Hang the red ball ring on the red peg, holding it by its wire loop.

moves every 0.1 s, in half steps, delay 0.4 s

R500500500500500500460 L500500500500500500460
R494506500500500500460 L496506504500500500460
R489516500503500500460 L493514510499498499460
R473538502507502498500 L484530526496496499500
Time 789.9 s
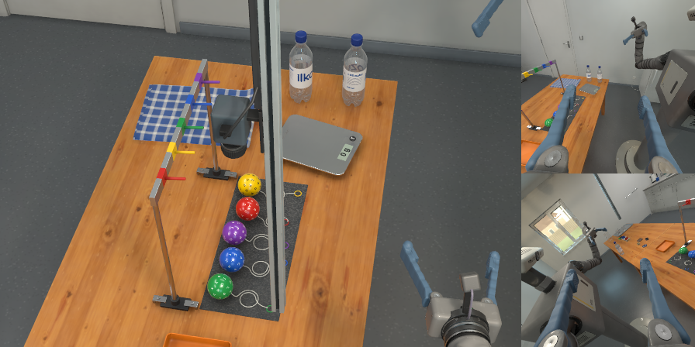C548 R617749556458521412423543547124e667815625 L571765435505522597599513492124e600828368

R455560504511504500500 L473550543494494497460
R436584503516506498460 L459570561491494497460
R422604504518508498460 L450586574490492496460
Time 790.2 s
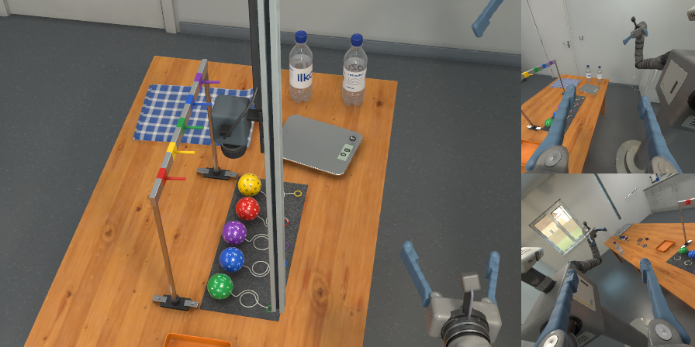C548 R617750556458521412423543547124e667816625 L571766436505522597599512492123e600829368

R415616506520508497460 L445596582489490495460e509536528
R411622507521508495460 L445600585487488496460e507536531
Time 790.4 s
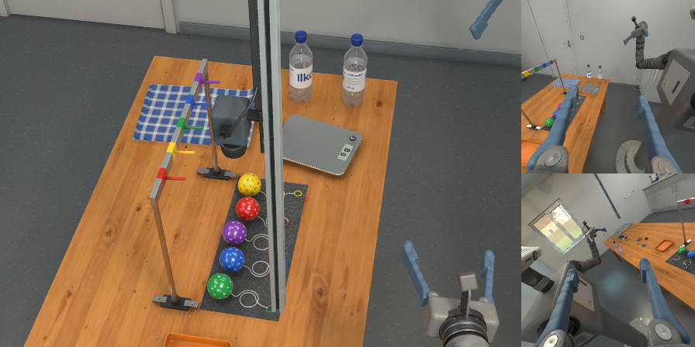C548 R614754556457523413423542549086e668817625 L569769438504524597599512493084e600830368

R410622509523510496480 L443602587487488496464e505536532
R408622507523510496500 L442604588487488496500e502532532
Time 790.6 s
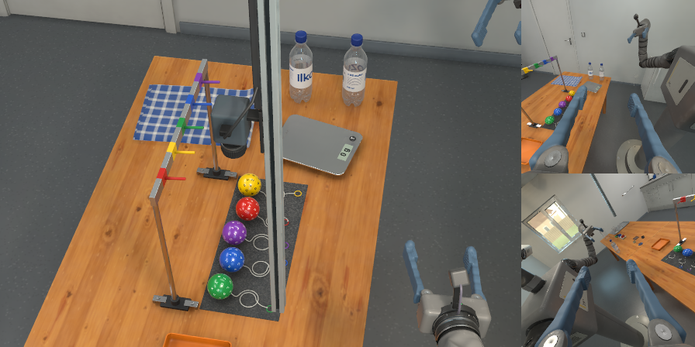C548 R610759556456526414424540551068e670819624 L567773442503525597599511494084e601832370

R410624509523510496500 L442604588487488496500e501530534
R408624510523510496500 L442604588487488496500e497528535
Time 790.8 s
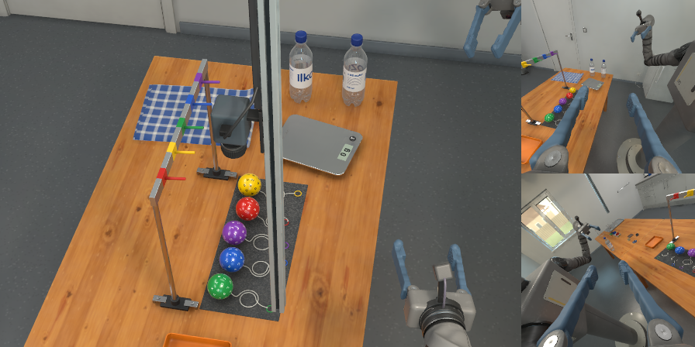C548 R601770557455532417426538555017e673821623 L561783450500529596600509497044e602835372

R410624509523510496500 L442604588487488496500e493526540
R408622507524510498500 L442602588487488496500e490526543
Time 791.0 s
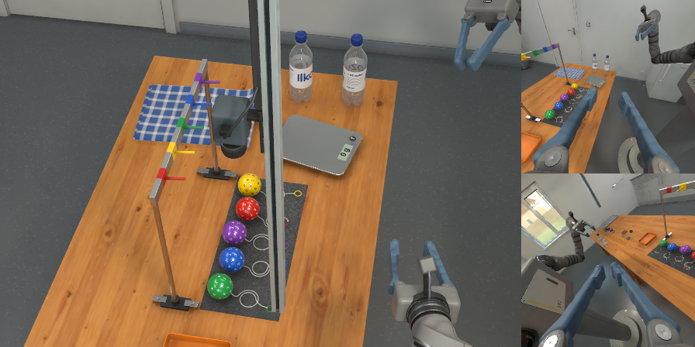C548 R594780557453537420427535559013e674822623 L557791457498532595600508500043e602838375

R408622507524510498500 L440602587487488496500e489524547
R408622507523510496500 L442604588487488496500e486524550
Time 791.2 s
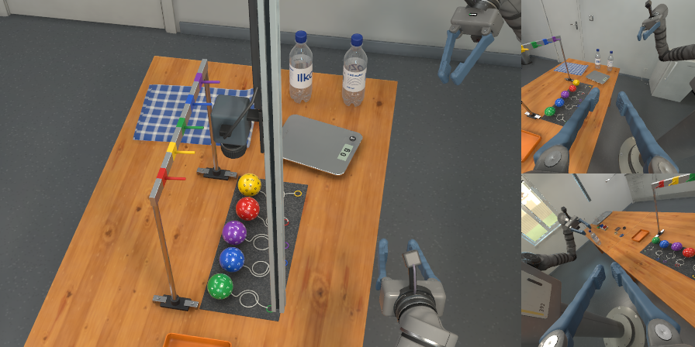C548 R587789558452542423429533562013e674823623 L552799464496535593600507502032e602840377

R407622509523510496500 L440604587486488495500e485524554
R408622510523510496500 L442604588486488495500
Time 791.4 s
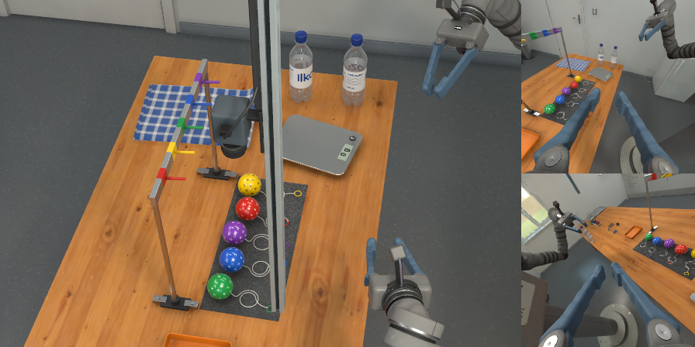C548 R580799558451547427430529566013e673824622 L548807471494538592600505504032e601842381

R408622510524510498500e457524476 L442604588487488496500
R410622509524510498500 L442604588487486496500
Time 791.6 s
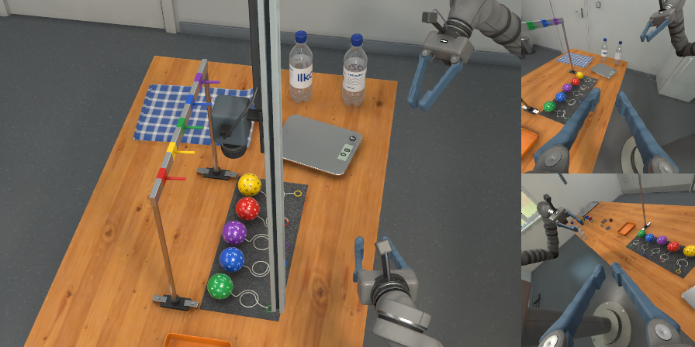C548 R573808559450552431432526569013e671825621 L543815478492542591600504507032e600844384

R407622509524510498500 L439602588487486496500
R407622509523510496500 L439604588487486496500
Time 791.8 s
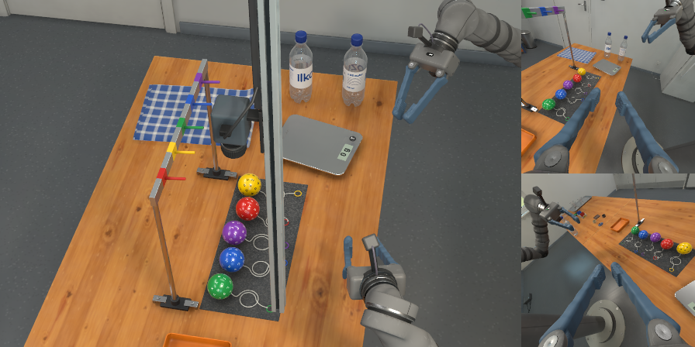C548 R568815559449555434433524571013e667826620 L540821483491544589600503509032e599845389

R407622509521510498500 L439604588487488496500e481516581
R407622509521510498500 L442604588487488496500e483514585
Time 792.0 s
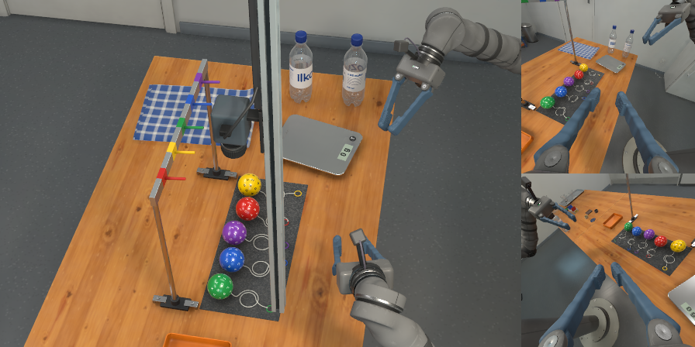C548 R561825560448559438435520574013e664828617 L536829490489547587599502512032e598847394

R407620509524510498500 L442602588487488496500e483512588
R407620509524510498500 L442602588487488496500e484508590
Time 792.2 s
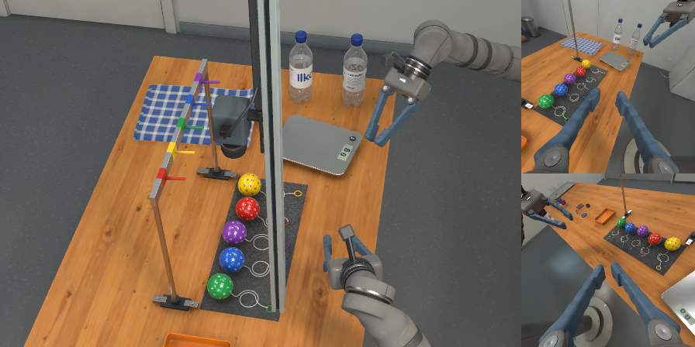C548 R553835561447563443437516576013e660830615 L531837497487550585599502515032e596848399

R408620507521510498500 L443598584e486504588
R407620509518508498500 L449592578e487502584
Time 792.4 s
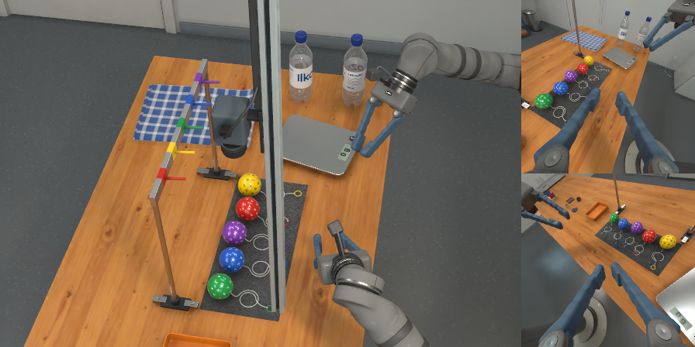C548 R546844561447567448439512578013e656832612 L526845503485553583598501518032e594850406

R411616507514508500500 L457576564
R417606507 L469556548
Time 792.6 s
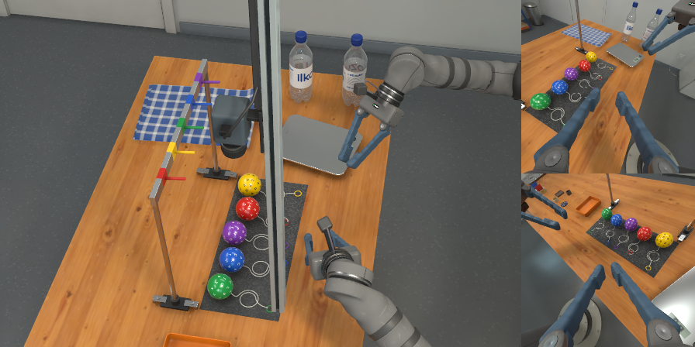C548 R539854562446570453440508580013e651833609 L522853510483556581598500520032e593850412

R432588505 L480534530
R449566504
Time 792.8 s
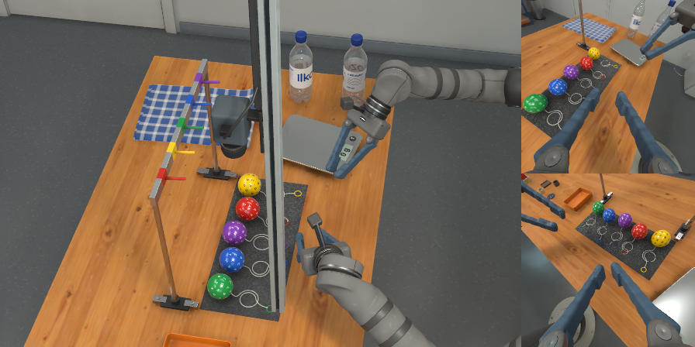C548 R532863562446573458442504581013e646835604 L518861517482558579598500522032e592850419

R468540502
R482520502
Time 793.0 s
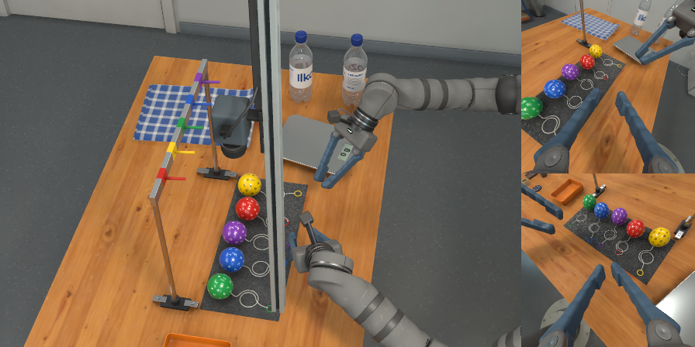C548 R524874563446575462443501582013e641837600 L514868523482559579597500522032e591850424

hold
hold
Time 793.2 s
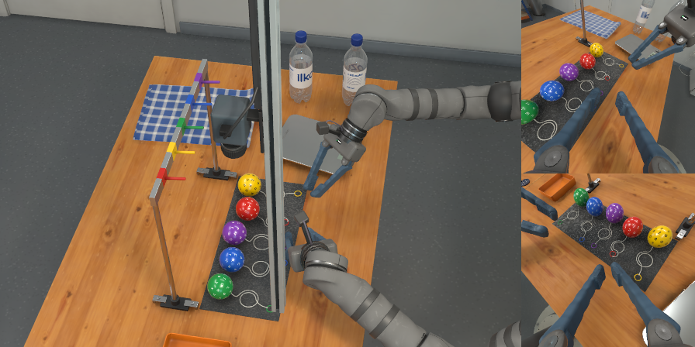C548 R519880563446575462444501583013e638837596 L513869525482559579597500523032e591850426

hold
hold
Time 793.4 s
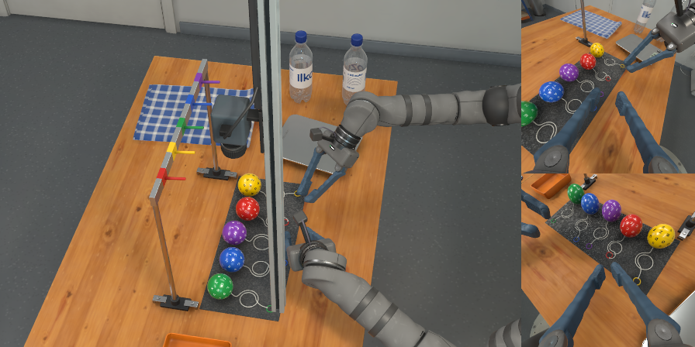C548 R518882563445575463444500583013e636838595 L513870525481559579597500523032e591850426

R484504491503500500500
R468510481506498503500
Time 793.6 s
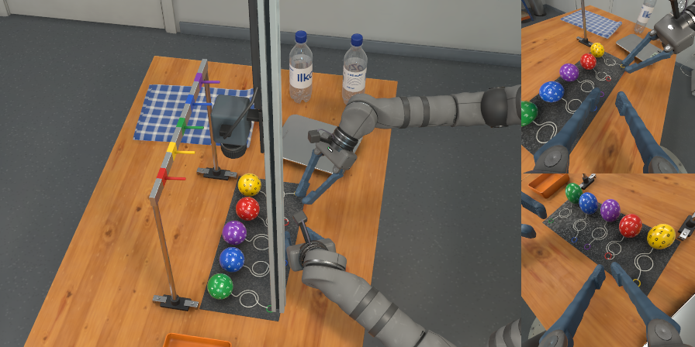C548 R517883563445575463444500583013e636838594 L513870525481559579597500523032e591850426

R449520469509496505500
R441526464510496507500e452500446
R442530465512496508500e454502443
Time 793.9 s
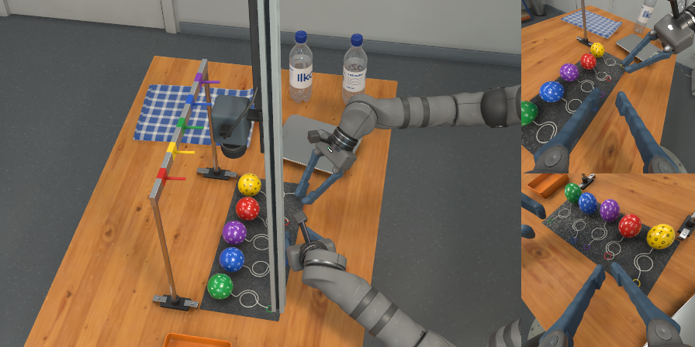C548 R517883563445575463445500583013e636838594 L513870525481559579597500523032e591850426

R449532469512498508500
R463534479512498508500
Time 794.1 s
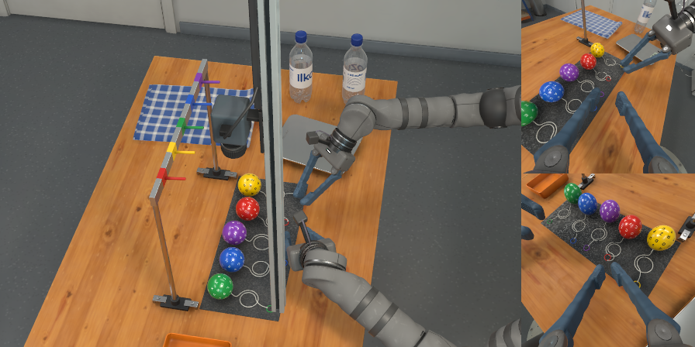C548 R513884561445575464444498583013e633837591 L513870525481559579597500523032e591850426

R475534485510498507500
R486530492
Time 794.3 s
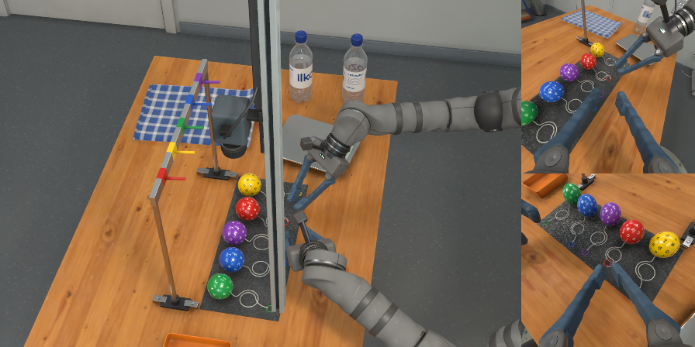C548 R510886559444575465443495582013e629837587 L513870525481559579597500523032e591850426

R493526496
R497520497
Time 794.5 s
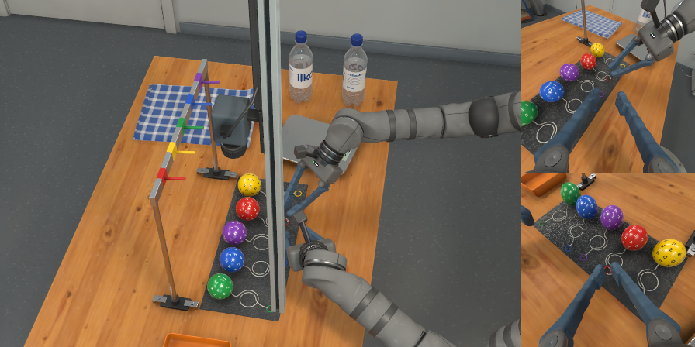C548 R505889556442575467442491581013e626837583 L513870525481559579597500523032e591850426

R500514500
R501510499
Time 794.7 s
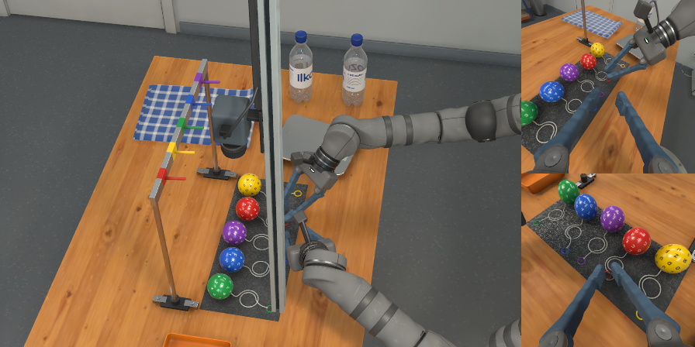C548 R503892555441575469442488581013e625838581 L513870525481559579597500523032e591850426

R504510496 L499502501
R509508487
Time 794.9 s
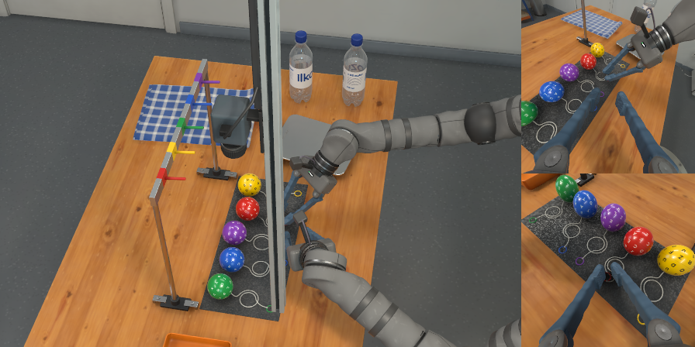C548 R503893555441575469442488580013e625838580 L513870525481559579597500523032e591850426

R515508481499500499500
R515504481488500492500 L500500500
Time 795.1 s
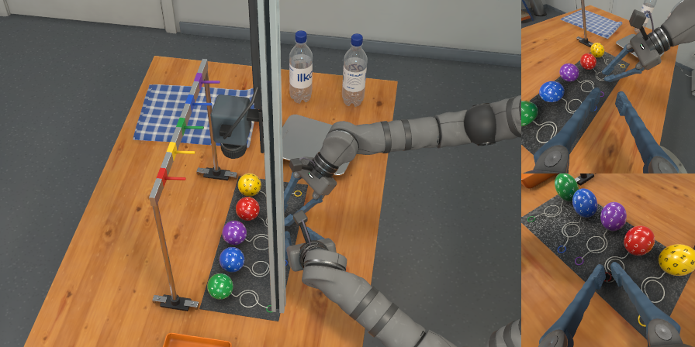C548 R503893555441574469442487580013e625838580 L513870525481559579597500523032e591850426

R511498486478500485500
R508496488478500485500
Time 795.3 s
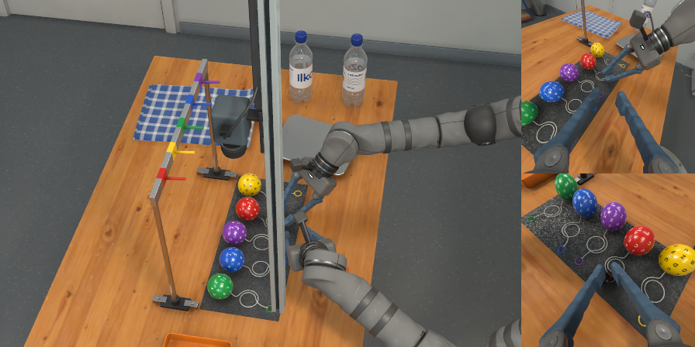C548 R503893555441574469442487580013e625838580 L513870525481559579597500523032e591850426

hold
hold
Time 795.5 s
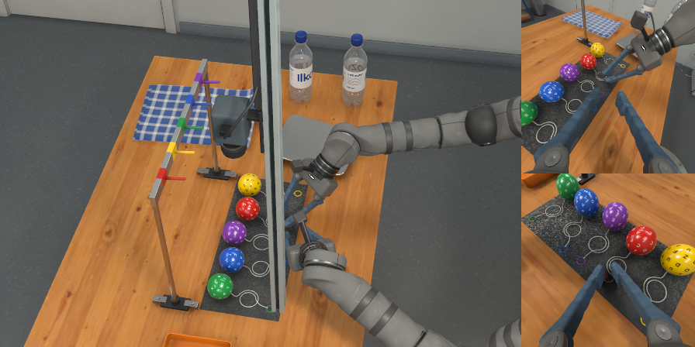C548 R505894553442575468442489581013e626839580 L512870525481559579597500523032e591850426

hold
hold
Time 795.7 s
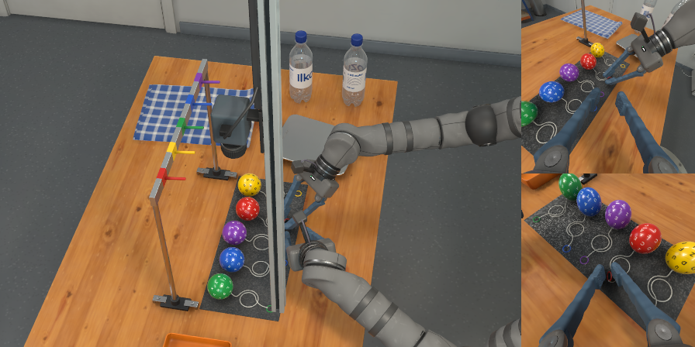C548 R505894552445575463442497581013e624838580 L513870525481559579597500523032e591850426

R499494501
R500490503
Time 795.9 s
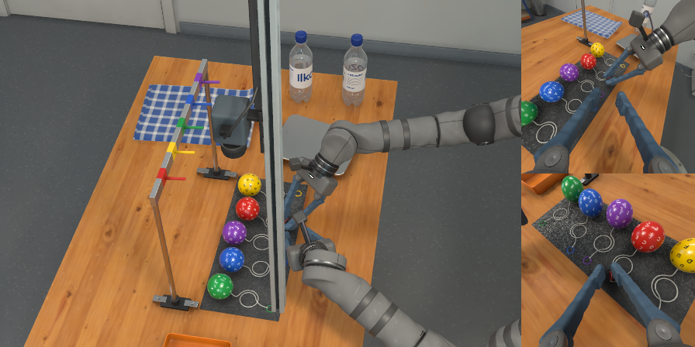C548 R506894552446575462441500581013e624837580 L513870525481559579597500523032e591850426

hold
R500494503
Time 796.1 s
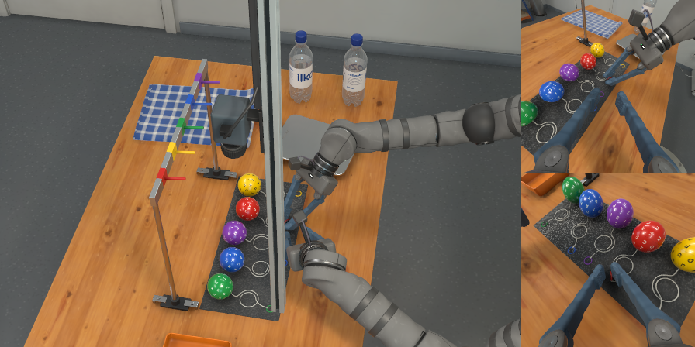C548 R506893552446575461441500581013e624837580 L513870525481559579597500523032e591850426

hold
hold
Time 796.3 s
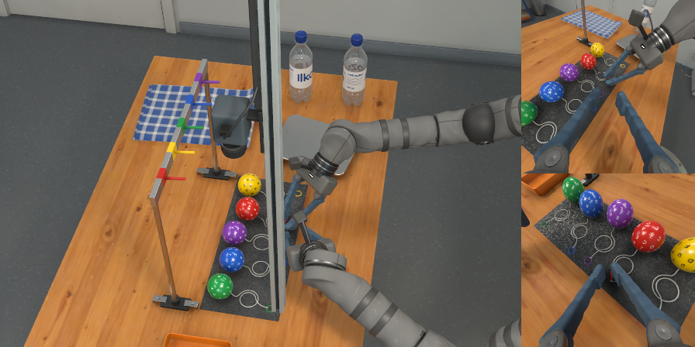C548 R505893552446575461441500581013e624837580 L513870525481559579597500523032e591850426

hold
hold
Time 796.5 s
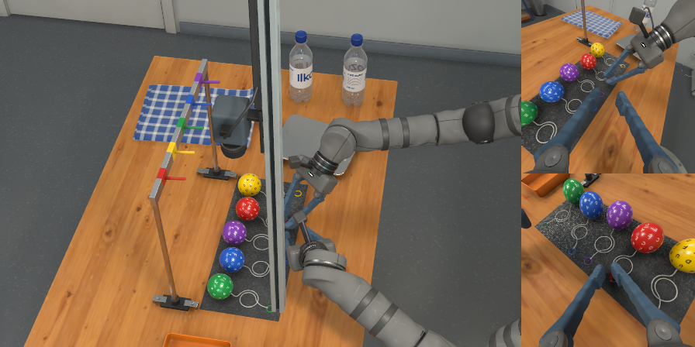C548 R506892552446575461441500581013e624837581 L513870525481559579597500523032e591850426

R500500500500500500487
hold
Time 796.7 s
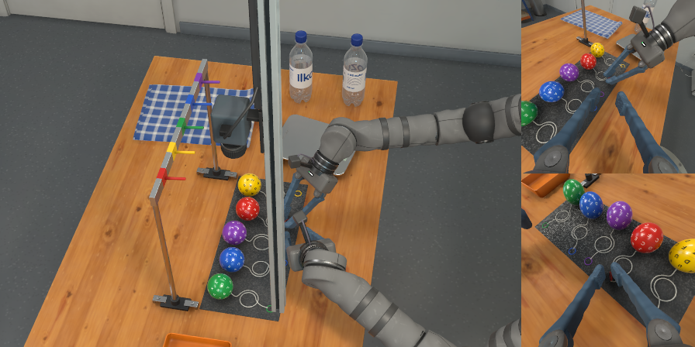C548 R505892552446575461441500581013e624837581 L513870525481559579597500523032e591850426

hold
hold
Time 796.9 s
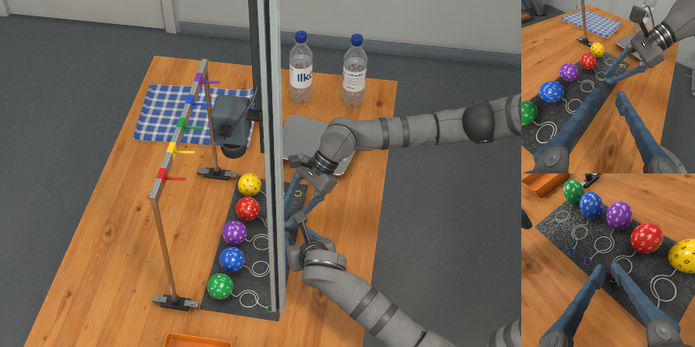C548 R505892552446575461441500581013e624837581 L513870525481559579597500523032e591850426

R500498500
R500492500
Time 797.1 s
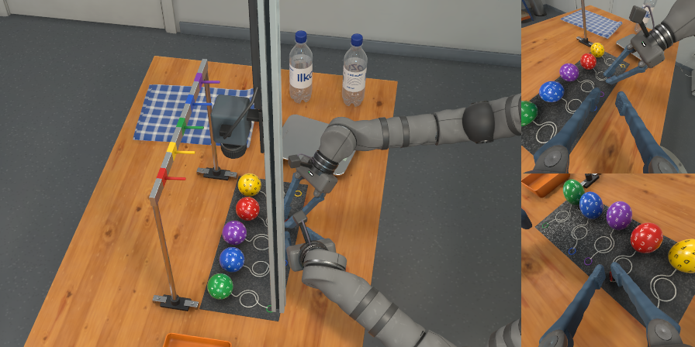C548 R505892552446575461441500581006e624837581 L513870525481559579597500523032e591850426

R499482501500502500500
R499472501493508499500
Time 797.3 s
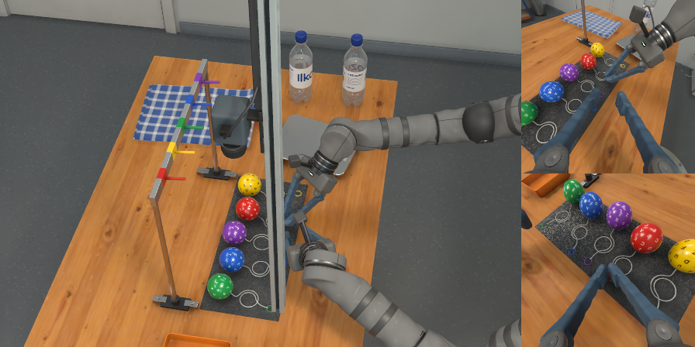C548 R505892552446575461441500581001e624837581 L513870525481559579597500523032e591850426

R496462502484514499500
R493452504476522499500
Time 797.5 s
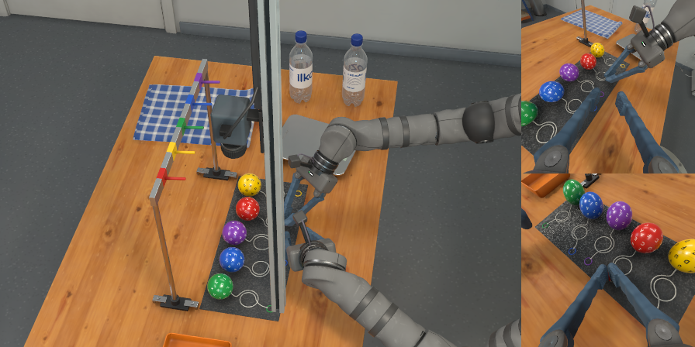C548 R505892552446575461441500581001e624837581 L513870525481559579597500523032e591850426

R489446509470528500500 L499500501
R485438510467532500500 L495502509
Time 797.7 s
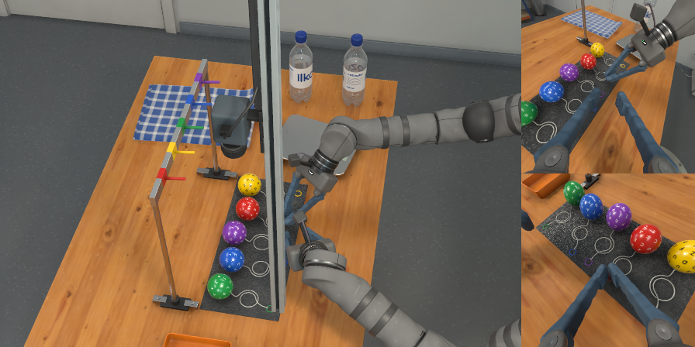C548 R505890552446575461442501582001e624836582 L513870525481559579597500523032e591850426

R481436515466532501500e513514498 L489502520
R477432519466534501500e510512495 L481504540
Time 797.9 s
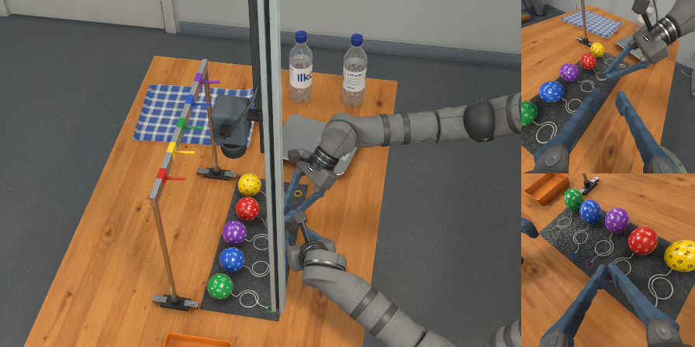C548 R505887552444573460447505584001e625837582 L513870525481559579597500523032e591850426

R474432522466532501500e504510493 L472506562
R474436522469530501500 L462506588
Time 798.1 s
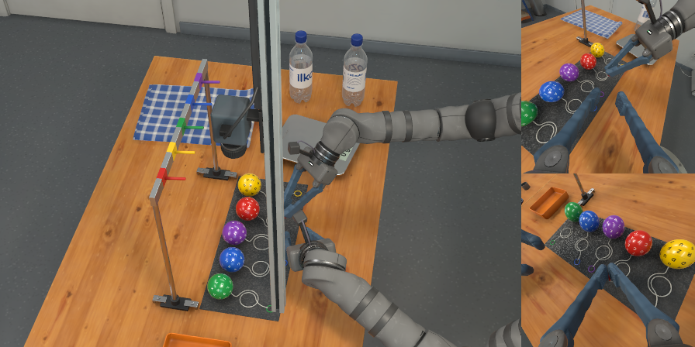C548 R504881553440569459456515588001e626837583 L512870525481559579597500523032e591850426

R475444521472526501500 L455506606
R481456518479520499500 L455502612
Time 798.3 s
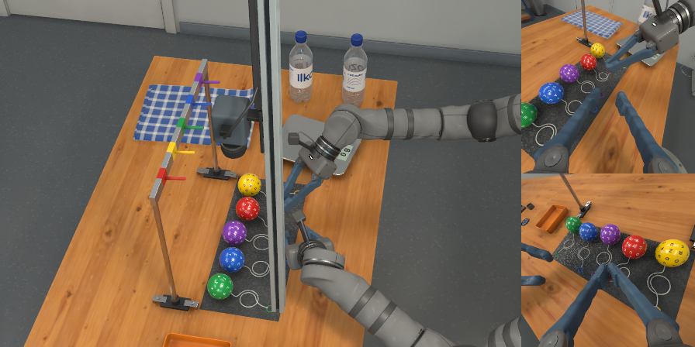C548 R502877555437566458462521590001e627838583 L511870527481559579597500523032e590849428

R486470515486516500500 L461500609
R492482509 L470498593
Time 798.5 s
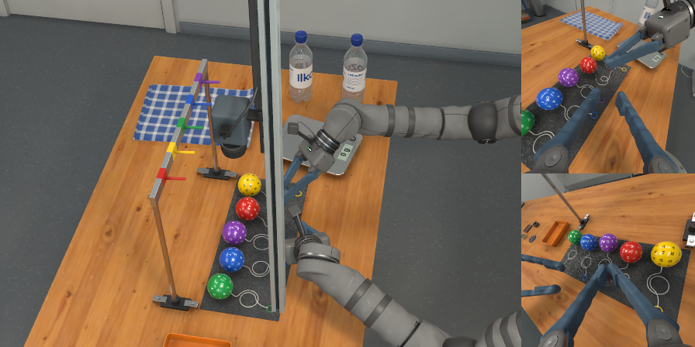C548 R500870557433561458471531591001e627839582 L508871535482558579597500523032e588847434

L477496574e475446564
L485496554
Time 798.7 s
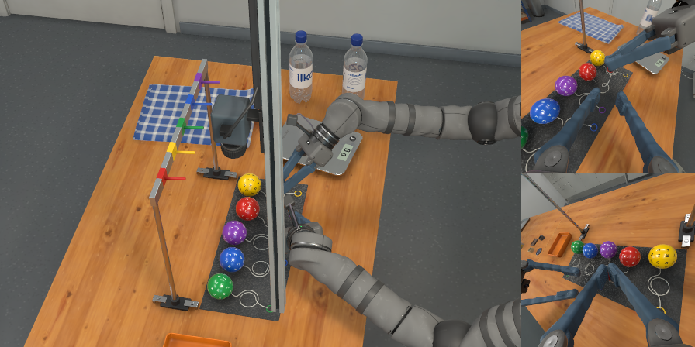C548 R498867558431559458476536590001e626839582 L504871544482558579597499523032e584843442

L488496539
L492496523
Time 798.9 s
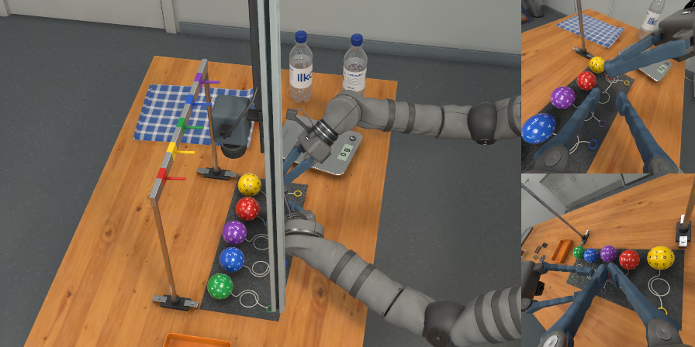C548 R498866559430558459478538590001e626839582 L502871550482558579597500523032e582838450

hold
hold
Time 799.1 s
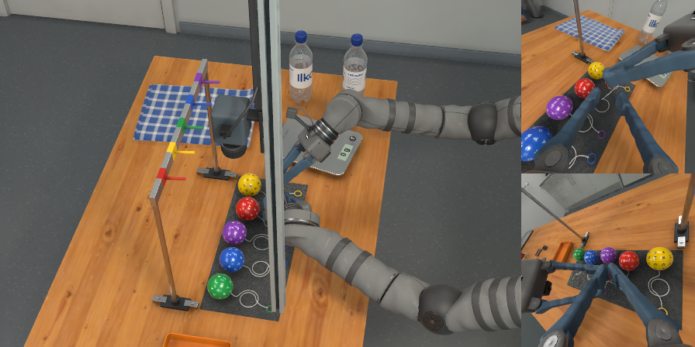C548 R497866559429558459479538590001e626839582 L501871555482559579597500523032e580834454

hold
hold
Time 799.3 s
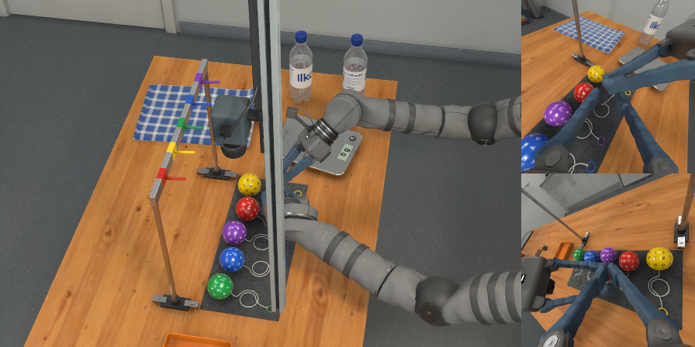C548 R497865559429557459479538590001e626839582 L500870557482559579597500523032e579832456

L500500500500500500483
hold
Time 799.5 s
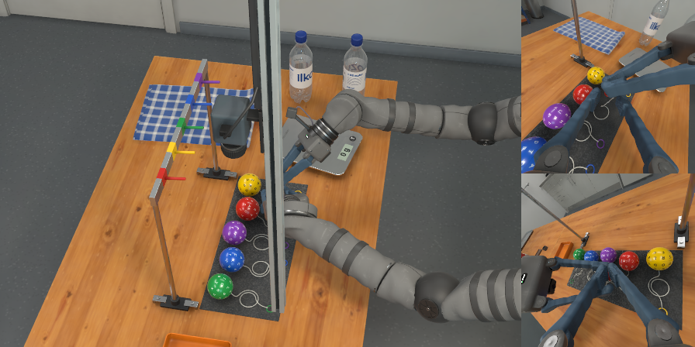C548 R497865559429557459479538590001e626839582 L500870558481559579597500523032e579831457

hold
hold
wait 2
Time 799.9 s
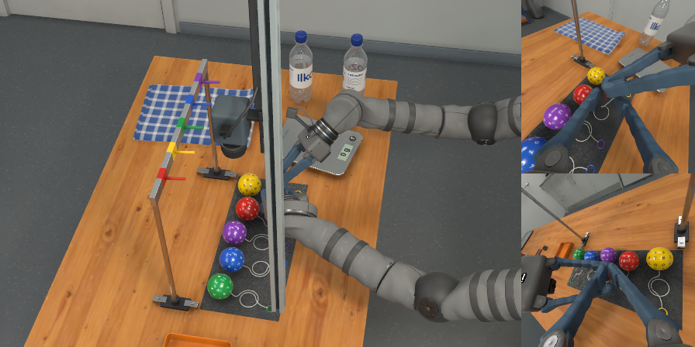C548 R497865559429557459479538590001e626839582 L500870558481559579597500523030e579831457

hold
L499500499500500500495
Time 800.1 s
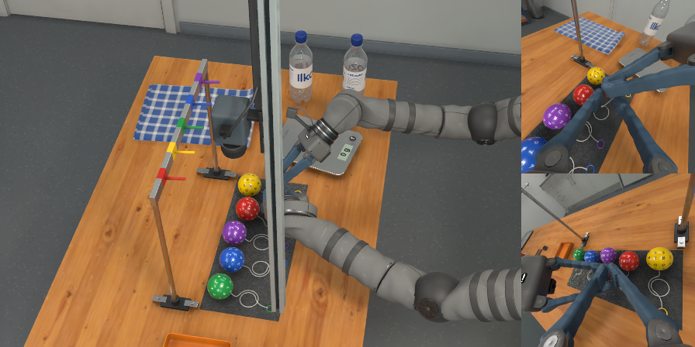C548 R497865559429557459479538590001e626839582 L500870558481559579597500523018e579831457

hold
hold
R500500500499500499510
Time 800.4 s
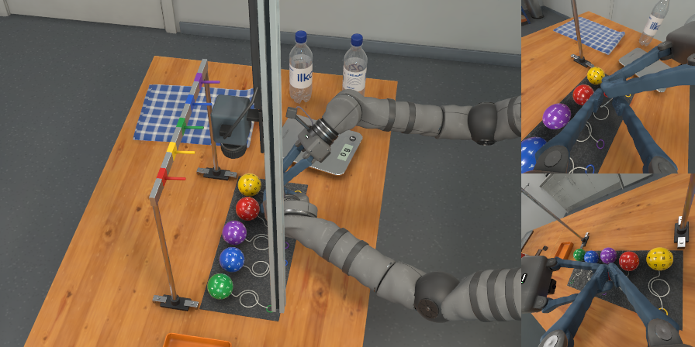C548 R497865559429557459479538590001e626839582 L500870558481559579597500523018e579831457

R500500500499500499508
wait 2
R501498501 L501500501
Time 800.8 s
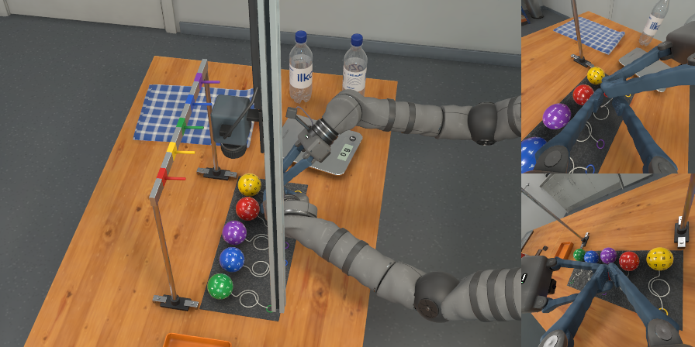C548 R497865559429557459479538590001e626839582 L500870558481559579597500523018e579831457

R506488503506498500500
R516474509513496498500 L501498501
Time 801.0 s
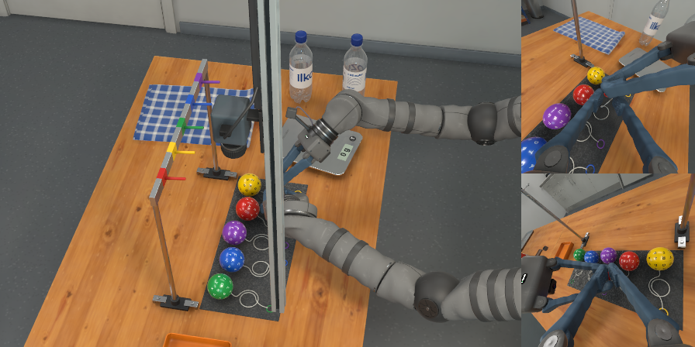C548 R497866559429557459479539590016e626839582 L500870558481559579597500523018e579831457

R542454523523494499500 L497484500
R572442540530492498500 L493462499500498500500
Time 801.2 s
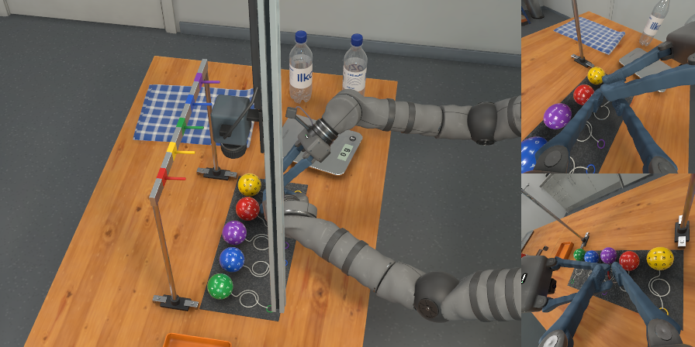C548 R497865559429558459479539590015e626839582 L500870558481559579597500523018e579831457

R601442553531492496500 L486426498500492500500
R618448561530492495500 L480396498500484500500e477480475
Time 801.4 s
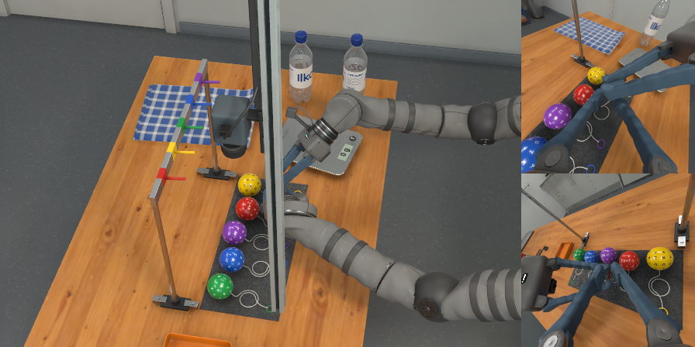C548 R498865559430558459479538590014e627838583 L500870558481559579597500523018e579831457

R629460561527492495500 L477376498500476500500e466472463
R636470562524492495500 L476368499501468501500e458458455
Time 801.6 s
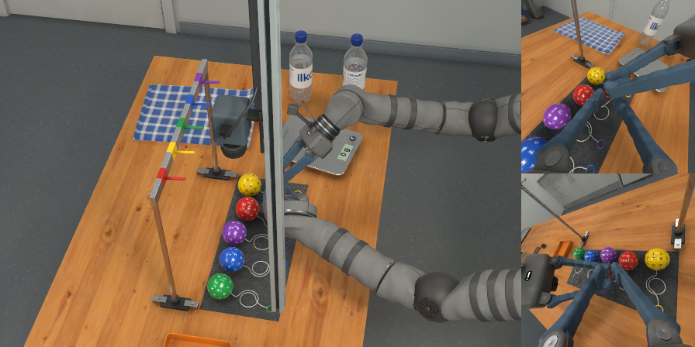C548 R502860562431562463477530593014e629837588 L499868558481559579597500523018e579831456

R641480561521492495500 L469368501501464501500e451440459
R641486561518494495500e618484575 L461374504501460501500e448422471
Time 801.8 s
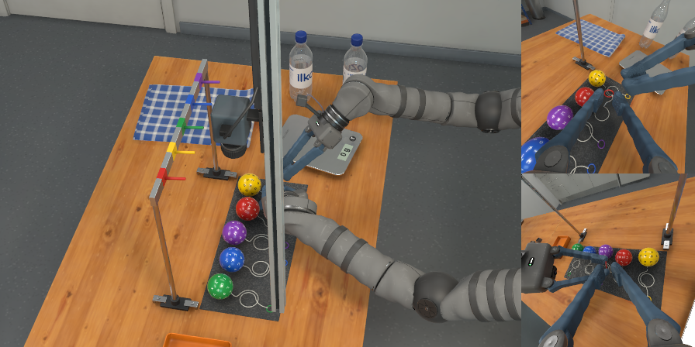C548 R511855566432565467476522594014e635836596 L498861558479559578596500527018e577830455

R642494559517494497500 L448388509501460501500e452410493
R642498559515494495500 L438404510501460501500e459406511
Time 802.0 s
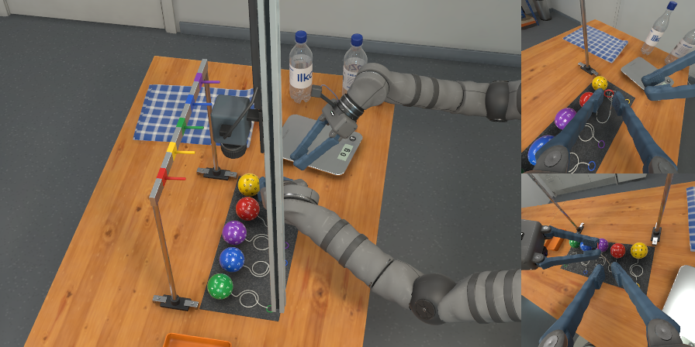C548 R521853571433568471474516595014e643835603 L496851557472559576594500534018e574827452

R640502558514494497500 L433422513501462501500e468406525
R636504554514494497500 L430430514501460501500e476404538
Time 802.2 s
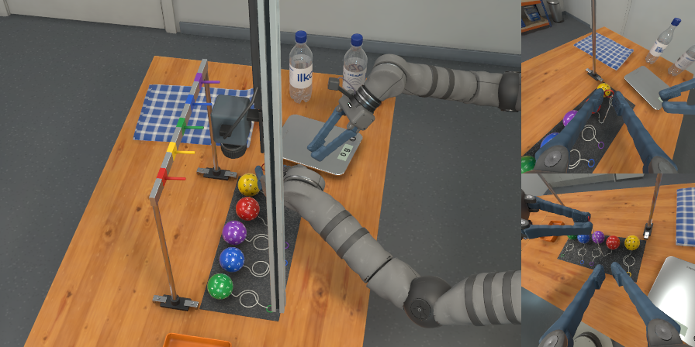C548 R532851576434570474473511596014e652834609 L493841558464558573590501544018e570822449

R613506543 L428422512501460501500e480392544
R586506531508496497500 L430408508501460501500e486378550
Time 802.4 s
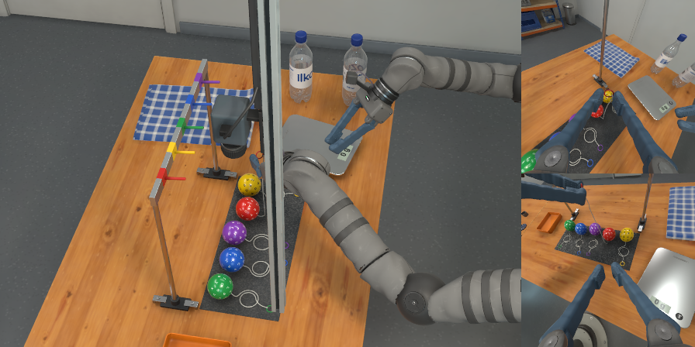C548 R540851580434571475472508596014e663832614 L490835558458558570586501551018e567814449

R552504518 L438390496501460501500e489368541
L451380482501460501500e491368527
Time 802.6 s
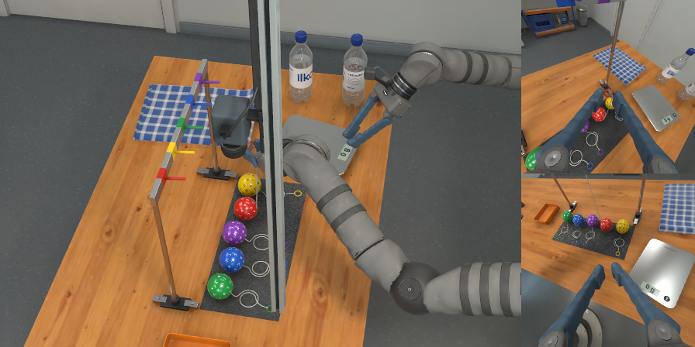C548 R554851585435573478471503596014e673830618 L484828560450558564579501561018e564807452

L463388460501460501500e490382502
L473408441501462501500e489398479
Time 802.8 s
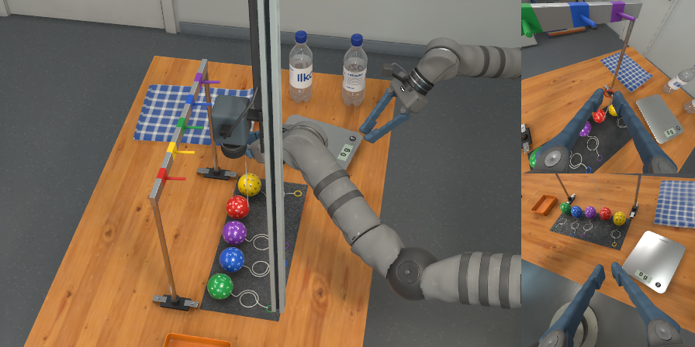C548 R562852588436574479470501595014e682827621 L478821561443557559572500569018e563798455

L478438421501464501500e484420455
L479464406500468500500e484438438
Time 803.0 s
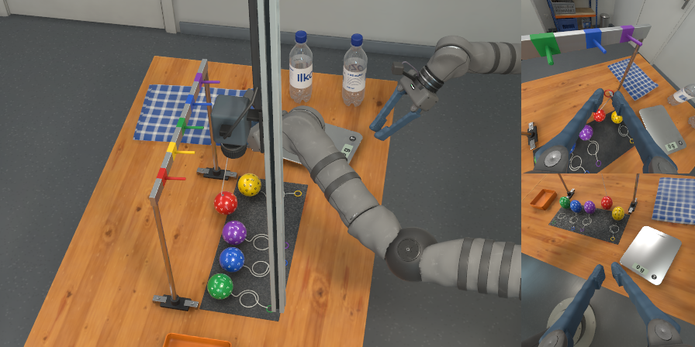C548 R565852589436574480469500595014e684825622 L474812560437557553564500577018e562788458

L478482395500474500500e482452423
L478494389500482500500e483468413
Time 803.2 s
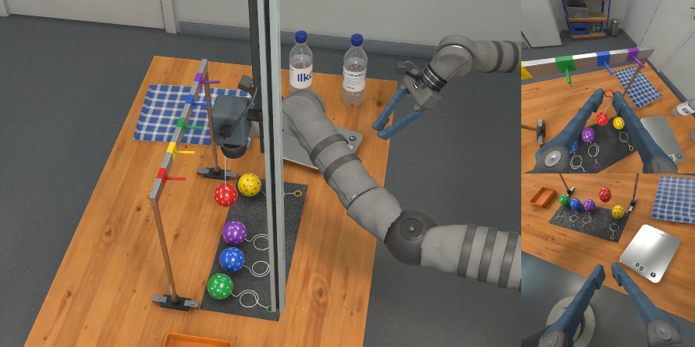C548 R565852589436574480469500595014e685825622 L471804557431556546556500583018e561780457

L478500383500488500500
L478506383
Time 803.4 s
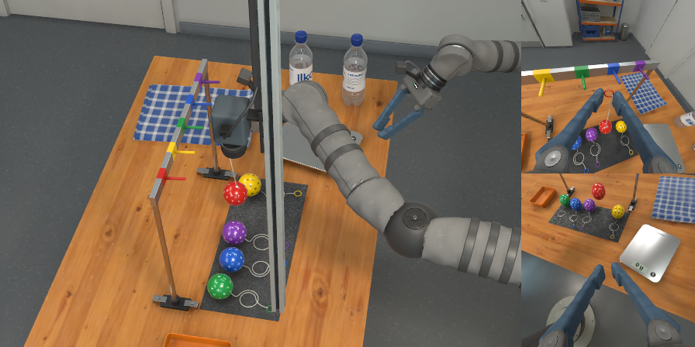C548 R565852589436574480469500595014e685825622 L470801552428556541550500587018e560774453

L477508385
L478510389
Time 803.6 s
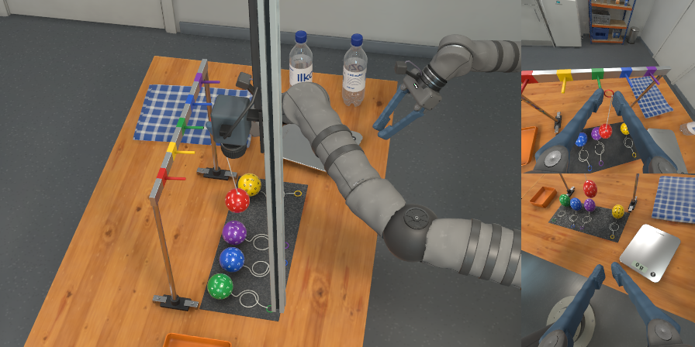C548 R565852589436574479469500595014e685825622 L468800544425555536544500590018e559771446

L480508399
L483508410
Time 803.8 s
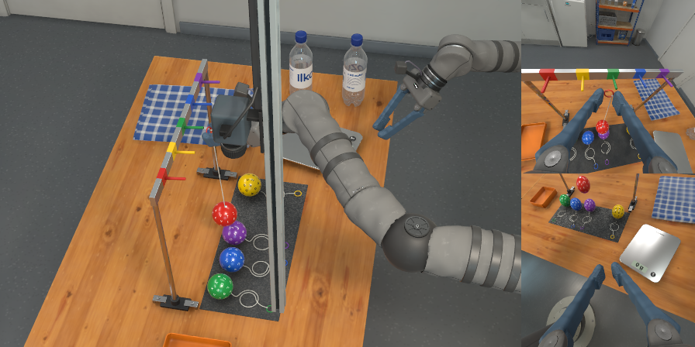C548 R565852589436574479469500595014e685825622 L467800535424555534541500591018e557771438

L486506427
L488504442
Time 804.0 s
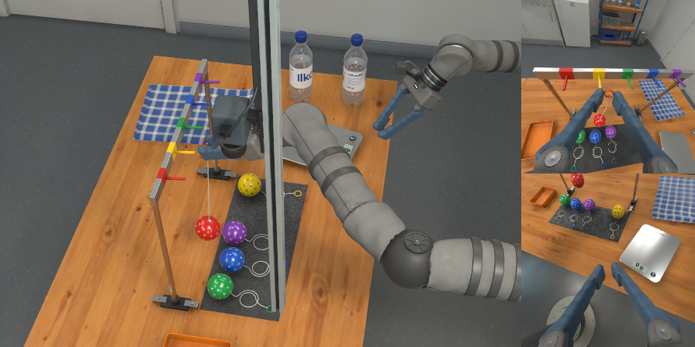C548 R565852589436574479469500595014e685825622 L464800524424555533540500592018e557771430

L493502463
hold
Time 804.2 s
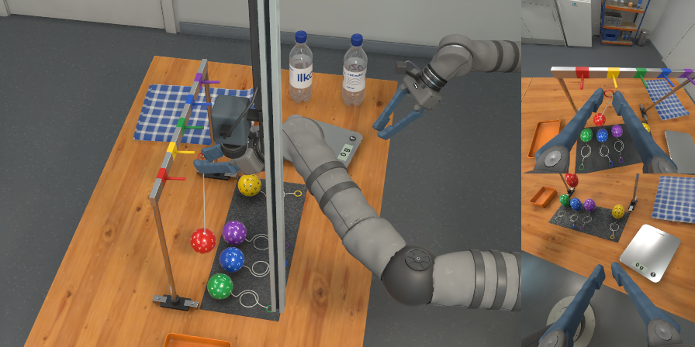C548 R565852589436574479469500595014e685825622 L463801518424555533540500592018e557772424

hold
L499500499500498500500
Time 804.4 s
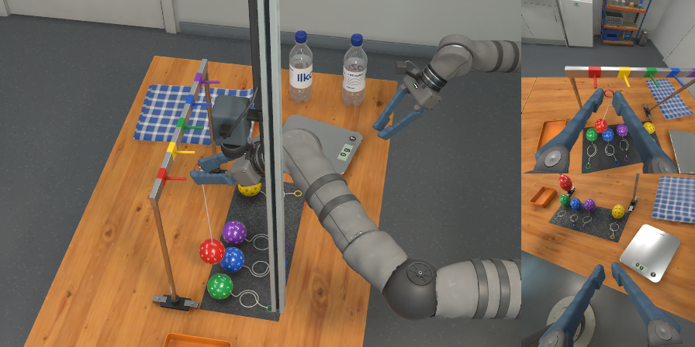C548 R565852589436574479469500595014e685825622 L462801512424555533540500592018e557773419

hold
hold
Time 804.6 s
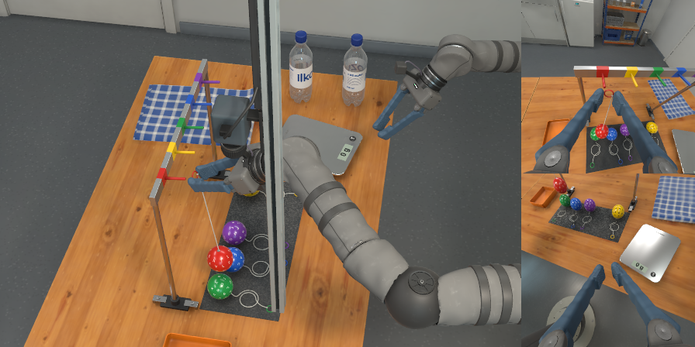C548 R565852589437574479469500595014e685825622 L462802509424556533540500592018e557773418

hold
hold
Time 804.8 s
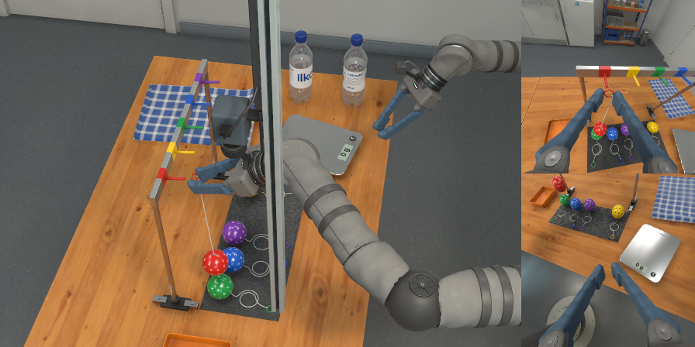C548 R565852589437575479469500595014e685825622 L462802509424556533540500592018e557773417

hold
hold
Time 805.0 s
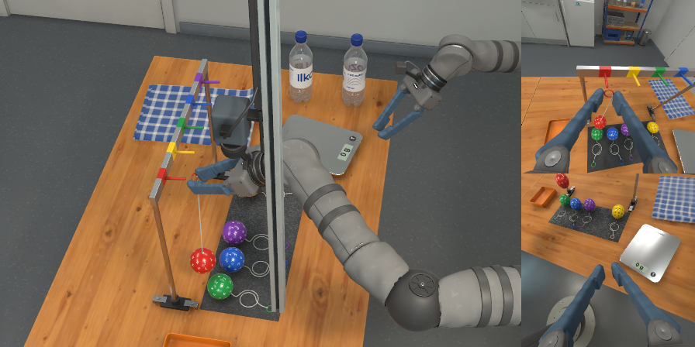C548 R565852589437575480469500595014e685825622 L461802509424556533540500592018e557773418

hold
hold
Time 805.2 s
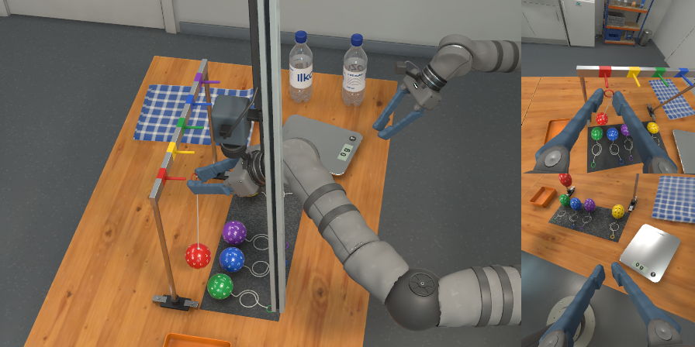C548 R565852589437575480469500595014e685825622 L461802509424556533540500592018e557773418

hold
hold
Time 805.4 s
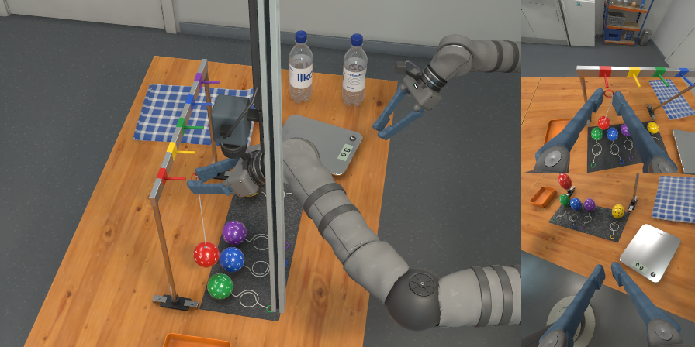C548 R565852589437575480469500595014e685825622 L461802509424556533540500592018e557773418

hold
hold
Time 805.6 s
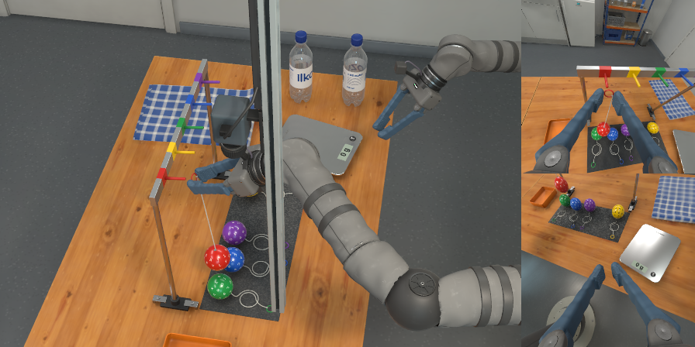C548 R565852589437575480469500595014e685825622 L461802509424556533540500592018e557773418

hold
hold
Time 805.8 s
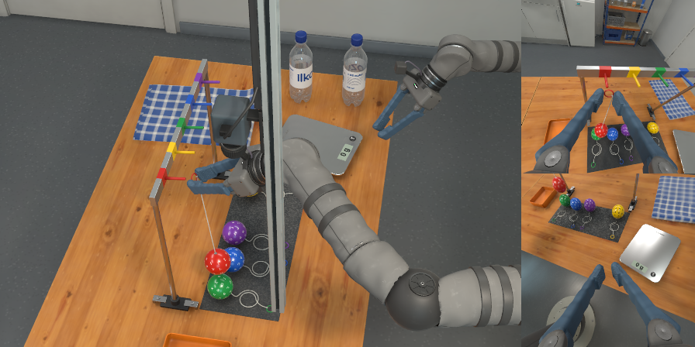C548 R565852589437575480469500595014e685825622 L461802509424556533540500592018e557773418

hold
hold
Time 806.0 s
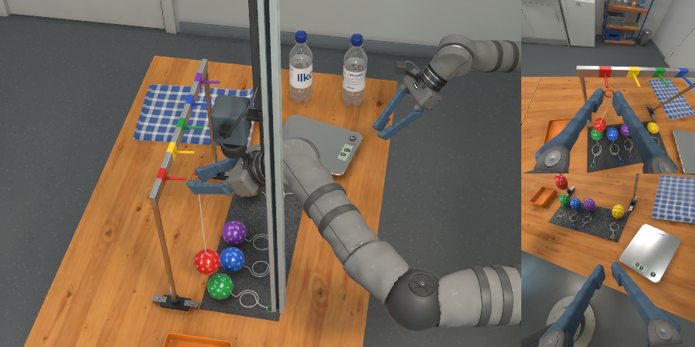C548 R565852589437575480469500595014e685825622 L461802509424556533540500592018e557773418

L497502500
L492506500
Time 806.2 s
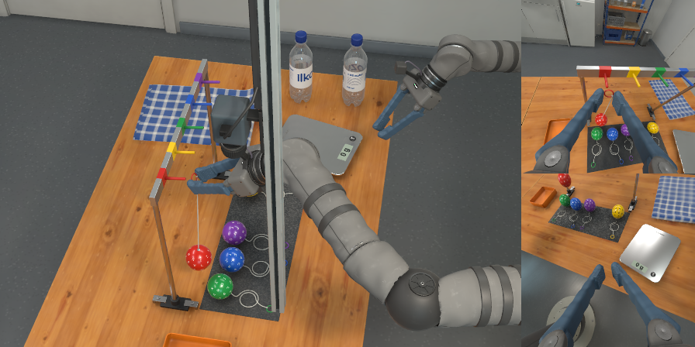C548 R565852589437575480469500595014e685825622 L461802509424556533540500592018e557773418

L484510502
L480510503
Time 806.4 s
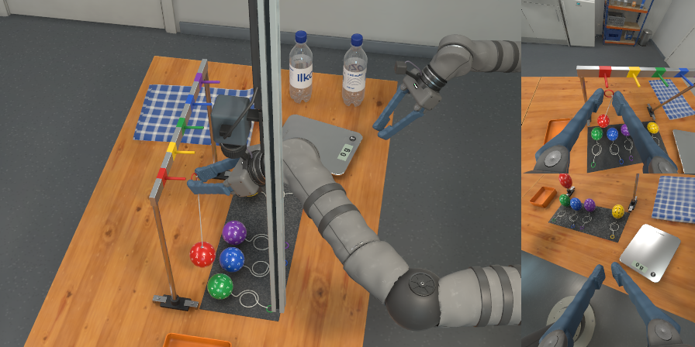C548 R565852589437575480469500595014e685825622 L461802509424556533540500592018e557773418

L475508504
L473506505
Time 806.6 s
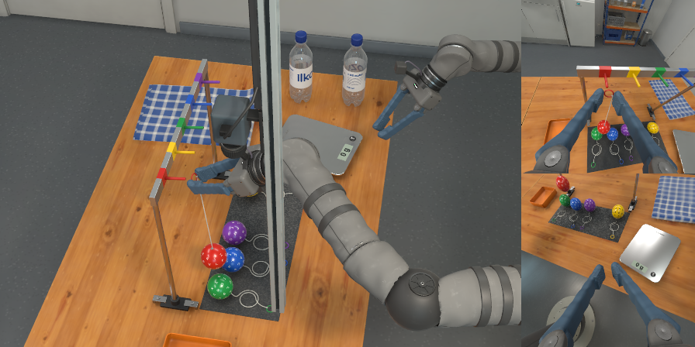C548 R565852589437575480469500595014e685825622 L461802509424556533540500592018e557773418

L470504505
L470504505
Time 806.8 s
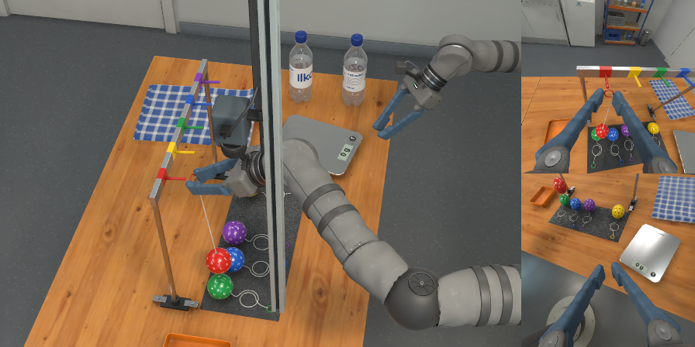C548 R565852589437575480469500595014e685825622 L460803509424556533540500592018e557773419

L469506507
L470506505
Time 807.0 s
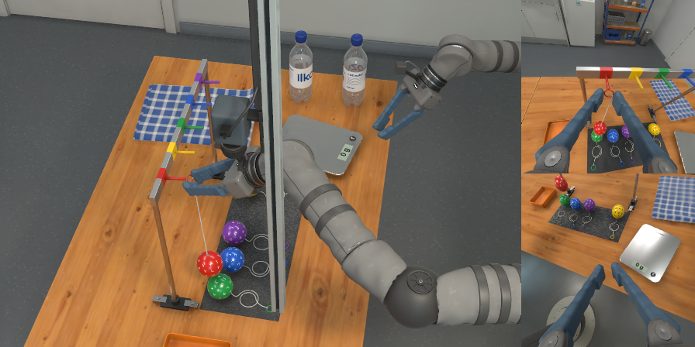C548 R565852589437575480469500595014e685825622 L458803509424556533540500592018e557774421

L473506505
L479504505
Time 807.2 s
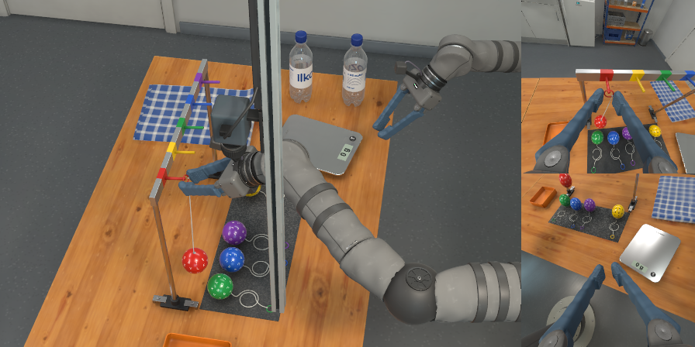C548 R565852589437575480469500595014e685825622 L455804510424556533540500592018e557774423

L486502503
hold
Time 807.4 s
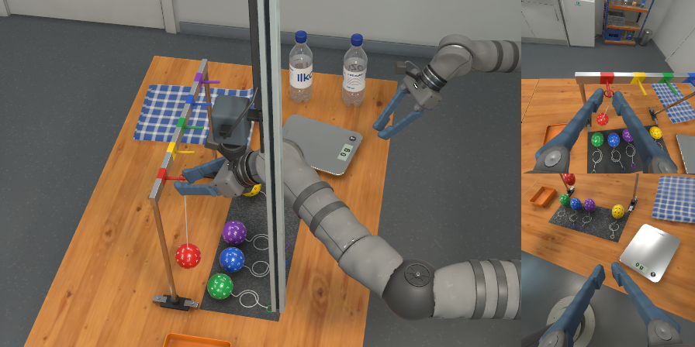C548 R565852589437575480469500595014e685825622 L453804510424556533540500592018e556775425

hold
hold
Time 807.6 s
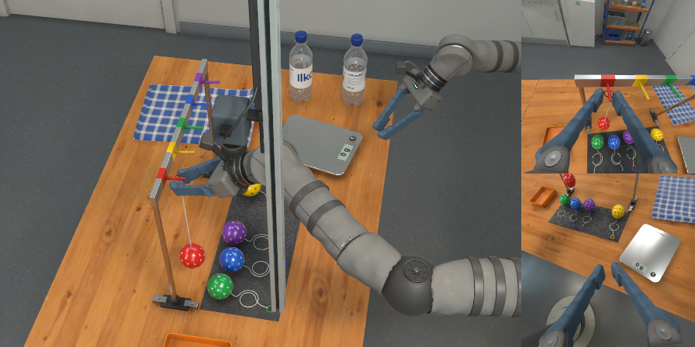C548 R565852589437575480469500595014e685825622 L451804510424556533540500592018e556775427

hold
hold
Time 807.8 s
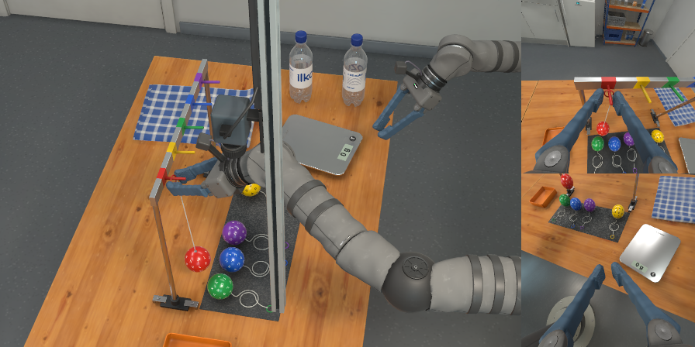C548 R565852589437575480469500595014e685825622 L450805511424556533540500592018e556775428

hold
hold
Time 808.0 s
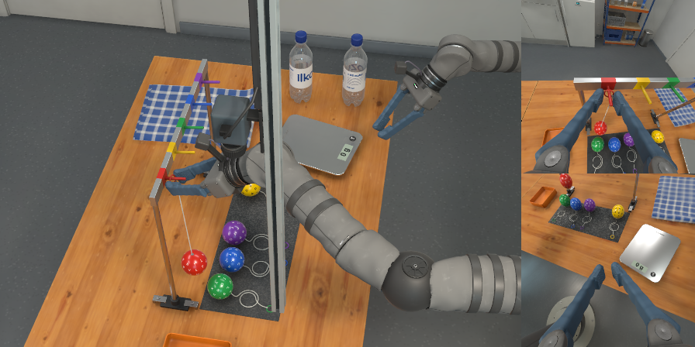C548 R565852589437575480469500595014e685825622 L450805511424556533540500592018e556775428

hold
hold
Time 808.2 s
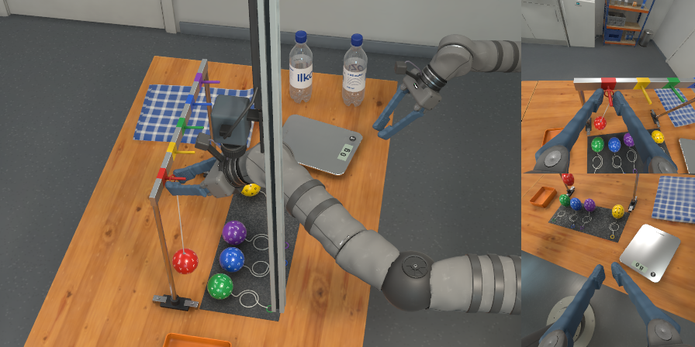C548 R565852589437575480469500595014e685825622 L450805511424556533540500592018e556775428

hold
L500500500500500500525
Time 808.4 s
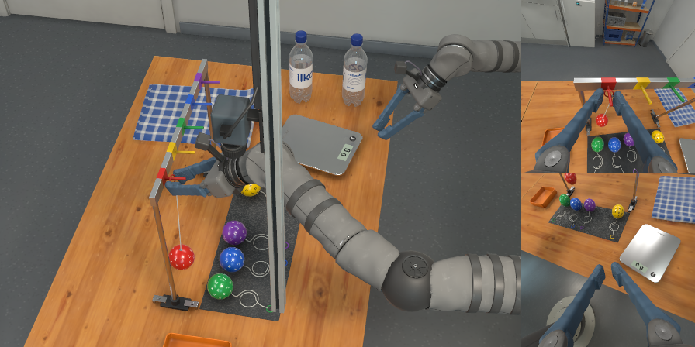C548 R565852589437575480469500595014e685825622 L450805511424556533540500592018e556775428

hold
hold
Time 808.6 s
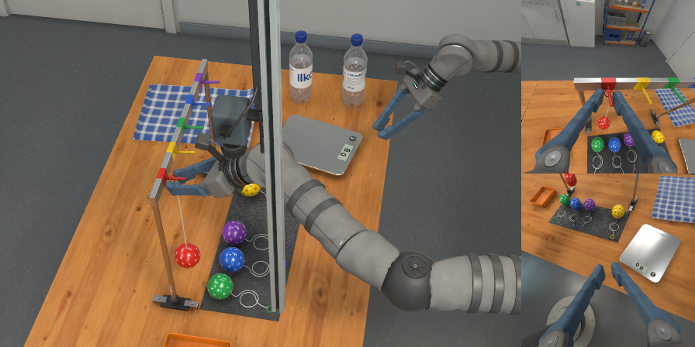C548 R565852589437575480469500595014e685825622 L450805511424556533540500592018e556775428

hold
hold
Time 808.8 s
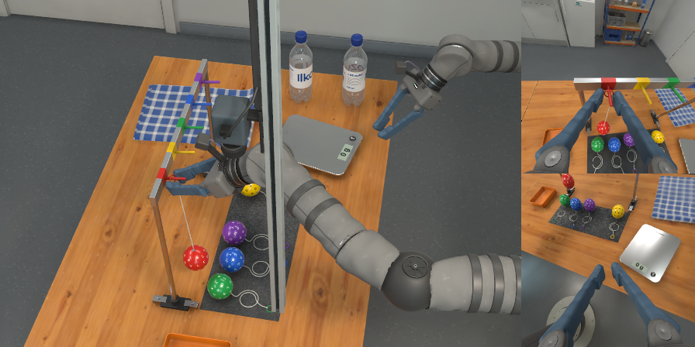C548 R565852589437575480469500595014e685825622 L450805511424556533540500592018e556775428

hold
hold
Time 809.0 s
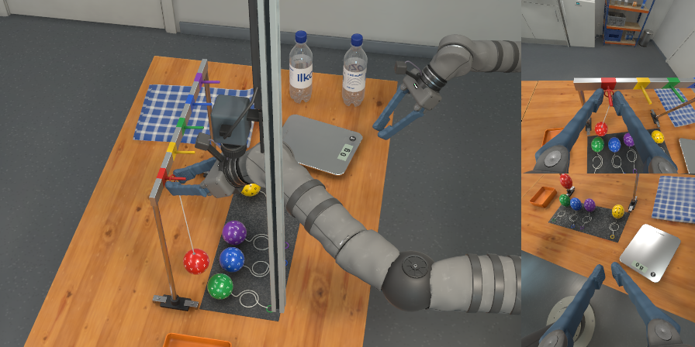C548 R565852589437575480469500595014e685825622 L450805511424556533540500592018e556775428

L507500498
L517498497
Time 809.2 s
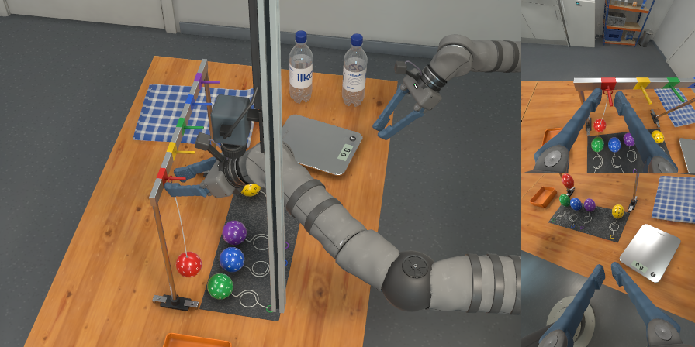C548 R565852589437575480469500595014e685825622 L450805511424556533540500592043e556775428

L535492492
L558486488
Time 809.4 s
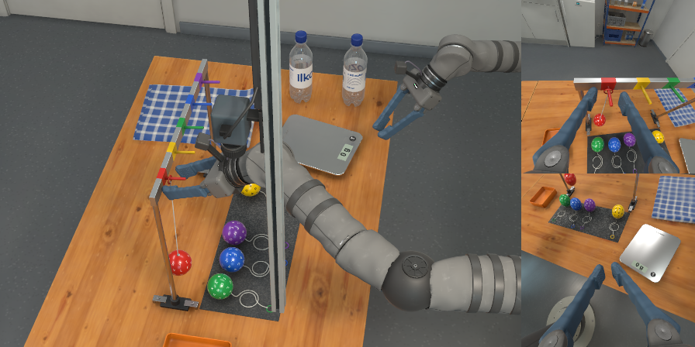C548 R565852589437575480469500595014e685825622 L450805511424556533540500592043e556775428

L582478483
L601472480
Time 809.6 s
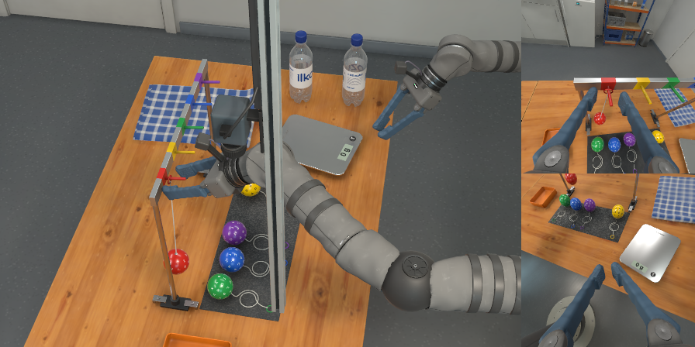C548 R565852589437575480469500595014e685825622 L451805511424556533539500592043e556775427

L605468478
L598466480
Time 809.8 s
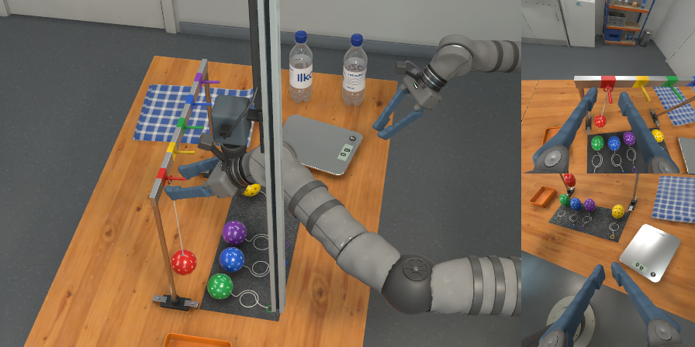C548 R565852589437574479469500595014e685825622 L454804510423555533539500592043e557775424

L576472483
L555478488
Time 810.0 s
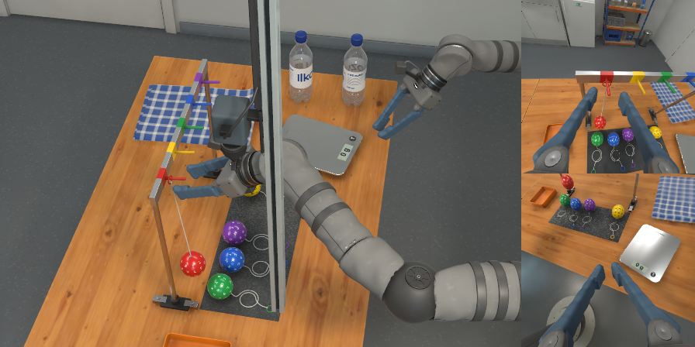C548 R565852589436574479469500595014e685825622 L462802508423555533539500592043e557773417

L531486493
L517494497
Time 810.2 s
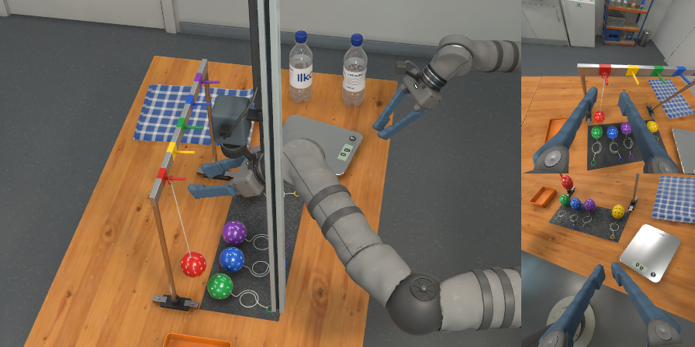C548 R565852589436574479469500595014e685825622 L470799507423555533539500592043e558771411

hold
hold
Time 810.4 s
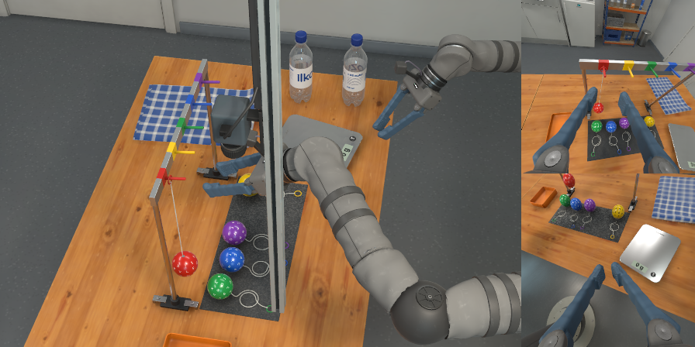C548 R565852589436574479469500595014e685825622 L474797506423555533540500592043e559770408

hold
hold
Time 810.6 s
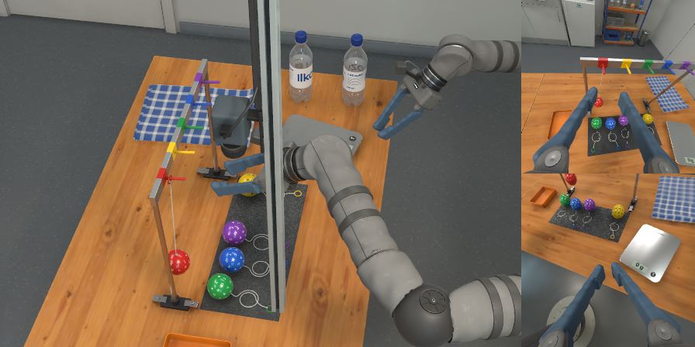C548 R565852589437574479469500595014e685825622 L476796505423555533539500592043e559769407

hold
hold
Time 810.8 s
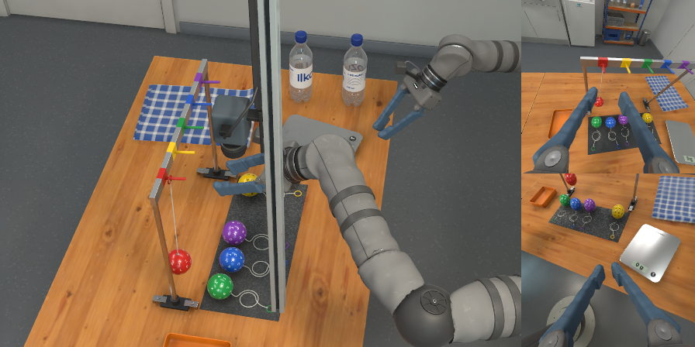C548 R565852589437575479469500595014e685825622 L477796505423555533540500592043e559769407

hold
hold
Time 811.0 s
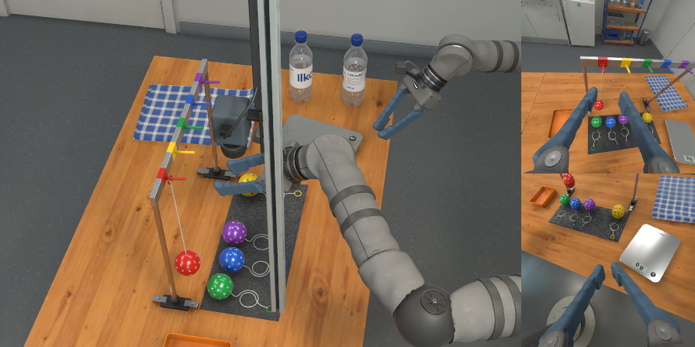C548 R565852589437575480469500595014e685825622 L477796505424556533540500592043e559769407

hold
hold
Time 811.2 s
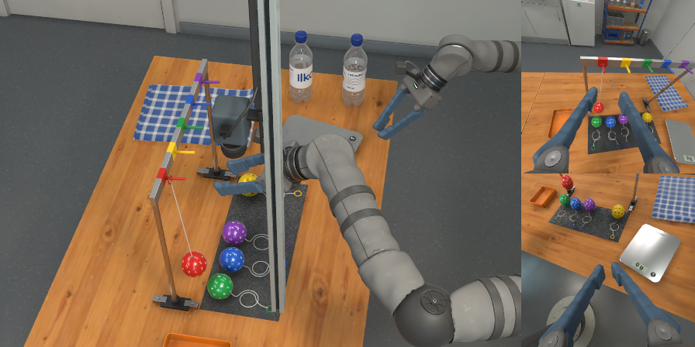C548 R565852589437575480469500595014e685825622 L477796505424556533540500592043e559769407

hold
hold
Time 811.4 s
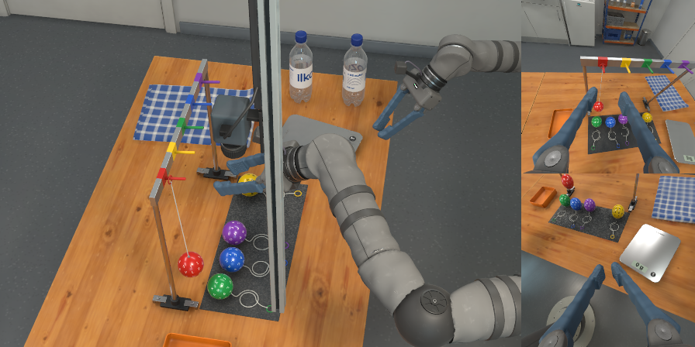C548 R565852589437575480469500595014e685825622 L477796505424556533540500592043e559769407

hold
hold
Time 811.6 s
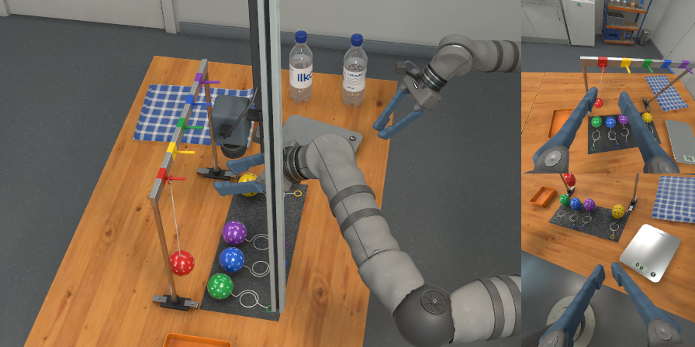C548 R565852589437575480469500595014e685825622 L477796505424556533540500592043e559769407

hold
hold
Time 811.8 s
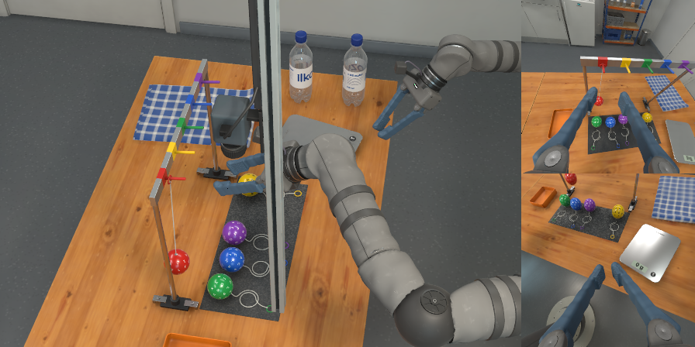C548 R565852589437575480469500595014e685825622 L477796505424556533540500592043e559769407

hold
hold
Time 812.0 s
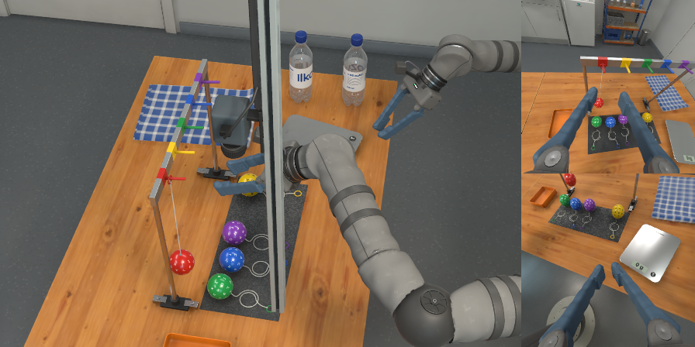C548 R565852589437575480469500595014e685825622 L477796505424556533540500592043e559769407

hold
hold
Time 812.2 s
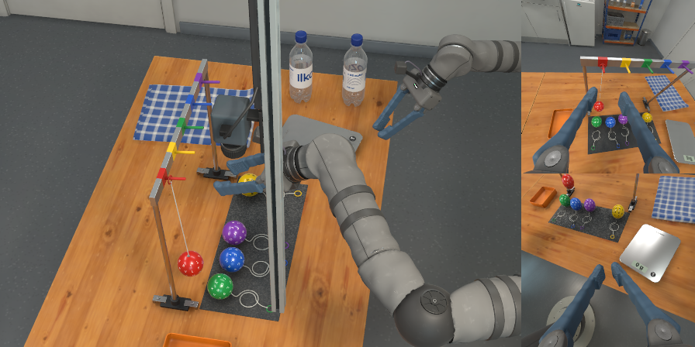C548 R565852589437575480469500595014e685825622 L477796505424556533540500592043e559769407

hold
hold
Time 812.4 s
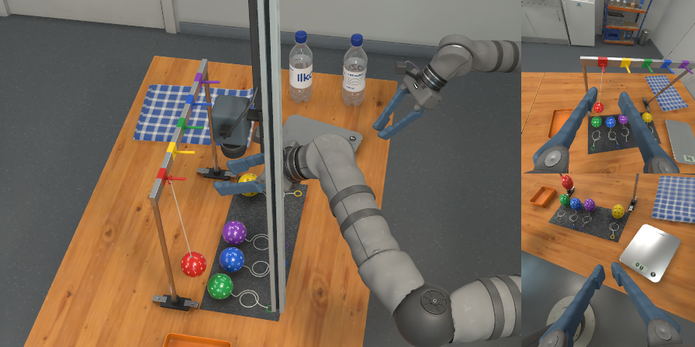C548 R565852589437575480469500595014e685825622 L477796505424556533540500592043e559769407

hold
hold
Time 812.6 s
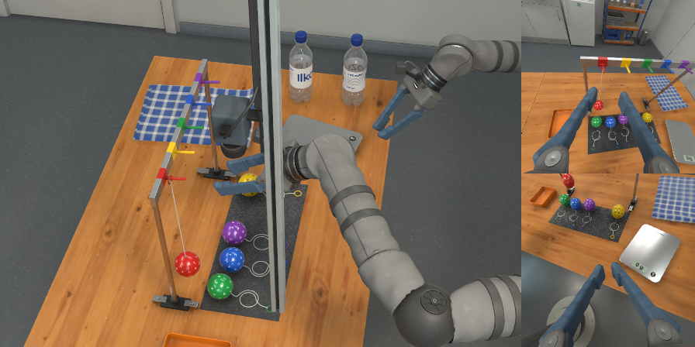C548 R565852589437575480469500595014e685825622 L477796505424556533540500592043e559769407

hold
hold
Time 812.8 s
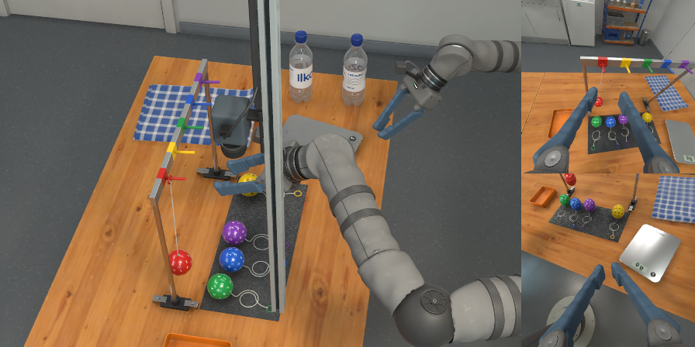C548 R565852589437575480469500595014e685825622 L477796505424556533540500592043e559769407

hold
hold
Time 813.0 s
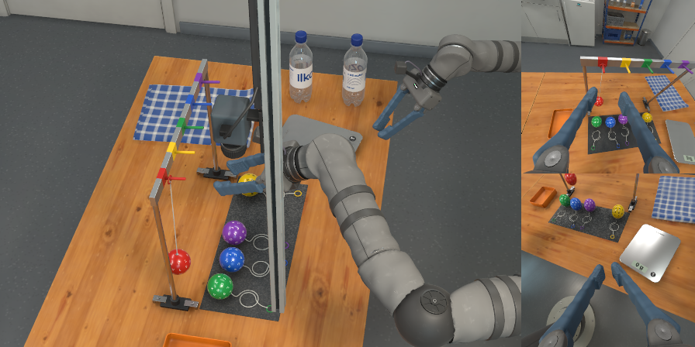C548 R565852589437575480469500595014e685825622 L477796505424556533540500592043e559769407

hold
hold
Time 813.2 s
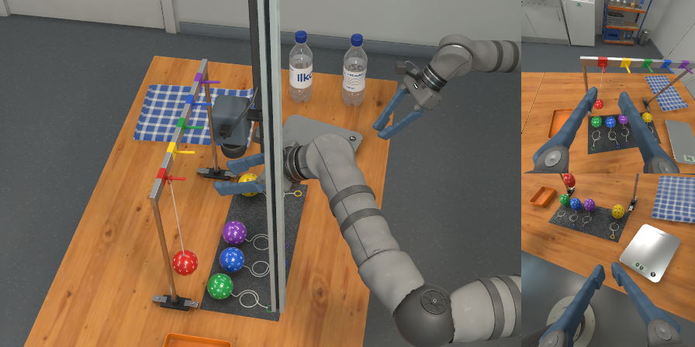C548 R565852589437575480469500595014e685825622 L477796505424556533540500592043e559769407

hold
hold
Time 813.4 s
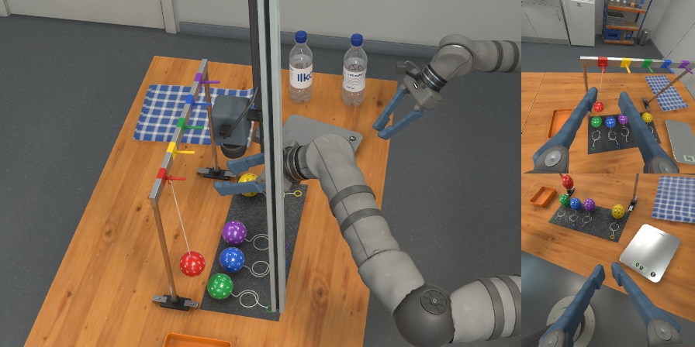C548 R565852589437575480469500595014e685825622 L477796505424556533540500592043e559769407

hold
hold
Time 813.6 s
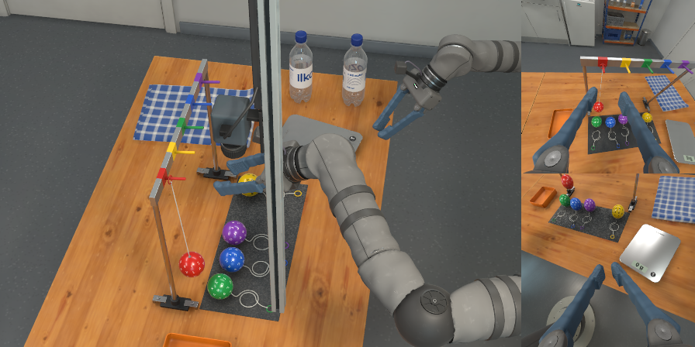C548 R565852589437575480469500595014e685825622 L477796505424556533540500592043e559769407

hold
hold
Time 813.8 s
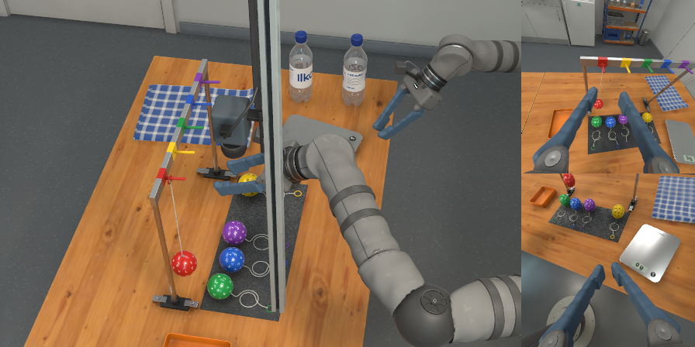C548 R565852589437575480469500595014e685825622 L477796505424556533540500592043e559769407

hold
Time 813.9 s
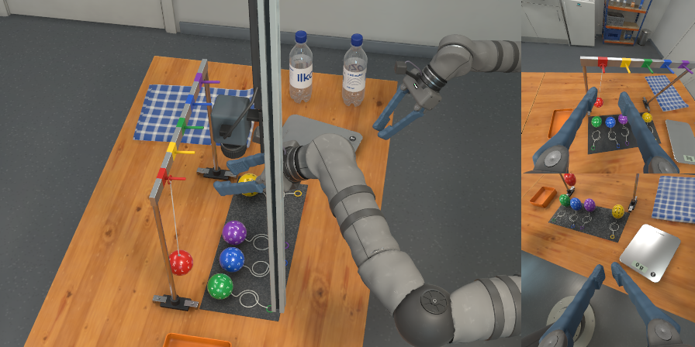C548 R565852589437575480469500595014e685825622 L477796505424556533540500592043e559769407

hold
hold
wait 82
done
